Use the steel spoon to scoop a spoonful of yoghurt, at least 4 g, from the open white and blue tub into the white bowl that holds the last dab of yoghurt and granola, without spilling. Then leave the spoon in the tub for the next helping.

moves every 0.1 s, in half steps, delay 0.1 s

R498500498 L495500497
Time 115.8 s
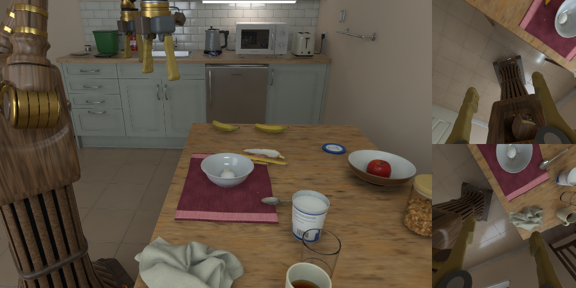C524 R467537429499600500567501426100e391477445 L428542526500600500567500426100e349482514

hold
hold
hold
hold
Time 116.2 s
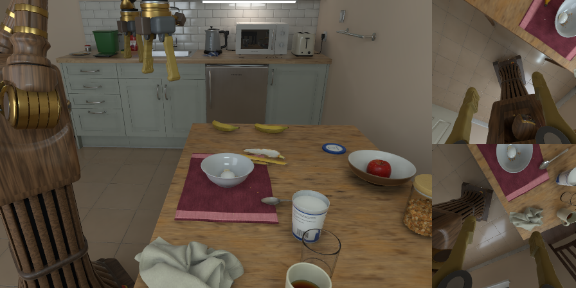C524 R467537429499600500567500426100e391477445 L428542526500600500567500426100e349482514

hold
hold
hold
hold
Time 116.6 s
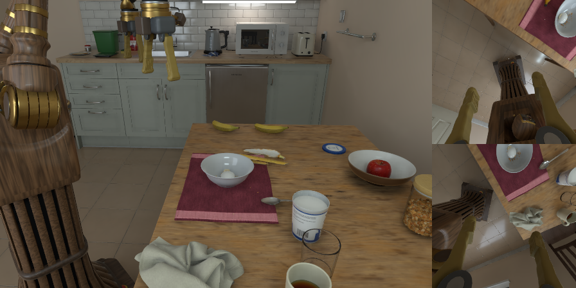C524 R467537429499600500567500426100e391477445 L428542526500600500567500426100e349482514

hold
hold
hold
hold
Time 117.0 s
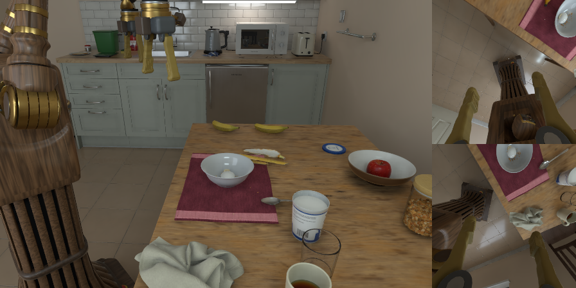C524 R467537429499600500567500426100e391477445 L428542526500600500567500426100e349482514

hold
hold
hold
hold
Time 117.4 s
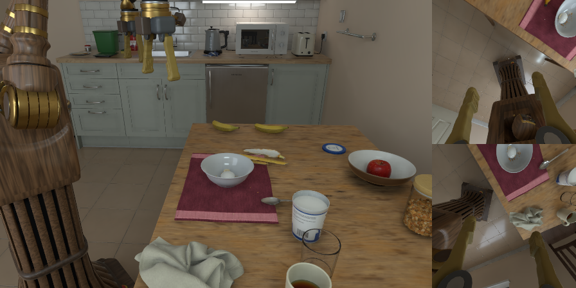C524 R467537429499600500567500426100e391477445 L428542526500600500567500426100e349482514

hold
hold
hold
hold
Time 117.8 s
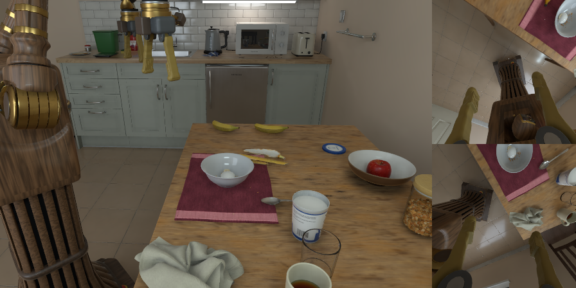C524 R467537429499600500567500426100e391477445 L428542526500600500567500426100e349482514

hold
hold
hold
hold
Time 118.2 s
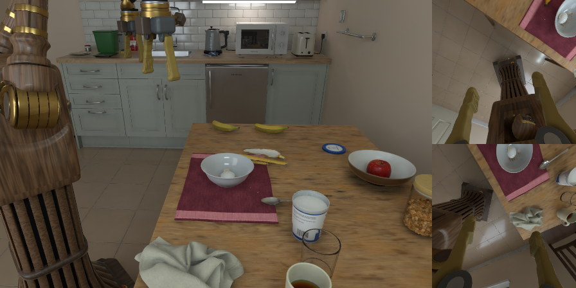C524 R467537429499600500567500426100e391477445 L428542526500600500567500426100e349482514

hold
hold
hold
hold
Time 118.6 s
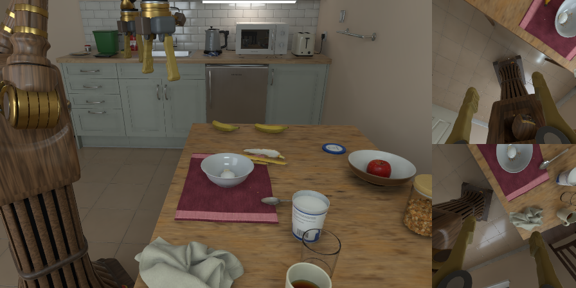C524 R467537429499600500567500426100e391477445 L428542526500600500567500426100e349482514

hold
hold
hold
hold
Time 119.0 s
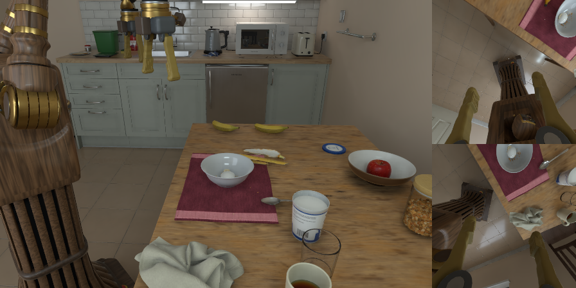C524 R467537429499600500567500426100e391477445 L428542526500600500567500426100e349482514

hold
hold
hold
hold
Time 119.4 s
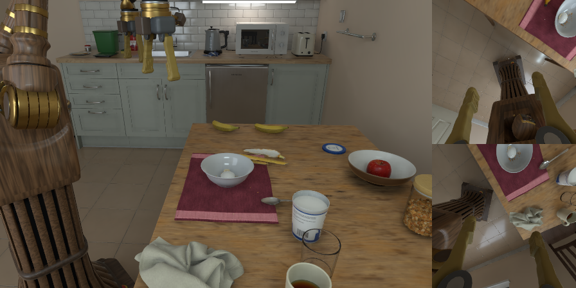C524 R467537429499600500567500426100e391477445 L428542526500600500567500426100e349482514

hold
R531530502501508496493
R567562506502516491486
R596588508504524489500
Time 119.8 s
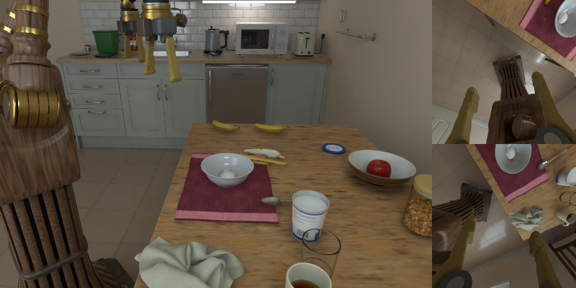C524 R470539430500600500565500424093e392477445 L427542526500600500567500426100e349482514

R606596510506526489492
R608596509505528487500e628542526
R608596509505528485493e627550528
R608598509505528485500e624560526
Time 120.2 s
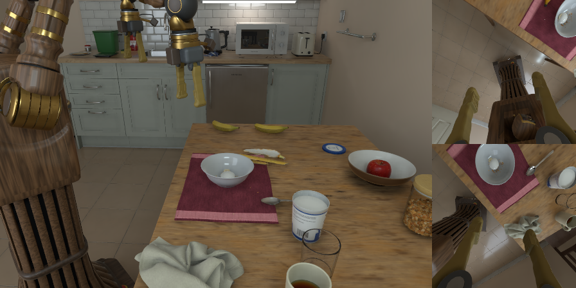C524 R487555431506600502554498416075e408479446 L428542526500600500567500426100e349482514

R608598509505526485492e623566523
R608598509505526485500e621574519
R608596509505526485493e618582518
R608598509505526485500e616590516
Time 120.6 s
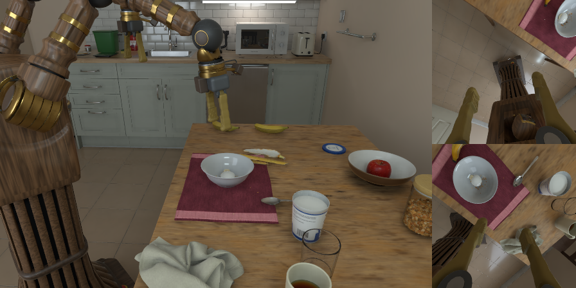C524 R505571433514599503540497408060e425487448 L428542526500600500567500426100e349482514

R606598510505526485493e612598515
R604600510505526485500e607606512
R602600509505526487495e601616511
R602602509505526487500
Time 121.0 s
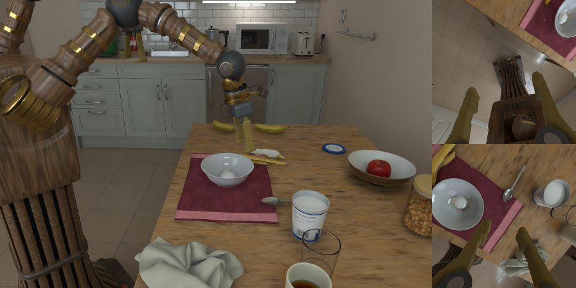C524 R523588435521598502526497403046e441499449 L428542526500600500567500426100e349482514

R600604507505526487495
R596606508505524487500
R593608507505524485495
R591608507505524485500
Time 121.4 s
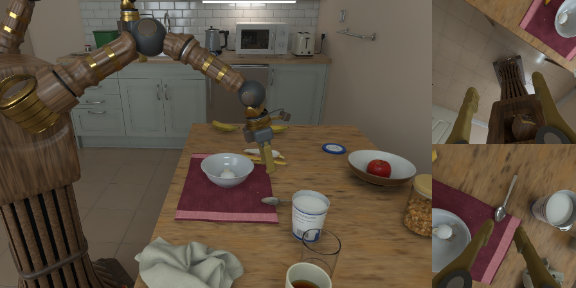C524 R540605436527596501512498401036e454515448 L428542526500600500567500426100e349482514

R585602506505522487500
R558574504504516491500
hold
R506510501
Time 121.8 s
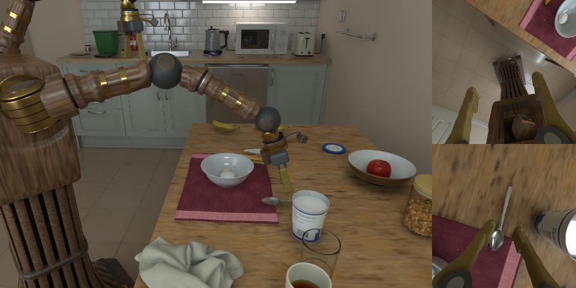C524 R554621437532595499500499400034e464536445 L428542526500600500567500426100e349482514

hold
hold
hold
R493496497
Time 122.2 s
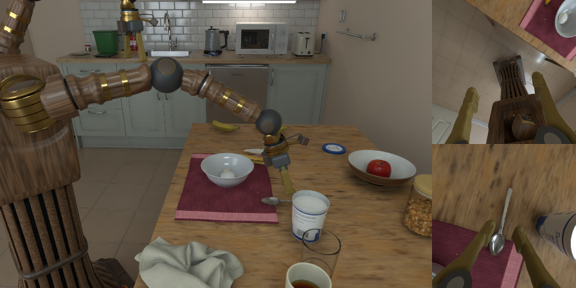C524 R554622438533594499499500400034e464539444 L428542526500600500567500426100e349482514

hold
hold
hold
hold
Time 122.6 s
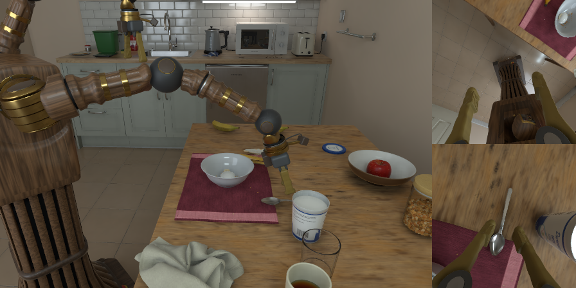C524 R554622438534594499499500400034e464538444 L428542526500600500567500426100e349482514

hold
hold
hold
R495502497502500498496
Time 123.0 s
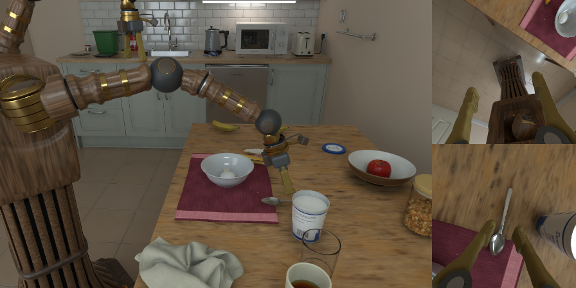C524 R554622438534594499499500400034e464538444 L428542526500600500567500426100e349482514

R503528497
R510558498
R512572499
R508568498
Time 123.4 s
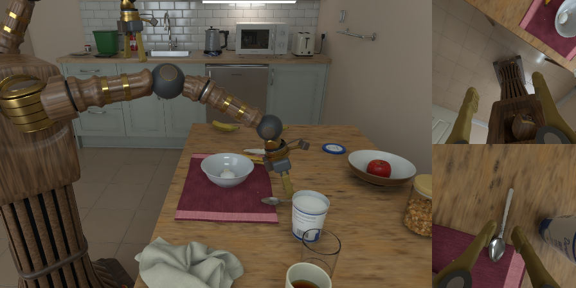C524 R556628438534594500499500400030e465542443 L428542526500600500567500426100e349482514

R502542498
R495520497
hold
hold
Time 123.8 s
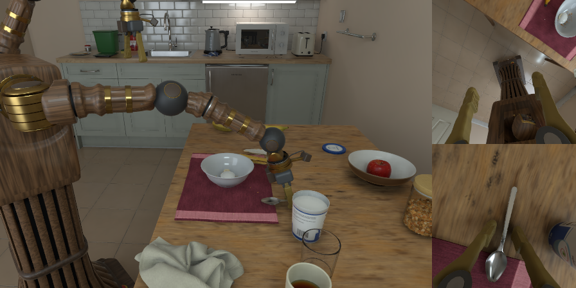C524 R558636439534594500499500400030e467553439 L428542526500600500567500426100e349482514

hold
R489492494502502498470
hold
hold
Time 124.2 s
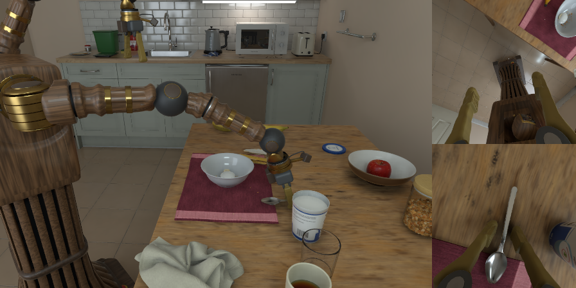C524 R558636438534594500499500400020e467553439 L428542526500600500567500426100e349482514

R489494496500500500500
hold
hold
R487490495
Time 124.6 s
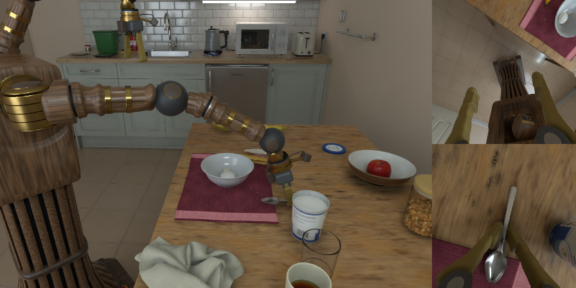C524 R558636439534594500499500400006e467553440 L428542526500600500567500426100e349482514

R474464495502506498500
R460432494502512498500e485454544
R441406494500518500500
R427398491500524500500
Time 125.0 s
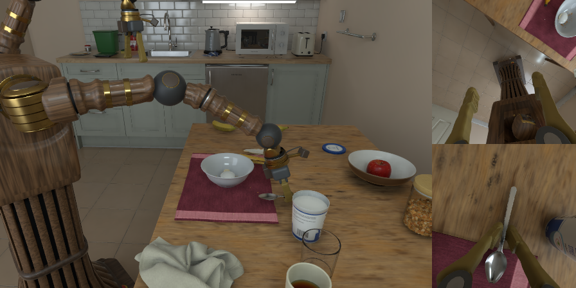C524 R555630438535594499495501400006e466547443 L428542526500600500567500426100e349482514

R410408491500532500500
R397424489500538500500
R385444488498542500500
R376464486498544502500
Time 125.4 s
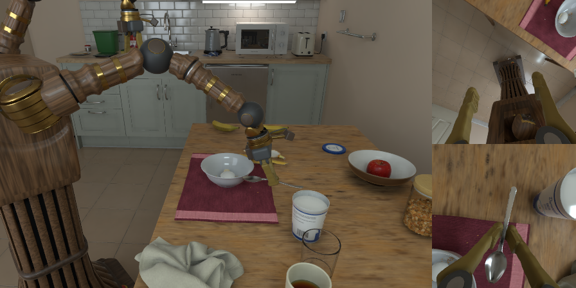C524 R541616438535594493478501402006e457528454 L428542526499600500567500426100e349482514

R370482485500546502500
R368492485500548502500e430494576
R368504487500548500500e436510573
R375518488500544500500e441524570
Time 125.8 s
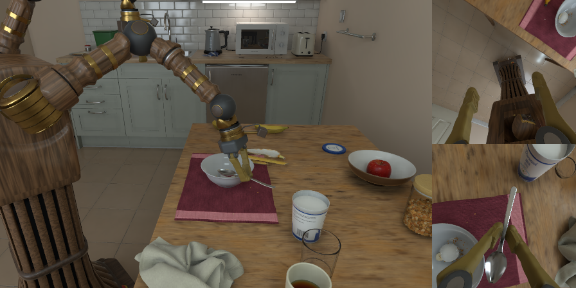C524 R520613436531594484454500411006e444517464 L428542526499600500567500426100e349482514

R385542488500540500500
R399566487500536502500e482540539
R414582488500532502500e503544524
R428588489500526502500
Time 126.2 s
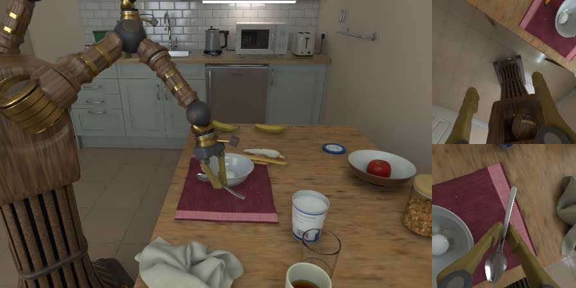C524 R502620435527594477435500424006e436517472 L428542526500600500567500426100e349482514

R441580490500520500500
R455568491502516500500
R470546492
R482524492502506500524
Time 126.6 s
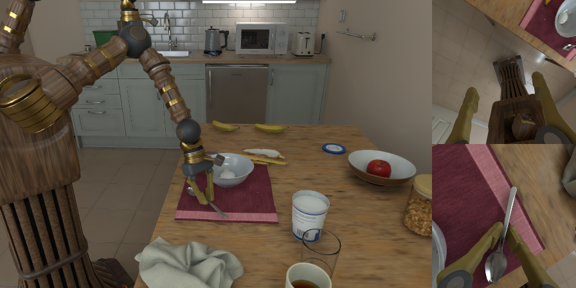C524 R493633434524594474426500432006e439520471 L428542526500600500567500426100e349482514

hold
hold
hold
hold
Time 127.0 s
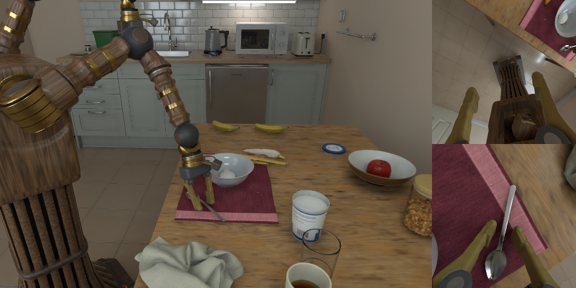C524 R492635434523594474425500434030e440521470 L428542526500600500567500426100e349482514

R497494495507498505500
R500484498519498514500
R500478498530500524500
R499478496535500529500
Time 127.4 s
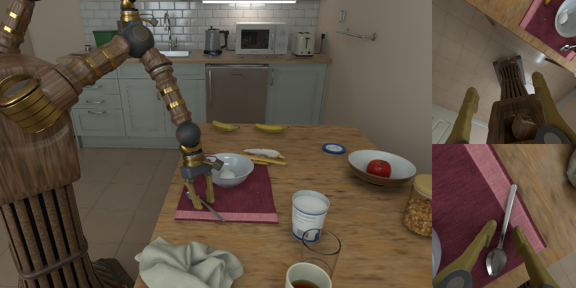C524 R492634434519596479426500433030e441520468 L428542526500600500567500426100e349482514

R497482495536500533500
R499486496536500533500e549520453
R499490496538500533500e552528448
R499494496537500531500
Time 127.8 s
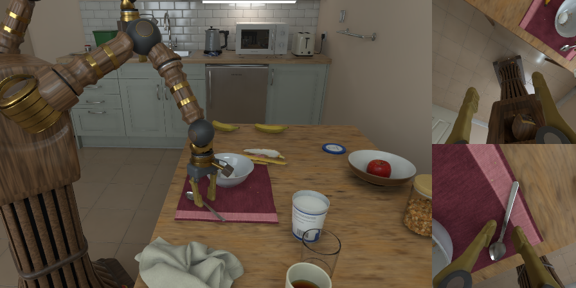C524 R492631434500600499425500433030e448516458 L428542526500600500567500426100e349482514

R497496497537500531500
R497496497535500531500
R497496497536500533500
R499494496536500533500
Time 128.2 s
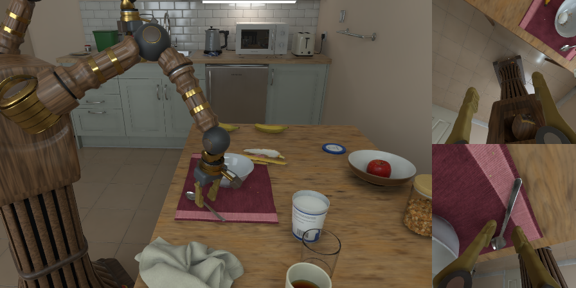C524 R492631434483596520426500433030e456518447 L428542526500600500567500426100e349482514

R497494497538500533500
R499494496538500533500
R499494496537500531500
R499492496535500531500
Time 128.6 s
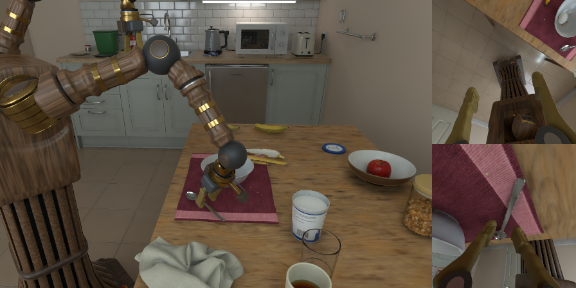C524 R493630434465585539426500433030e464525434 L428542526500600500567500426100e349482514

R497492497528500525500
R497494497517500515500
hold
hold
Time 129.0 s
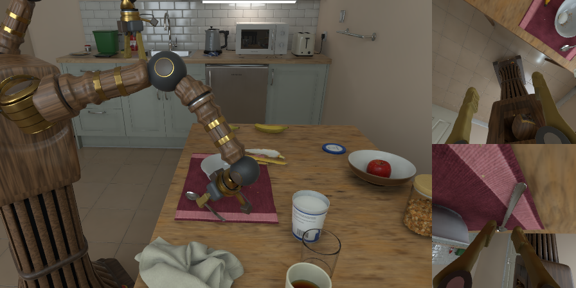C524 R493629433454573551426500433030e468533424 L428542526500600500567500426100e349482514

hold
hold
hold
hold
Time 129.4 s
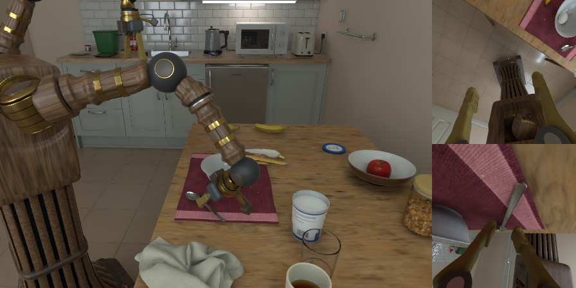C524 R493629433454573551426500433030e468533424 L428542526500600500567500426100e349482514

R495496497
hold
hold
hold
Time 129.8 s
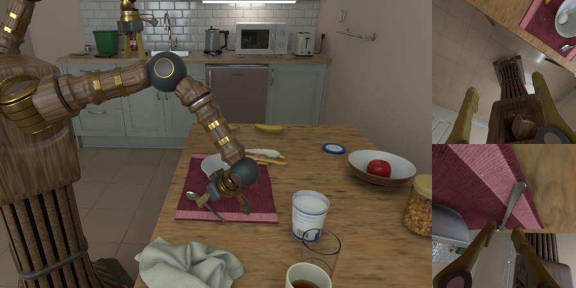C524 R493629433454573551426500433030e468533424 L428542526500600500567500426100e349482514

hold
hold
hold
hold
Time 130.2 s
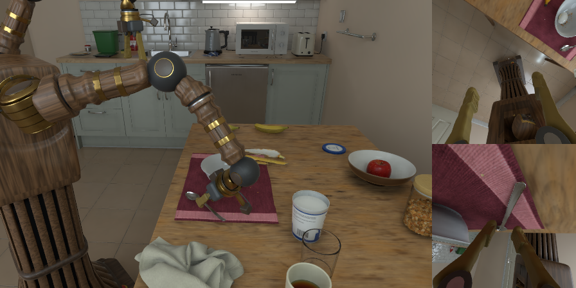C524 R492629433454573551426500433030e468533424 L428542526500600500567500426100e349482514

hold
hold
hold
hold
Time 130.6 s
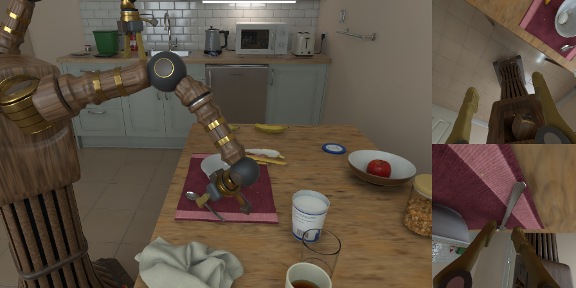C524 R492629433454573551426500433030e468533424 L428542526500600500567500426100e349482514

hold
R498510500500500502500
R500522500e509550512
R500530500
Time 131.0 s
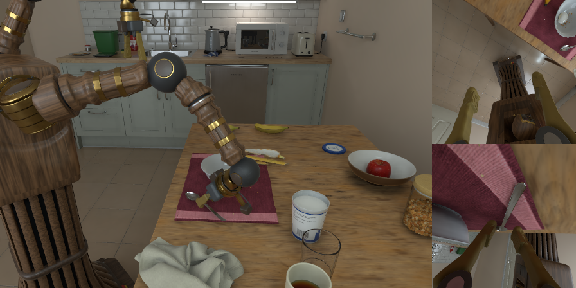C524 R492630433454572551426500433030e468533424 L428542526500600500567500426100e349482514

R500528498502498500500
R498518498
hold
R498500498500500500500
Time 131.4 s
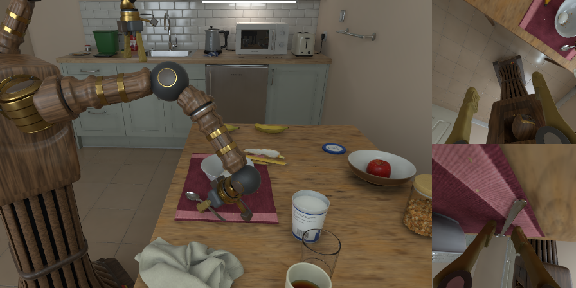C524 R493634433453572551426500433030e469538424 L428542526500600500567500426100e349482514

hold
R498498498500500500490
R498498498500500500490
R498498498500500500490
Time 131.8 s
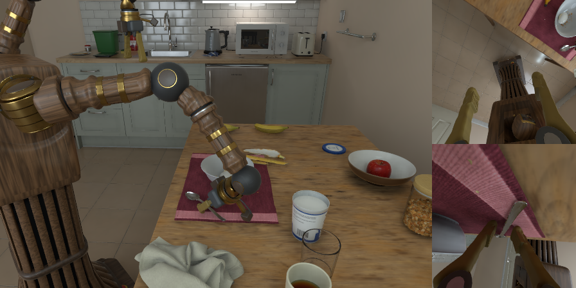C524 R493635433453572551426500433022e469539424 L428542526500600500567500426100e349482514

R496498499500500500480
hold
hold
hold
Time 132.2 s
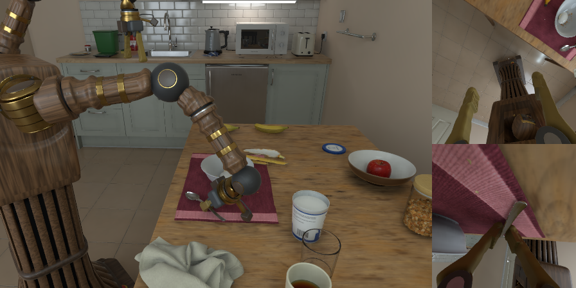C524 R493635433453572552426500433006e469539424 L428542526500600500567500426100e349482514

hold
R499492496500502498500
R508464490496508499500
R517434484492518500500
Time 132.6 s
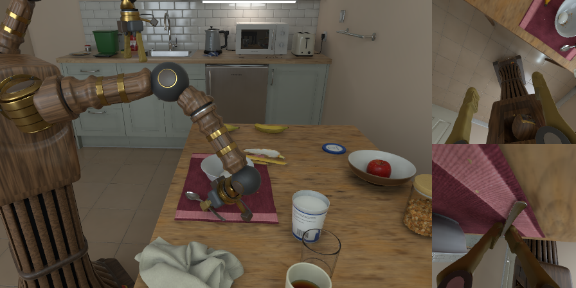C524 R493634433453572552426500433006e469539424 L428542526500600500567500426100e349482514

R528420476490526500500
R536422468488534501500
R543434462484540501500
R548444459482544502500e497488503
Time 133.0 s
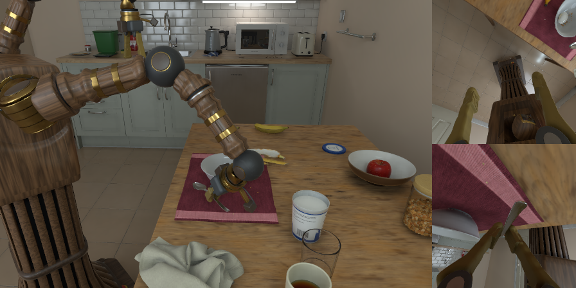C524 R498622429461575554416496445006e467530422 L428542526500600500567500426100e349482514

R550450457482546502500
R550452457482546500500
R552452456482546500500
R552452456482546500500
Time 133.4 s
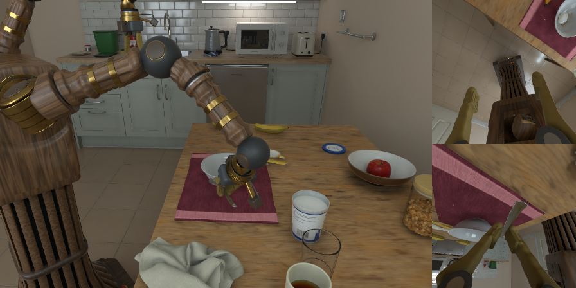C524 R507614423475581554405491469006e466524421 L428542526500600500567500426100e349482514

R552454456482546500500
R550458455482546500500
R550462455482546500500
R552464454482548500500
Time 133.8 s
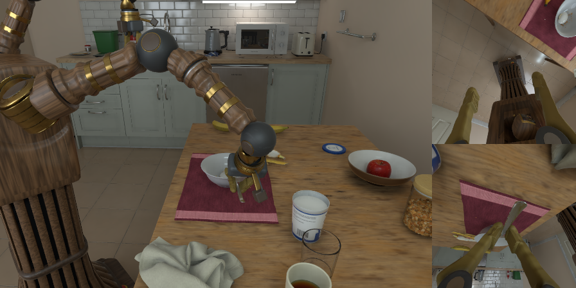C524 R516607415488586549401488496006e465521419 L428542526500600500567500426100e349482514

R552466454480548500500
R552468454480548500500e509524514
R550468455482546500500e511528514
R549470453482546500500
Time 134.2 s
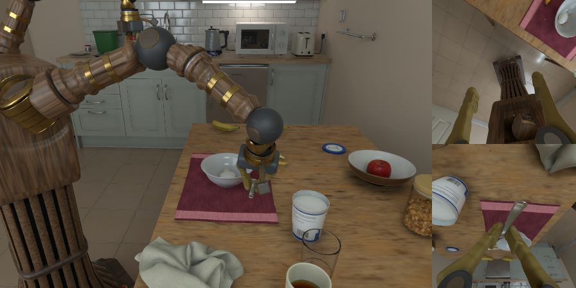C524 R525602408500591541404489525006e464519419 L428542526500600500567500426100e349482514

R549470453482546500500
R549470453482548500500
R547468453482548500500
R547468453480546500500
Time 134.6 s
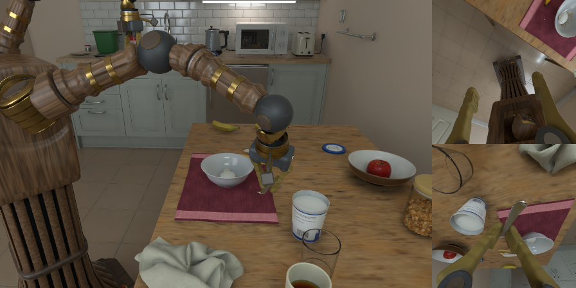C524 R534597400509595530414492550006e465521420 L428542526500600500567500426100e349482514

R547468453480546500500
R544470456482544500500
R530478467487532499500
hold
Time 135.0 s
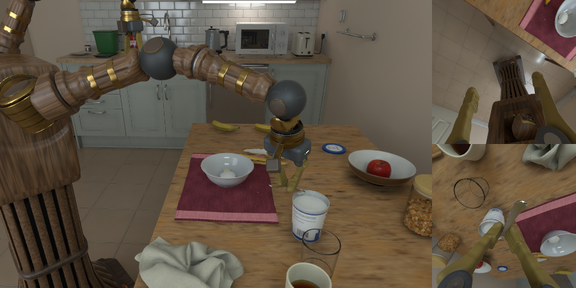C524 R542592393514598516430498571006e466525418 L428542526500600500567500426100e349482514

hold
hold
hold
R494498499500500500500
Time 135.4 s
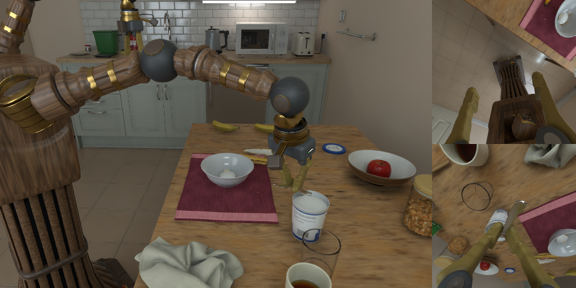C524 R543591391516598514433500574006e467526417 L428542526500600500567500426100e349482514

hold
hold
hold
hold
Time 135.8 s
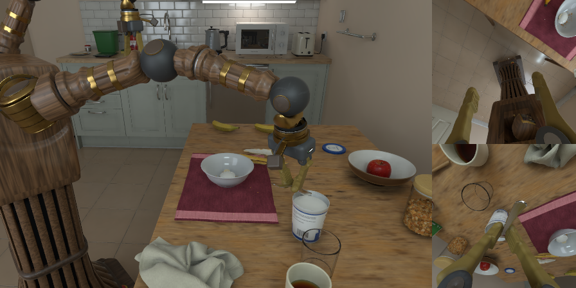C524 R543591391515598514433500574006e467526417 L428542526500600500567500426100e349482514

hold
R496498499
hold
hold
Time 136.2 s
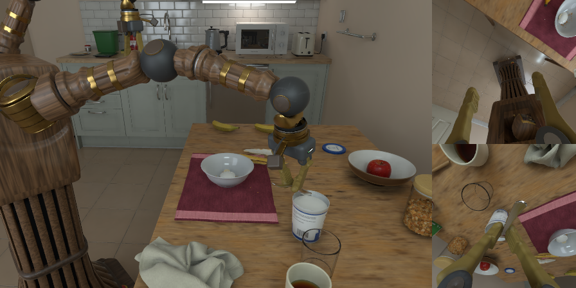C524 R543591391515598514433500574006e467526417 L428542526500600500567500426100e349482514

hold
hold
hold
R501522504497500503500
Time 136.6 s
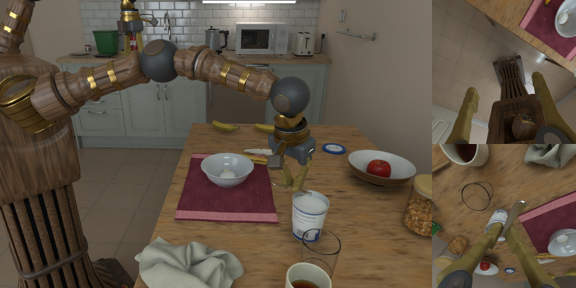C524 R543591391515598514433500574006e467526417 L428542526500600500567500426100e349482514

R506544507495500503500
R511558512493500506500
R511556512
R509548514
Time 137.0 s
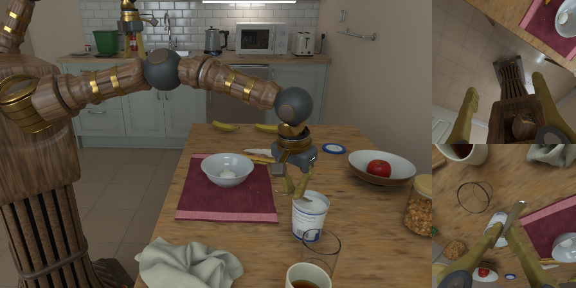C524 R545598393513599511433500574006e468530417 L428542526500600500567500426100e349482514

R507542513
R507540513503502495500
R506538511505500493500
R502526510
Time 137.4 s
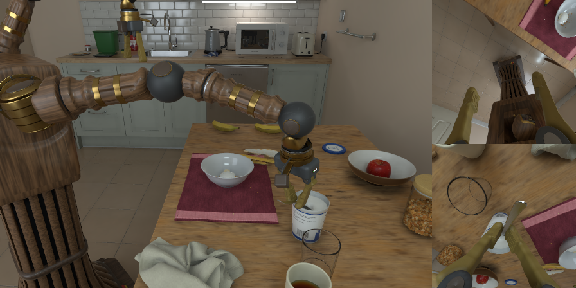C524 R548606395513599511433501575006e470537416 L428542526500600500567500426100e349482514

R497514505505500495500
R494502499510500490500e503518503
R489500494515500484500
R488500492520500477500
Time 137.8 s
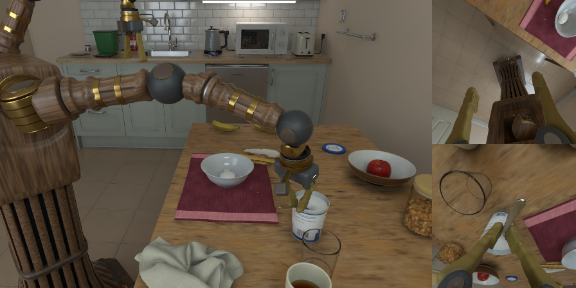C524 R549608396518597515433500575006e470538416 L428542526500600500567500426100e349482514

R488500490521500475500
R488502492523500475500
R490502492523500475500
R490504494523500475500
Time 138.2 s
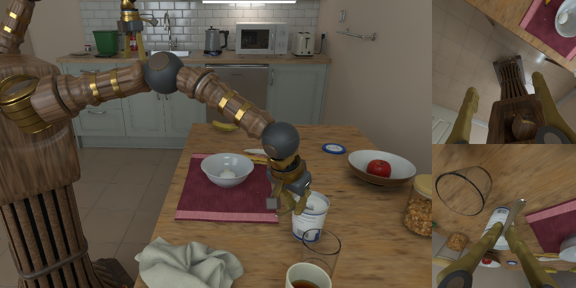C524 R548609395531591527433501575006e468532416 L428542526500600500567500426100e349482514

R493504495523500475500
R493504497523502475500
R495504497523502475500
R496504499523500475500
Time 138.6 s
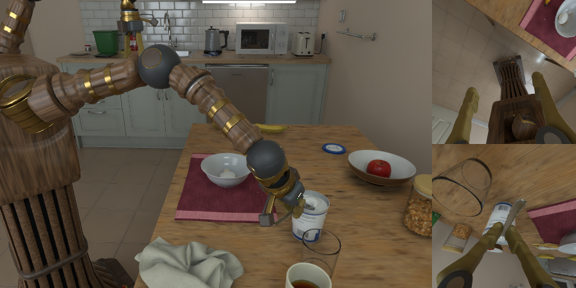C524 R547610394544581538434501575006e467528409 L428542526500600500567500426100e349482514

R496504499523500475500e501518467
R498500498521500475500
R498492498518500480500
R496476499508500490500
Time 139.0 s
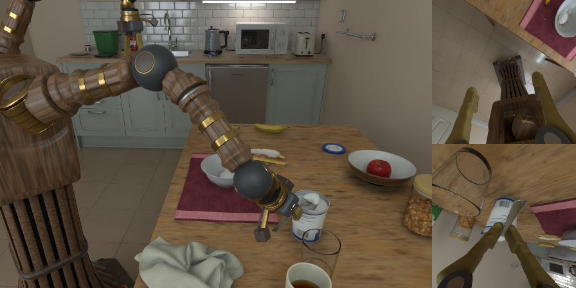C524 R547611394555569548434501575006e466527402 L428542526500600500567500426100e349482514

R493456497500500500500
R490432494491500508500
R488420492490500512500
R488436492492500510500
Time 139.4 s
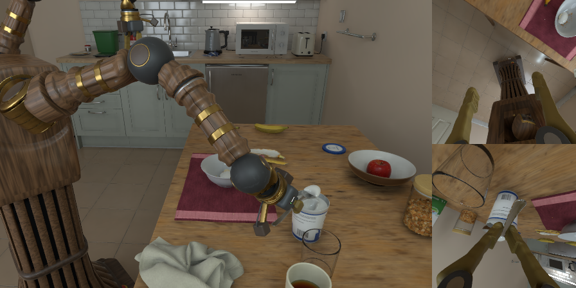C524 R547604394555569548434501575006e464523401 L428542526500600500567500426100e349482514

hold
R495486497
hold
hold
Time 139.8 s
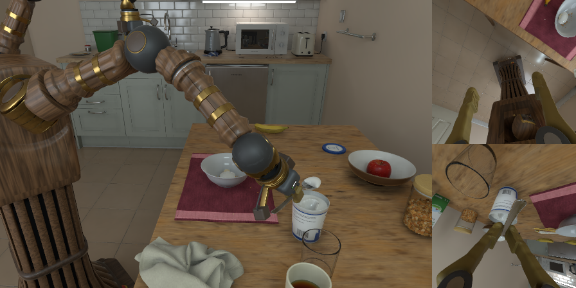C524 R546598393553572546434500575006e463518404 L428542526500600500567500426100e349482514

hold
hold
hold
hold
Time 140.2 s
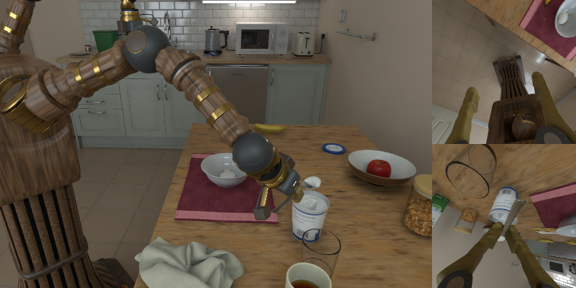C524 R546598393553572546434500575006e463518404 L428542526500600500567500426100e349482514

hold
hold
hold
hold
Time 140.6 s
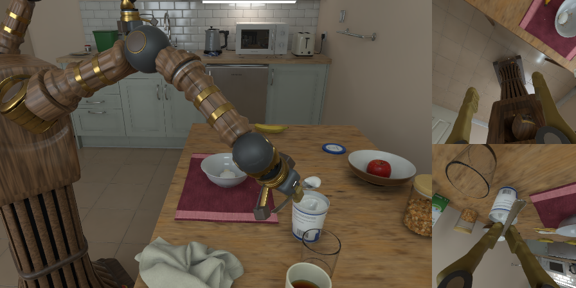C524 R546598393553572546434500575006e463518404 L428542526500600500567500426100e349482514

hold
hold
hold
hold
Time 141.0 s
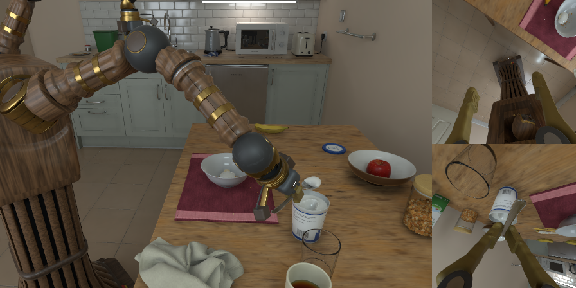C524 R546598393553572546434500575006e463518404 L428542526500600500567500426100e349482514

hold
hold
hold
hold
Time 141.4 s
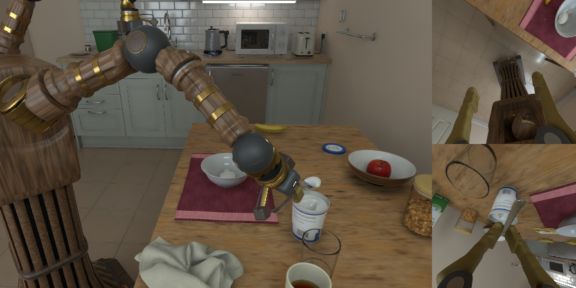C524 R546598393553572546434500575006e463518404 L428542526500600500567500426100e349482514

R472498539496486501500e505502544
R445498579493472504500e499484570
R426498612489462504500e491472590
R418498622487460507500e488472595
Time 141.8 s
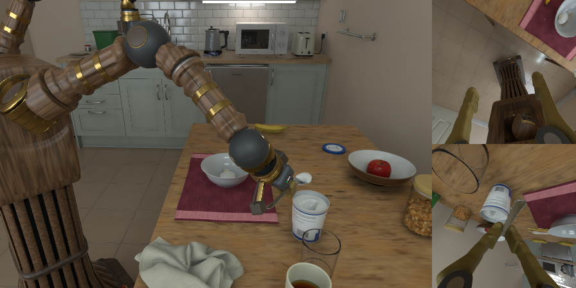C524 R541598400548573548428502569006e462516407 L428542526500600500567500426100e349482514

R416502622487458507500e483476594
R416506622489458506500e483482594
R418512622489458506500e483490592
R418518622489458506500e483498594
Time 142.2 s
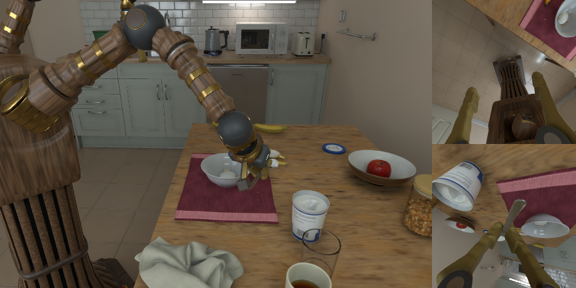C524 R528599421534578552414504551006e458509421 L428542526500600500567500426100e349482514

R419526620489458506500e483508594
R419530618489458506500
R419534618489460506500
R424534611489462504500
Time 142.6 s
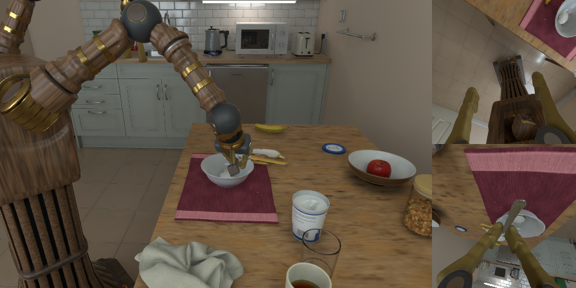C524 R516603441519583553404503529006e454506434 L428542526500600500567500426100e349482514

R443524578493474504500
R468512542
hold
R496500501500498500500
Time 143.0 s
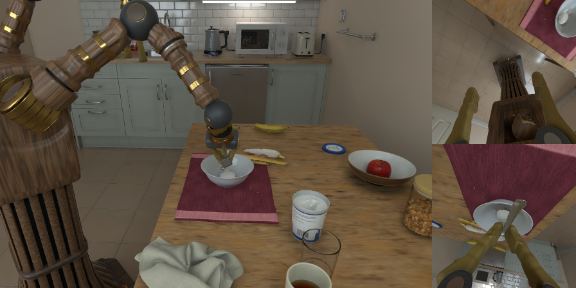C524 R508607454510585551401502515006e450506443 L428542527500600500567500426100e349482514

hold
hold
hold
hold
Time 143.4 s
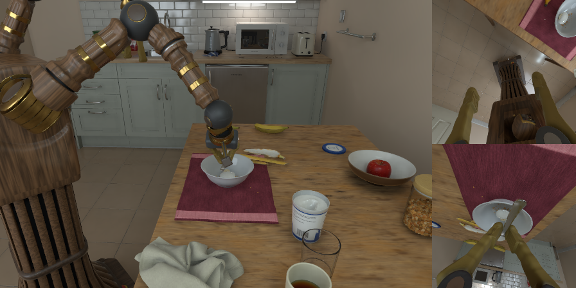C524 R507607454509585551401502514006e450506443 L428542526500600500567500426100e349482514

hold
hold
hold
hold
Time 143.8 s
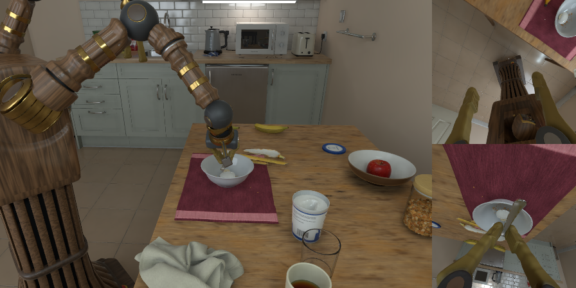C524 R508607454509585551401502514006e450506443 L428542526500600500567500426100e349482514

hold
hold
hold
hold
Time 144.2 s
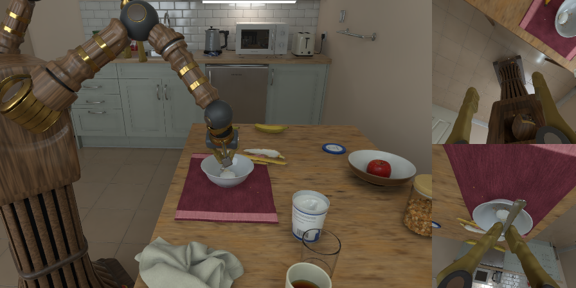C524 R508607454509585551401502514006e450506443 L428542526500600500567500426100e349482514

hold
hold
Re511518504
R497498497e516504470
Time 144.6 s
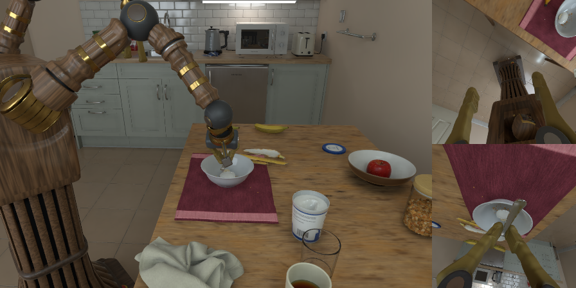C524 R508607454509585551401502514006e450506443 L428542526500600500567500426100e349482514

Re520492432
R497496497500500500500e523488405
Re523496399
Re524506403
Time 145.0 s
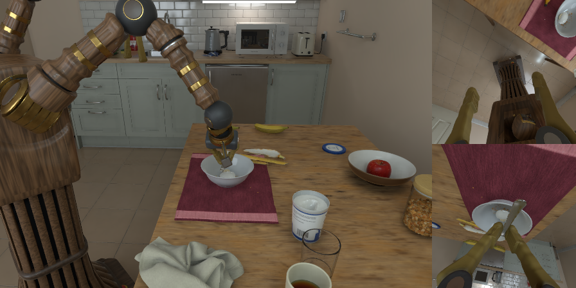C524 R507608454509585551401502514006e451502433 L428542526500600500567500426100e349482514

Re524516413
Re522524422
Re522530432
Re522534440
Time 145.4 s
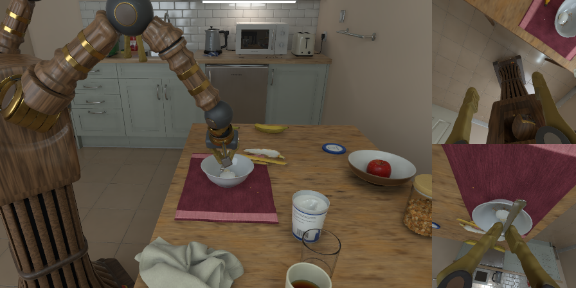C524 R507607454509585551401502514006e453501413 L428542526500600500567500426100e349482514

Re522536448
Re521538457
Re520540461
Re519542465
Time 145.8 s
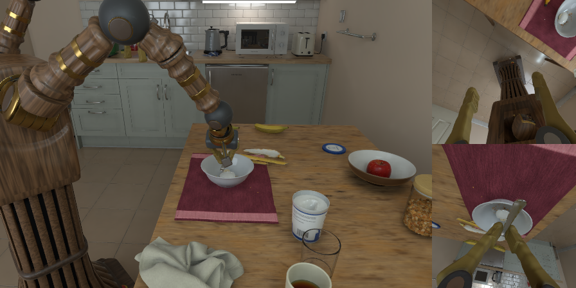C524 R507607454509585551401502514006e454504400 L428542526500600500567500426100e349482514

Re520544467
Re520546469
Re520548469
R499494496498498498500e521544483
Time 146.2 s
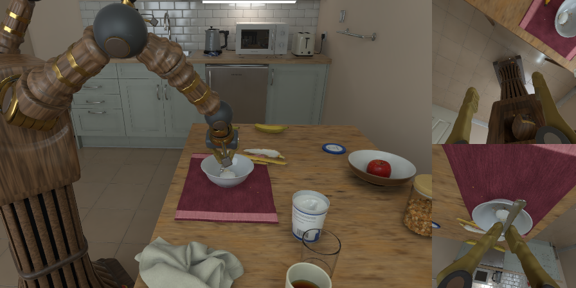C524 R507607454509585551401502514006e454509390 L428542526500600500567500426100e349482514

R502492500484494499500e521516532
R503490505469490500500e523490587
R504488511457486501500e523474626
R505486515455484501500e520476641
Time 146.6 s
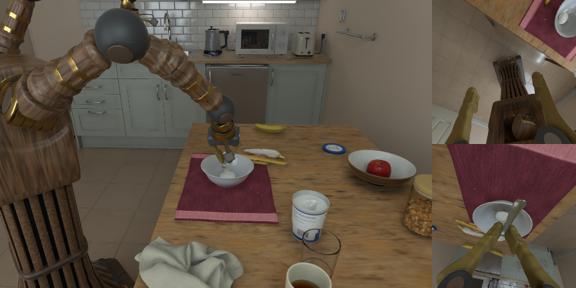C524 R508607455507590543401503511006e455511389 L428542526500600500567500426100e349482514

R505486513453484502500e519486643
R505486513453484502500e515496644
R504486518453484500500
R502486520454484498500
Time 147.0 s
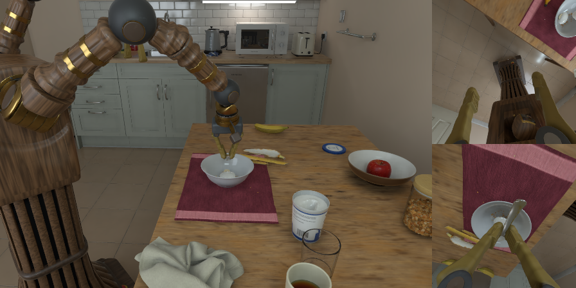C524 R510605457503598518400503501006e455505408 L428542526500600500567500426100e349482514

R501488524454484496500
R501490524454486496500
R500490527454486496500
R498490527454486494500
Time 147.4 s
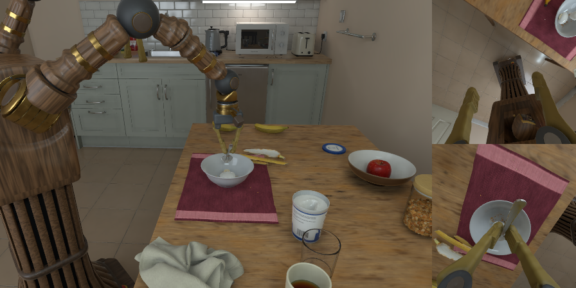C524 R511603462504600492400503491006e453503428 L428542526500600500567500426100e349482514

R498490529454486494500
R498490527454486494500
R498492529454486494500
R494496530453486492500
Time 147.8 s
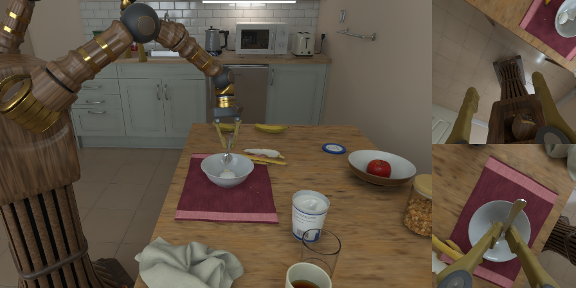C524 R511602467508594466402502482006e450507446 L428542526500600500567500426100e349482514

R492500530455484489500
R488504531454484487500
R486506532454484487500
R484508532454486487500e490616576
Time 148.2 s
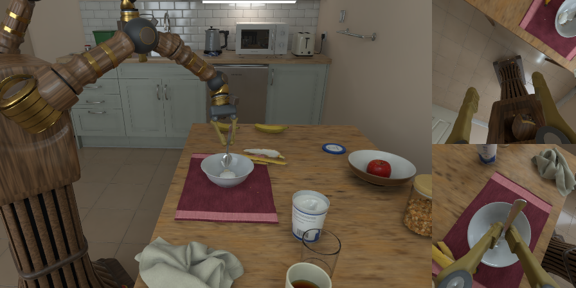C524 R510602472517581444404502473006e446516461 L428542526500600500567500426100e349482514

R484508532456486485500e495620564
R486510532458486486500
R487514527460486486500
R487522523465488489500
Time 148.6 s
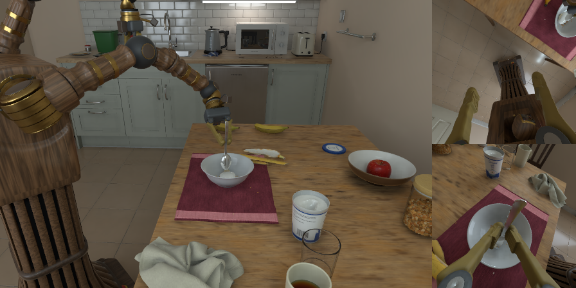C524 R509604478527563427406501466006e442528472 L428542526500600500567500426100e349482514

R485530516471492490500
R485534507480494492500
R492524493
R498512480
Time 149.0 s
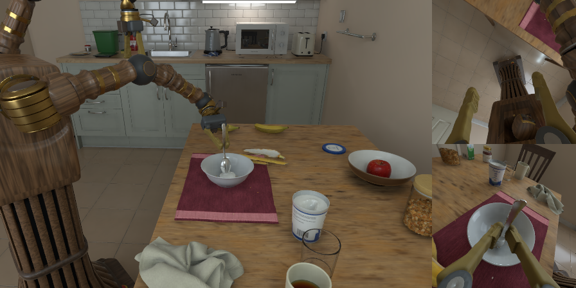C524 R508610482533549420408500461006e439541478 L428542526500600500567500426100e349482514

R504500471
R507498464
R507496464
R505496464
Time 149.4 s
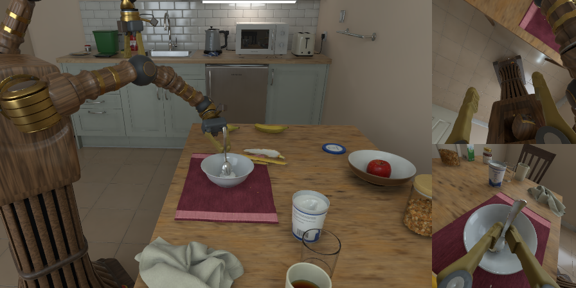C524 R509611478534548419408500461006e439542478 L428542526500600500567500426100e349482514

R505496466
R505492468
R506478472502498502500
R505458474507500505500
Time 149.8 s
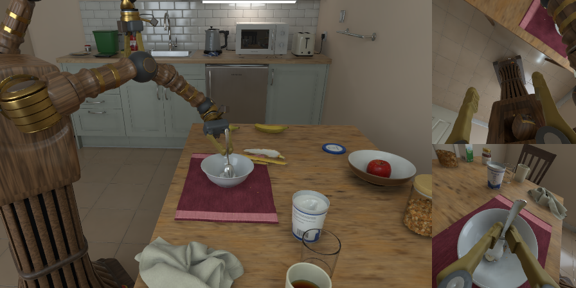C524 R511610473534548419408500461006e440539477 L428542526500600500567500426100e349482514

R503440477513500505500
R502428479518500506500
R502420481520500508500
R501420485522500508500e519452463
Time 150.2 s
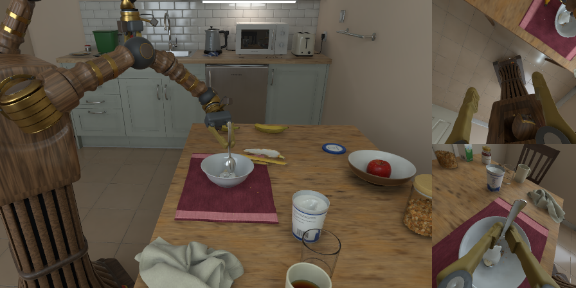C524 R512601470533555423408500460006e440528474 L428542526500600500567500426100e349482514

R499442488516500507500
hold
R497488495502500502500
hold
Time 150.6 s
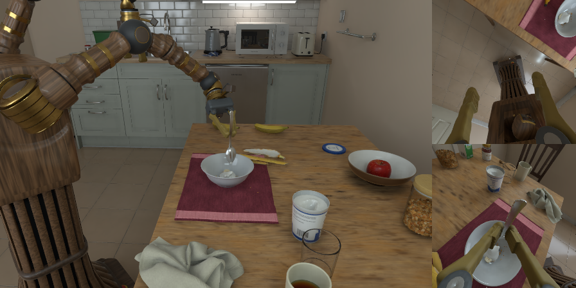C524 R513593469531563428408500461006e440517468 L428542526500600500567500426100e349482514

hold
R495498497
hold
hold
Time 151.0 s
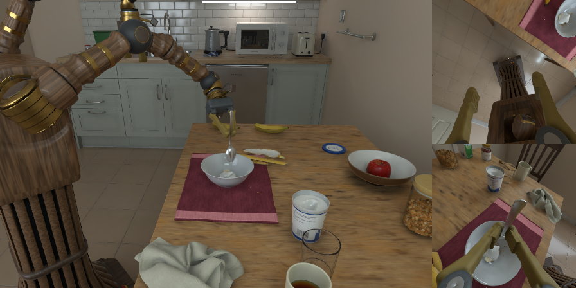C524 R513592469531563428408500461006e440517468 L428542526500600500567500426100e349482514

hold
hold
hold
hold
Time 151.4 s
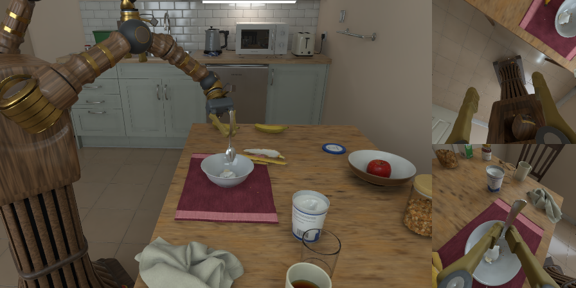C524 R512592469531563428408500461006e440517468 L428542526500600500567500426100e349482514

hold
hold
hold
hold
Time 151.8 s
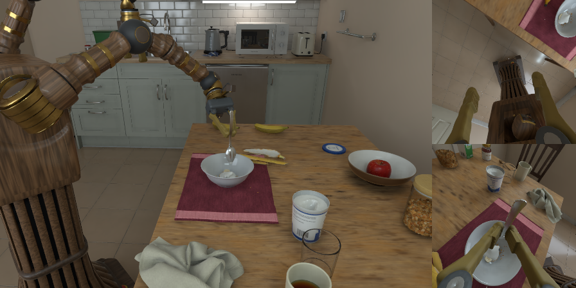C524 R512592469531563428408500461006e440517468 L428542526500600500567500426100e349482514

hold
hold
hold
hold
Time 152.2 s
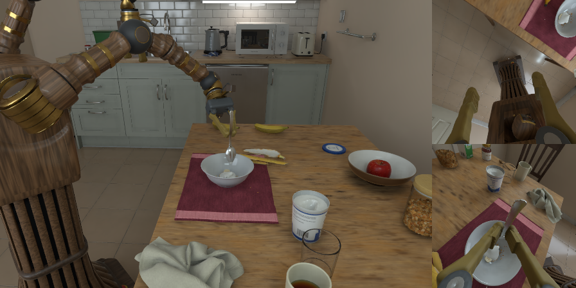C524 R512592469531563428408500461006e440517468 L428542526500600500567500426100e349482514

hold
hold
hold
hold
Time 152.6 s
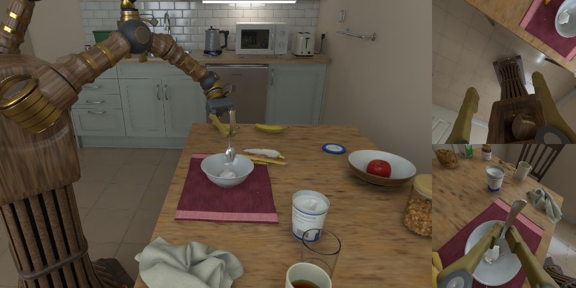C524 R512592469531563428408500461006e440517468 L428542526500600500567500426100e349482514

hold
hold
hold
hold
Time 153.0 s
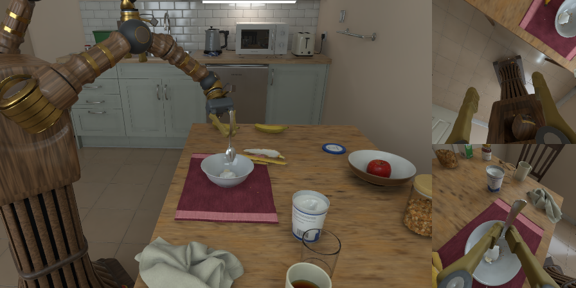C524 R512592469531563428408500461006e440517468 L428542526500600500567500426100e349482514

hold
hold
hold
hold
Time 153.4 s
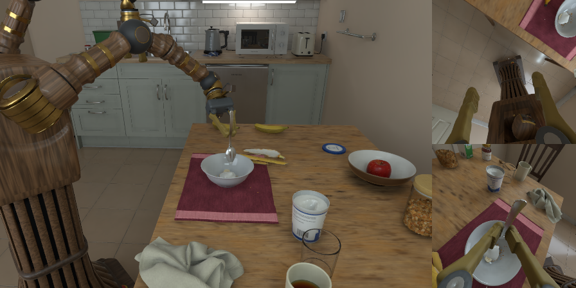C524 R512592469531563428408500461006e440517468 L428542526500600500567500426100e349482514

hold
hold
hold
hold
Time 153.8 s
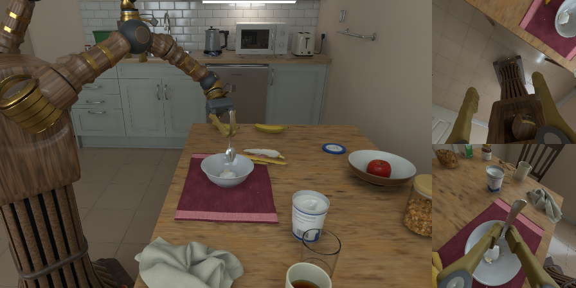C524 R512592469531563428408500461006e440517468 L428542526500600500567500426100e349482514

hold
hold
hold
hold
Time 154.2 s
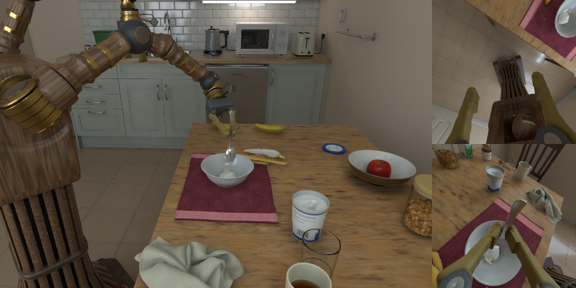C524 R512592469531563428408500461006e440517468 L428542526500600500567500426100e349482514

hold
hold
hold
hold
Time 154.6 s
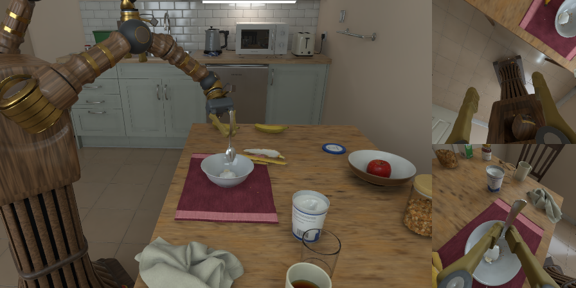C524 R512592469531563428408500461006e440517468 L428542526500600500567500426100e349482514

hold
hold
hold
hold
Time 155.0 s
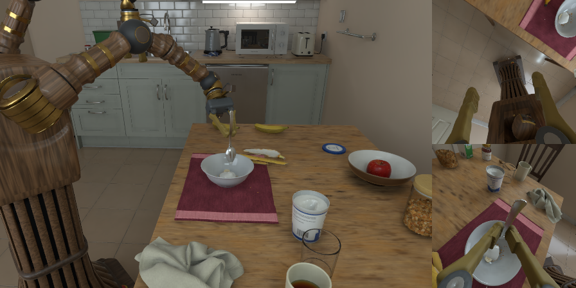C524 R512592469531563428408500461006e440517468 L428542526500600500567500426100e349482514

hold
hold
hold
hold
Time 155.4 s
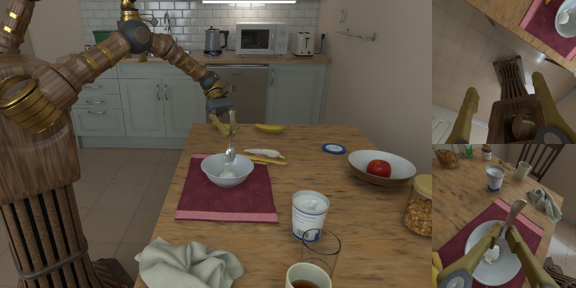C524 R512592469531563428408500461006e440517468 L428542526500600500567500426100e349482514

hold
hold
R521480465498496498500
R547464435497494497500
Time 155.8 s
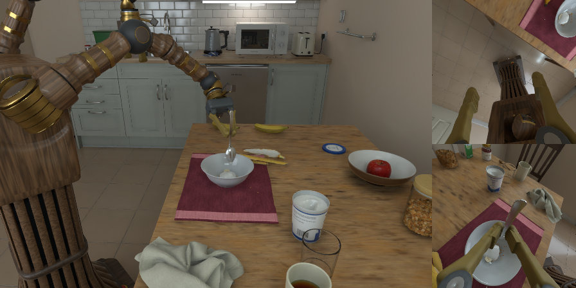C524 R513592469531563428408500461006e440517468 L428542526500600500567500426100e349482514

R570454405495492497500
R576454398495492497500
R577460393493490497500e553520454
R579464393493490495500e553524452
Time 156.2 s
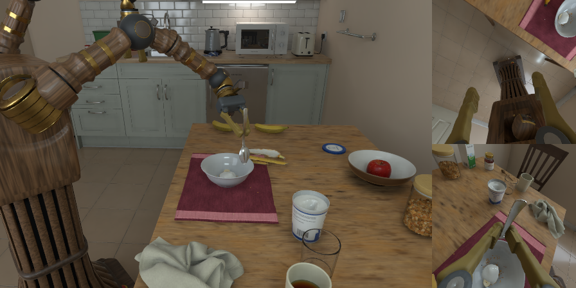C524 R524586455534560428410500457006e443513462 L428542526500600500567500426100e349482514

R579468391495490495500e555530453
R579470391495490495500e553534454
R579474393493490495500e555544453
R577480393493490495500e557550453
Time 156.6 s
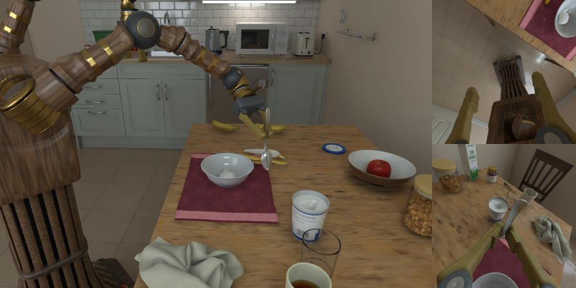C524 R537581437539558428412500452006e449512453 L428542526500600500567500426100e349482514

R576494396493490495500e558560455
R571510401495490495500e557570459
R560532416495492495500e554584468
R546548431
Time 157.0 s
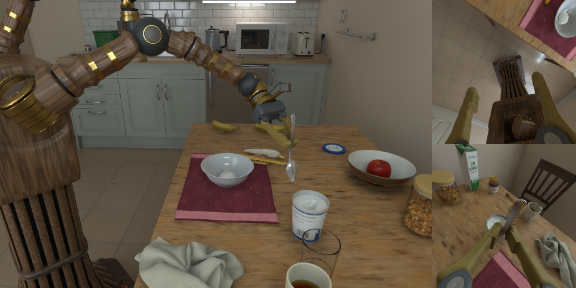C524 R550581420544554428415500448006e456515444 L428542526500600500567500426100e349482514

R530564451497496497500
R517572466
R509574476
R504572481500498500500
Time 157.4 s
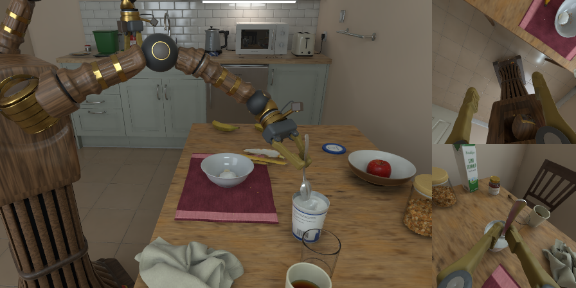C524 R557591412546553428416501446006e462524440 L428542526500600500567500426100e349482514

R503568483
R501562485
R499554488
R497546488
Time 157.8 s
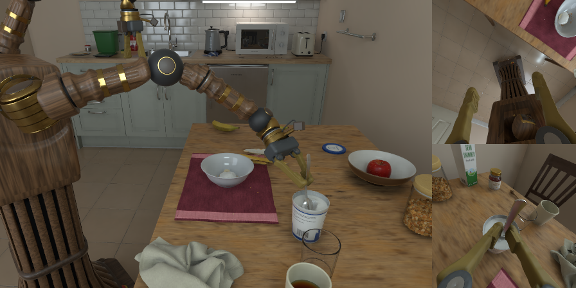C524 R558603410546553428416500446006e465533440 L428542526500600500567500426100e349482514

R496530493
R495514495
hold
hold
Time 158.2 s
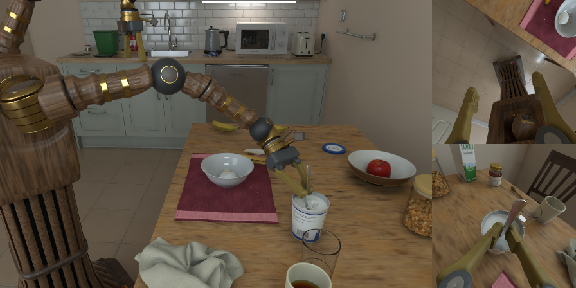C524 R559608409546553429416500446006e466539440 L428542526500600500567500426100e349482514

hold
hold
hold
R494496499500498498519
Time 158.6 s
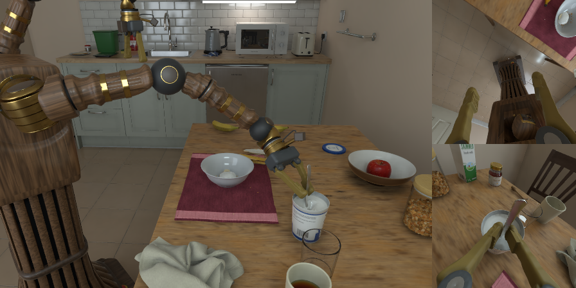C524 R559608409546553429416500446006e466539440 L428542526500600500567500426100e349482514

R492492502
R481474516
R470454533500500500518
R463432547e485472526
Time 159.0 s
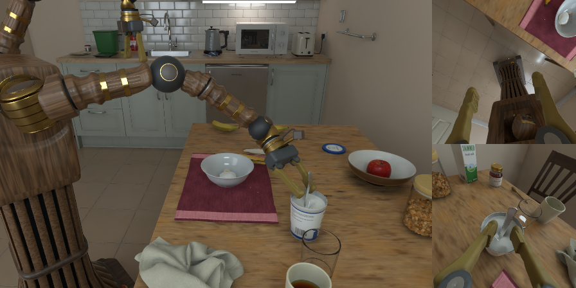C524 R558606410547553429416501445029e465537440 L428542526500600500567500426100e349482514

R460420552500500500534e481462525
R460410552e478458523
R461408547e478462521
R473428535
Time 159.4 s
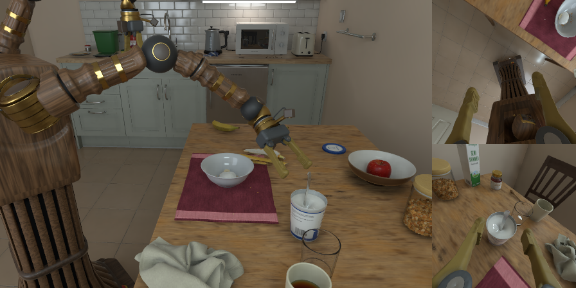C524 R552594419547553429416501445069e461525445 L428542526500600500567500426100e349482514

hold
R493486504
hold
hold
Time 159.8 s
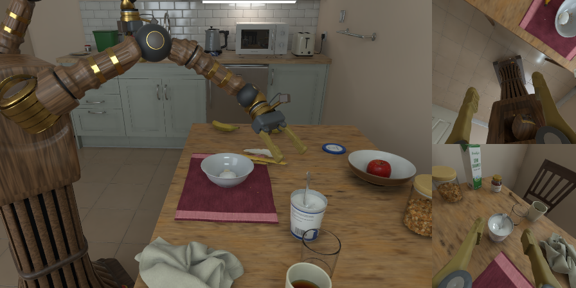C524 R550587422547553429416501446069e457519446 L428542526500600500567500426100e349482514

hold
hold
R495498497
hold
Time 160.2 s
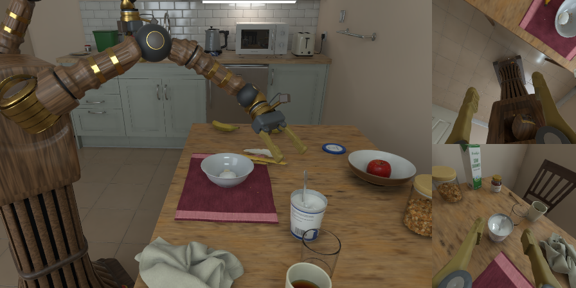C524 R550587422547553429416501446069e457519446 L428542526500600500567500426100e349482514

hold
hold
hold
hold
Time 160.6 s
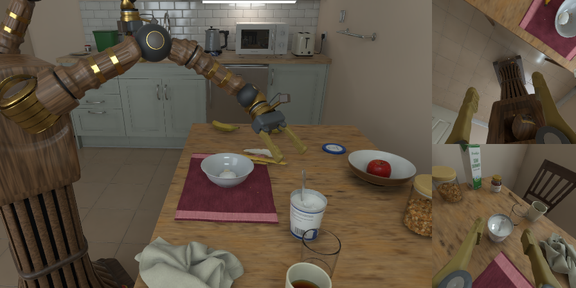C524 R550587422547553429416501446069e457519446 L428542526500600500567500426100e349482514

hold
hold
hold
hold
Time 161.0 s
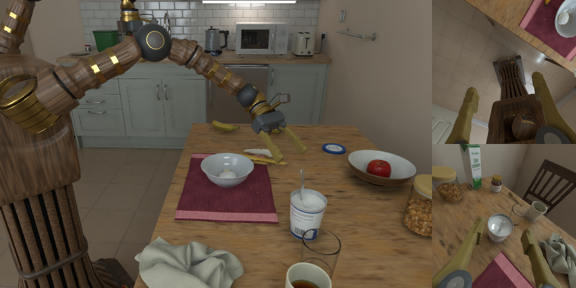C524 R550587422547553429416501446069e457519446 L428542526500600500567500426100e349482514

hold
hold
hold
hold
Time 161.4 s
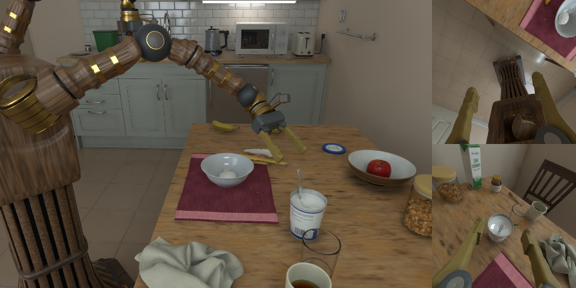C524 R550587422547553429416501446069e457519446 L428542526500600500567500426100e349482514

hold
hold
hold
hold
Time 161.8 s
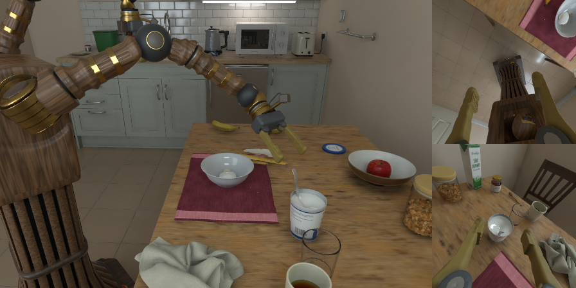C524 R550587422547553429416501446069e457519446 L428542526500600500567500426100e349482514

hold
hold
hold
hold
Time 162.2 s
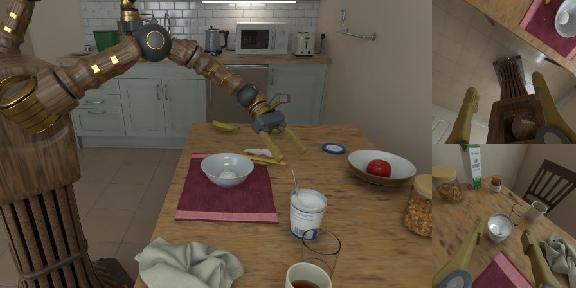C524 R550587422547553429416501446069e457519446 L428542526500600500567500426100e349482514

hold
hold
hold
hold
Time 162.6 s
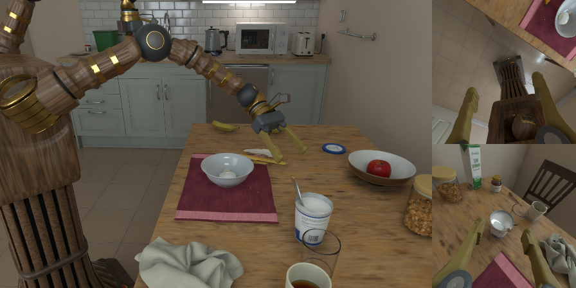C524 R550587422547553429416501446069e457519446 L428542526500600500567500426100e349482514

hold
hold
hold
hold
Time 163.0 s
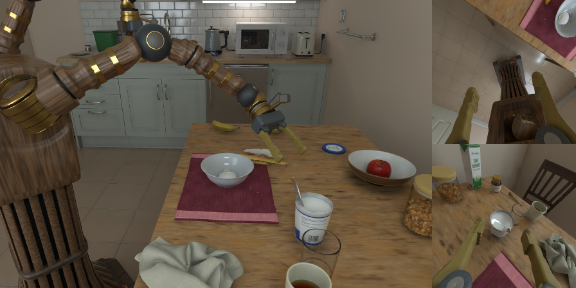C524 R550587422547553429416501446069e457519446 L428542526500600500567500426100e349482514

hold
hold
hold
hold
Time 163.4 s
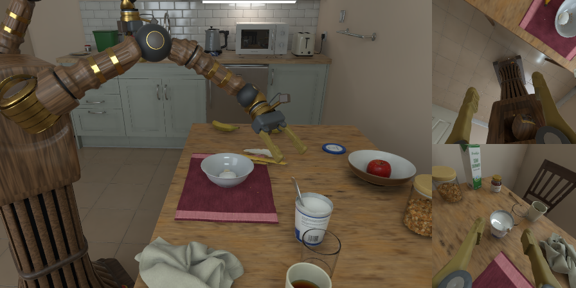C524 R550587422547553429416501446069e457519446 L428542526500600500567500426100e349482514

hold
hold
hold
hold
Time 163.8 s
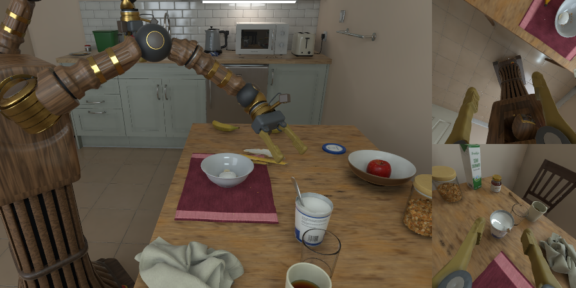C524 R550587422547553429416501446069e457519446 L428542526500600500567500426100e349482514

hold
hold
hold
hold
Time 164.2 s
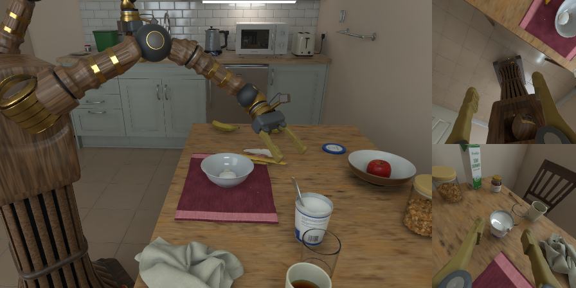C524 R550587422547553429416501446069e457519446 L428542526500600500567500426100e349482514

hold
hold
hold
hold
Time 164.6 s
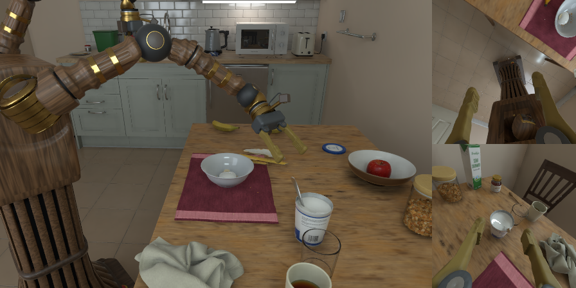C524 R550587422547553429416501446069e457519446 L428542526500600500567500426100e349482514

hold
hold
hold
hold
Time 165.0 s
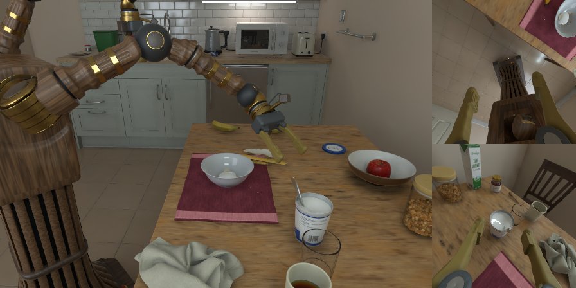C524 R550587422547553429416501446069e457519446 L428542526500600500567500426100e349482514

hold
hold
hold
hold
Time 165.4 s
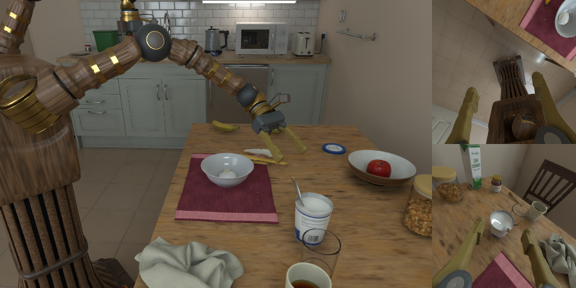C524 R550587422547553429416501446069e457519446 L428542526500600500567500426100e349482514

hold
hold
hold
hold
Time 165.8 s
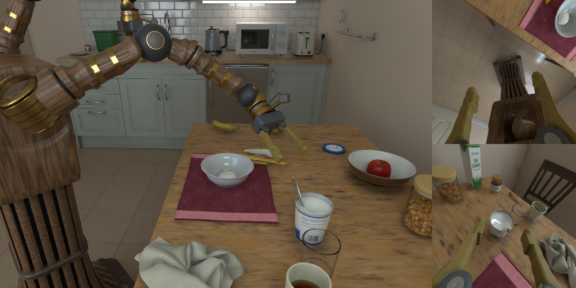C524 R550587422547553429416501446069e457519446 L428542526500600500567500426100e349482514

hold
hold
hold
hold
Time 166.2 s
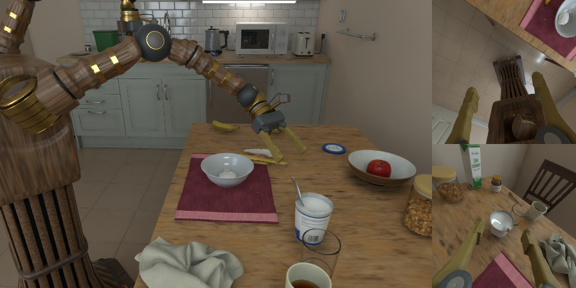C524 R550587422547553429416501446069e457519446 L428542526500600500567500426100e349482514

hold
hold
hold
hold
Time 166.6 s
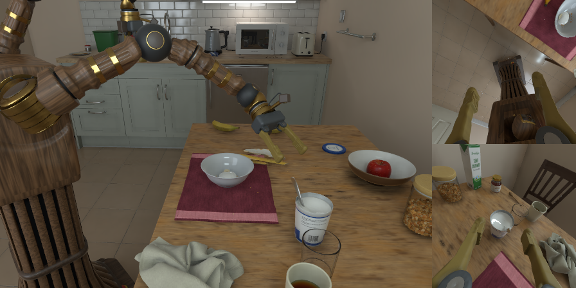C524 R550587422547553429416501446069e457519446 L428542526500600500567500426100e349482514

hold
hold
hold
hold
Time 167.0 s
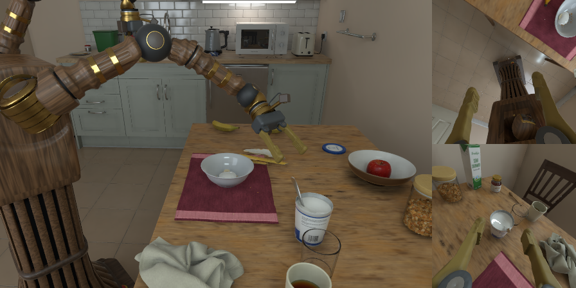C524 R550587422547553429416501446069e457519446 L428542526500600500567500426100e349482514

hold
hold
hold
hold
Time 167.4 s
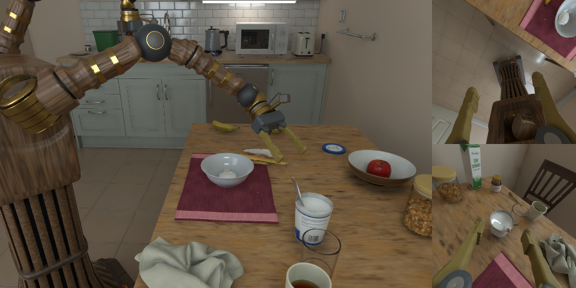C524 R550587422547553429416501446069e457519446 L428542526500600500567500426100e349482514

hold
hold
hold
hold
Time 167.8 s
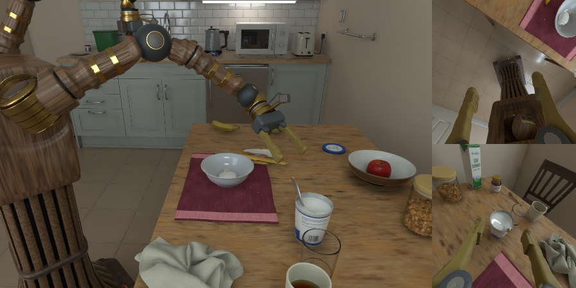C524 R550587422547553429416501446069e457519446 L428542526500600500567500426100e349482514

hold
hold
hold
hold
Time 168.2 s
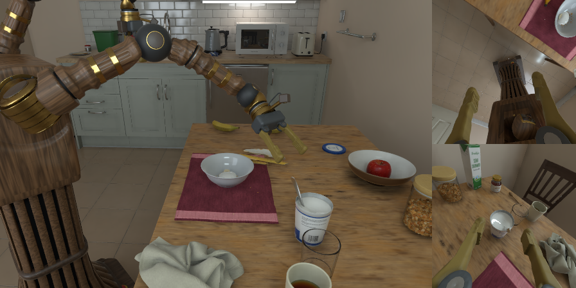C524 R550587422547553429416501446069e457519446 L428542526500600500567500426100e349482514

hold
hold
hold
hold
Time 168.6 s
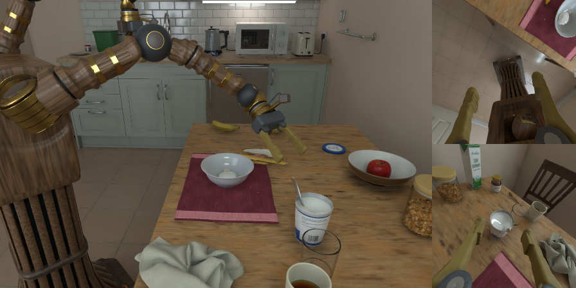C524 R550587422547553429416501446069e457519446 L428542526500600500567500426100e349482514

hold
hold
hold
hold
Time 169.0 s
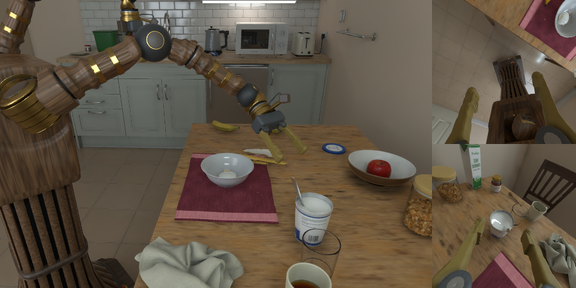C524 R550587422547553429416501446069e457519446 L428542526500600500567500426100e349482514

hold
hold
hold
hold
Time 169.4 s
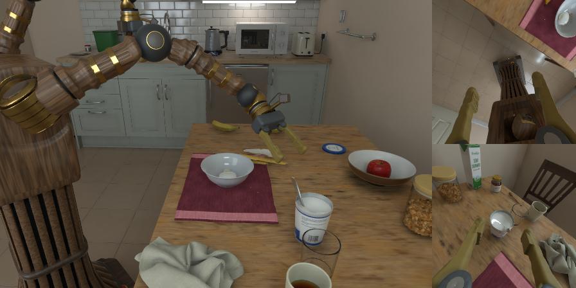C524 R550587422547553429416501446069e457519446 L428542526500600500567500426100e349482514

hold
hold
hold
hold
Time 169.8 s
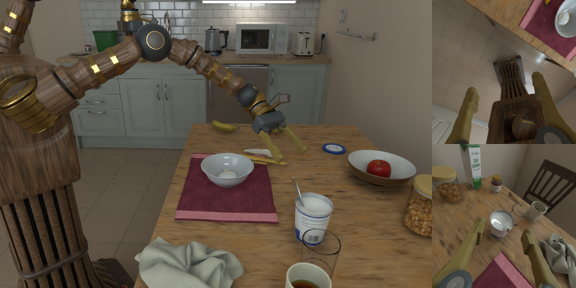C524 R550587422547553429416501446069e457519446 L428542526500600500567500426100e349482514

hold
hold
hold
hold
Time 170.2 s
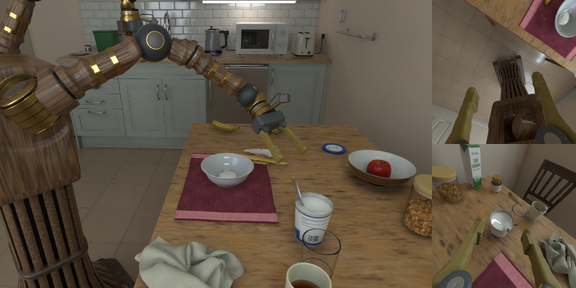C524 R550587422547553429416501446069e457519446 L428542526500600500567500426100e349482514

hold
hold
hold
hold
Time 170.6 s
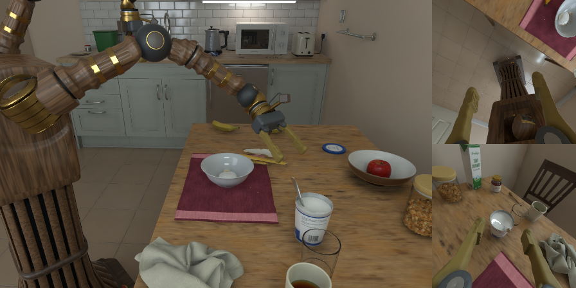C524 R550587422547553429416501446069e457519446 L428542526500600500567500426100e349482514

hold
hold
hold
hold
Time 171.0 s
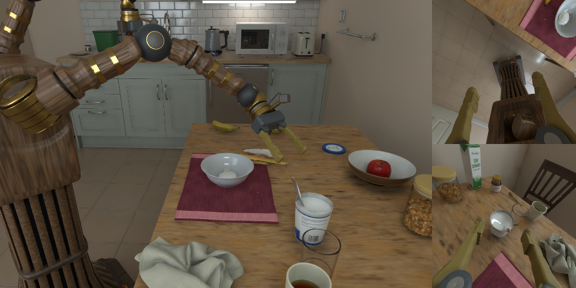C524 R550587422547553429416501446069e457519446 L428542526500600500567500426100e349482514

hold
hold
hold
hold
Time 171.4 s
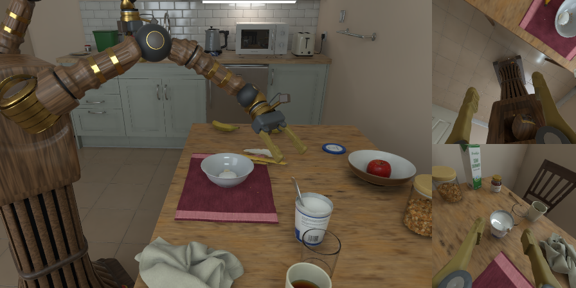C524 R550587422547553429416501446069e457519446 L428542526500600500567500426100e349482514

hold
hold
hold
hold
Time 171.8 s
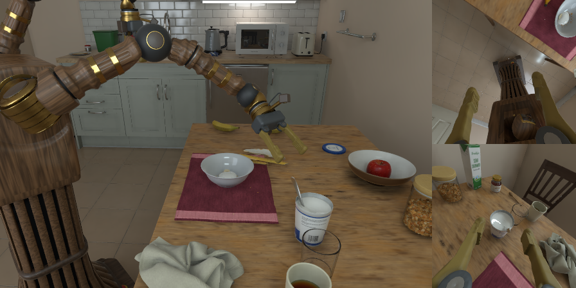C524 R550587422547553429416501446069e457519446 L428542526500600500567500426100e349482514

hold
hold
hold
hold
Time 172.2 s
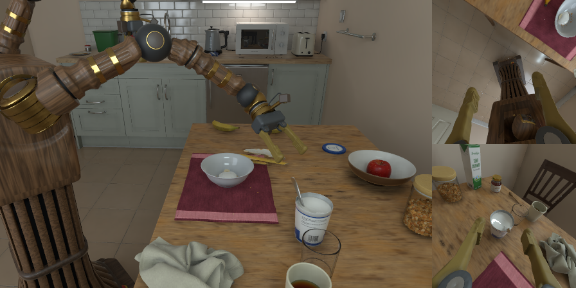C524 R550587422547553429416501446069e457519446 L428542526500600500567500426100e349482514

hold
hold
hold
hold
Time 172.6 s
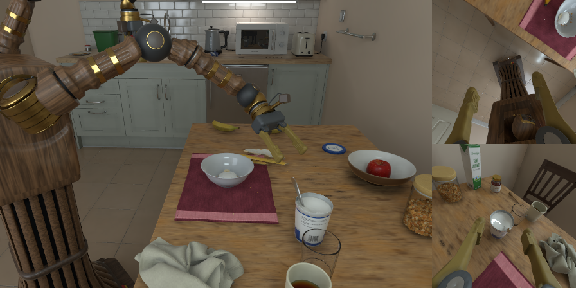C524 R550587422547553429416501446069e457519446 L428542526500600500567500426100e349482514

hold
hold
hold
hold
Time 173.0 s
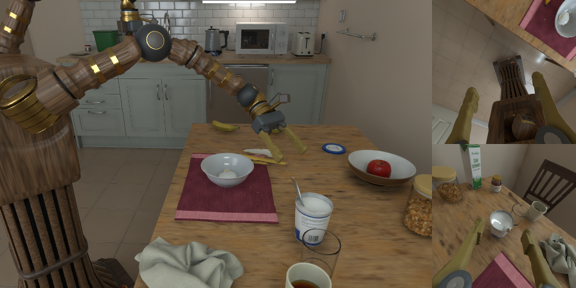C524 R550587422547553429416501446069e457519446 L428542526500600500567500426100e349482514

hold
hold
hold
hold
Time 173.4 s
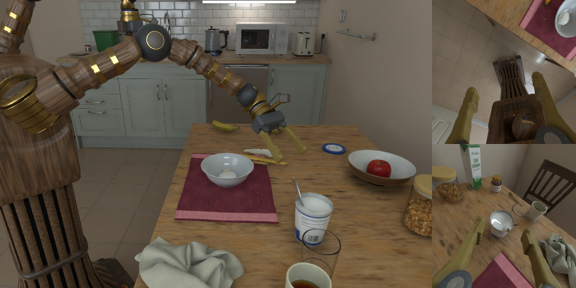C524 R550587422547553429416501446069e457519446 L428542526500600500567500426100e349482514

hold
hold
hold
hold
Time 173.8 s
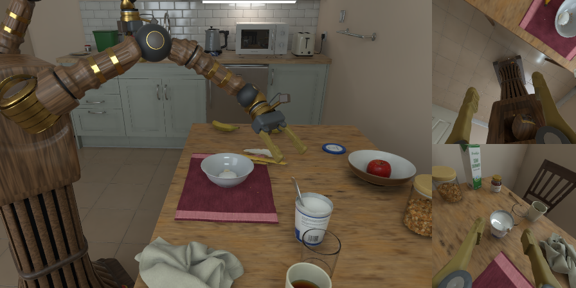C524 R550587422547553429416501446069e457519446 L428542526500600500567500426100e349482514

hold
hold
hold
hold
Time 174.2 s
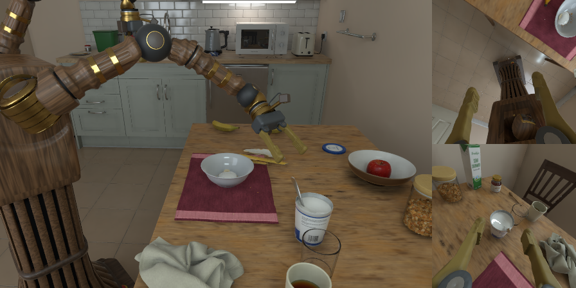C524 R550587422547553429416501446069e457519446 L428542526500600500567500426100e349482514

hold
hold
hold
hold
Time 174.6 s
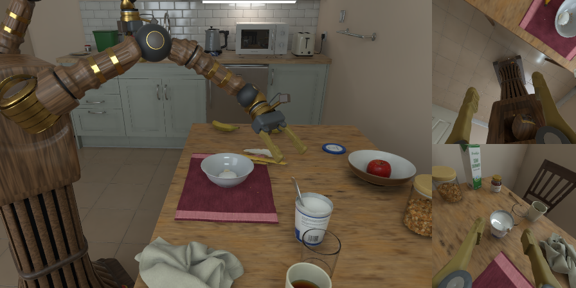C524 R550587422547553429416501446069e457519446 L428542526500600500567500426100e349482514

hold
hold
hold
hold
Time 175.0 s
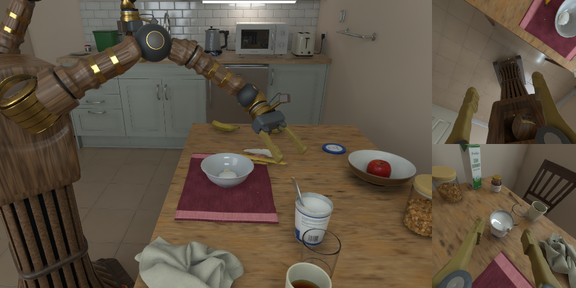C524 R550587422547553429416501446069e457519446 L428542526500600500567500426100e349482514

hold
hold
hold
hold
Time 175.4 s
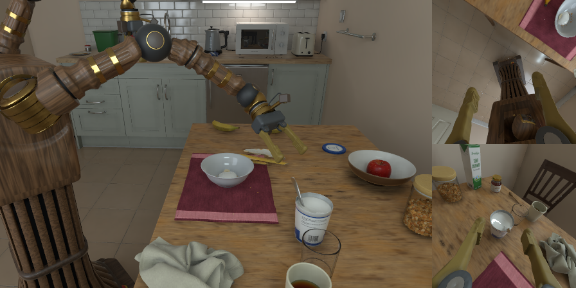C524 R550587422547553429416501446069e457519446 L428542526500600500567500426100e349482514

hold
hold
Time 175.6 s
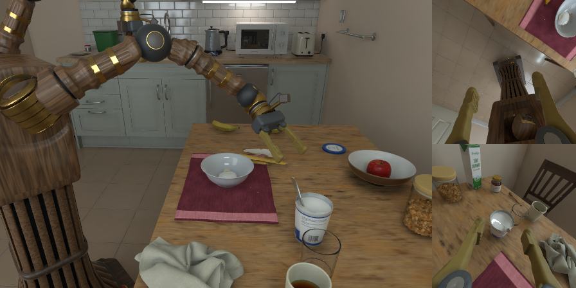C524 R550587422547553429416501446069e457519446 L428542526500600500567500426100e349482514

hold
hold
hold
hold
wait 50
done
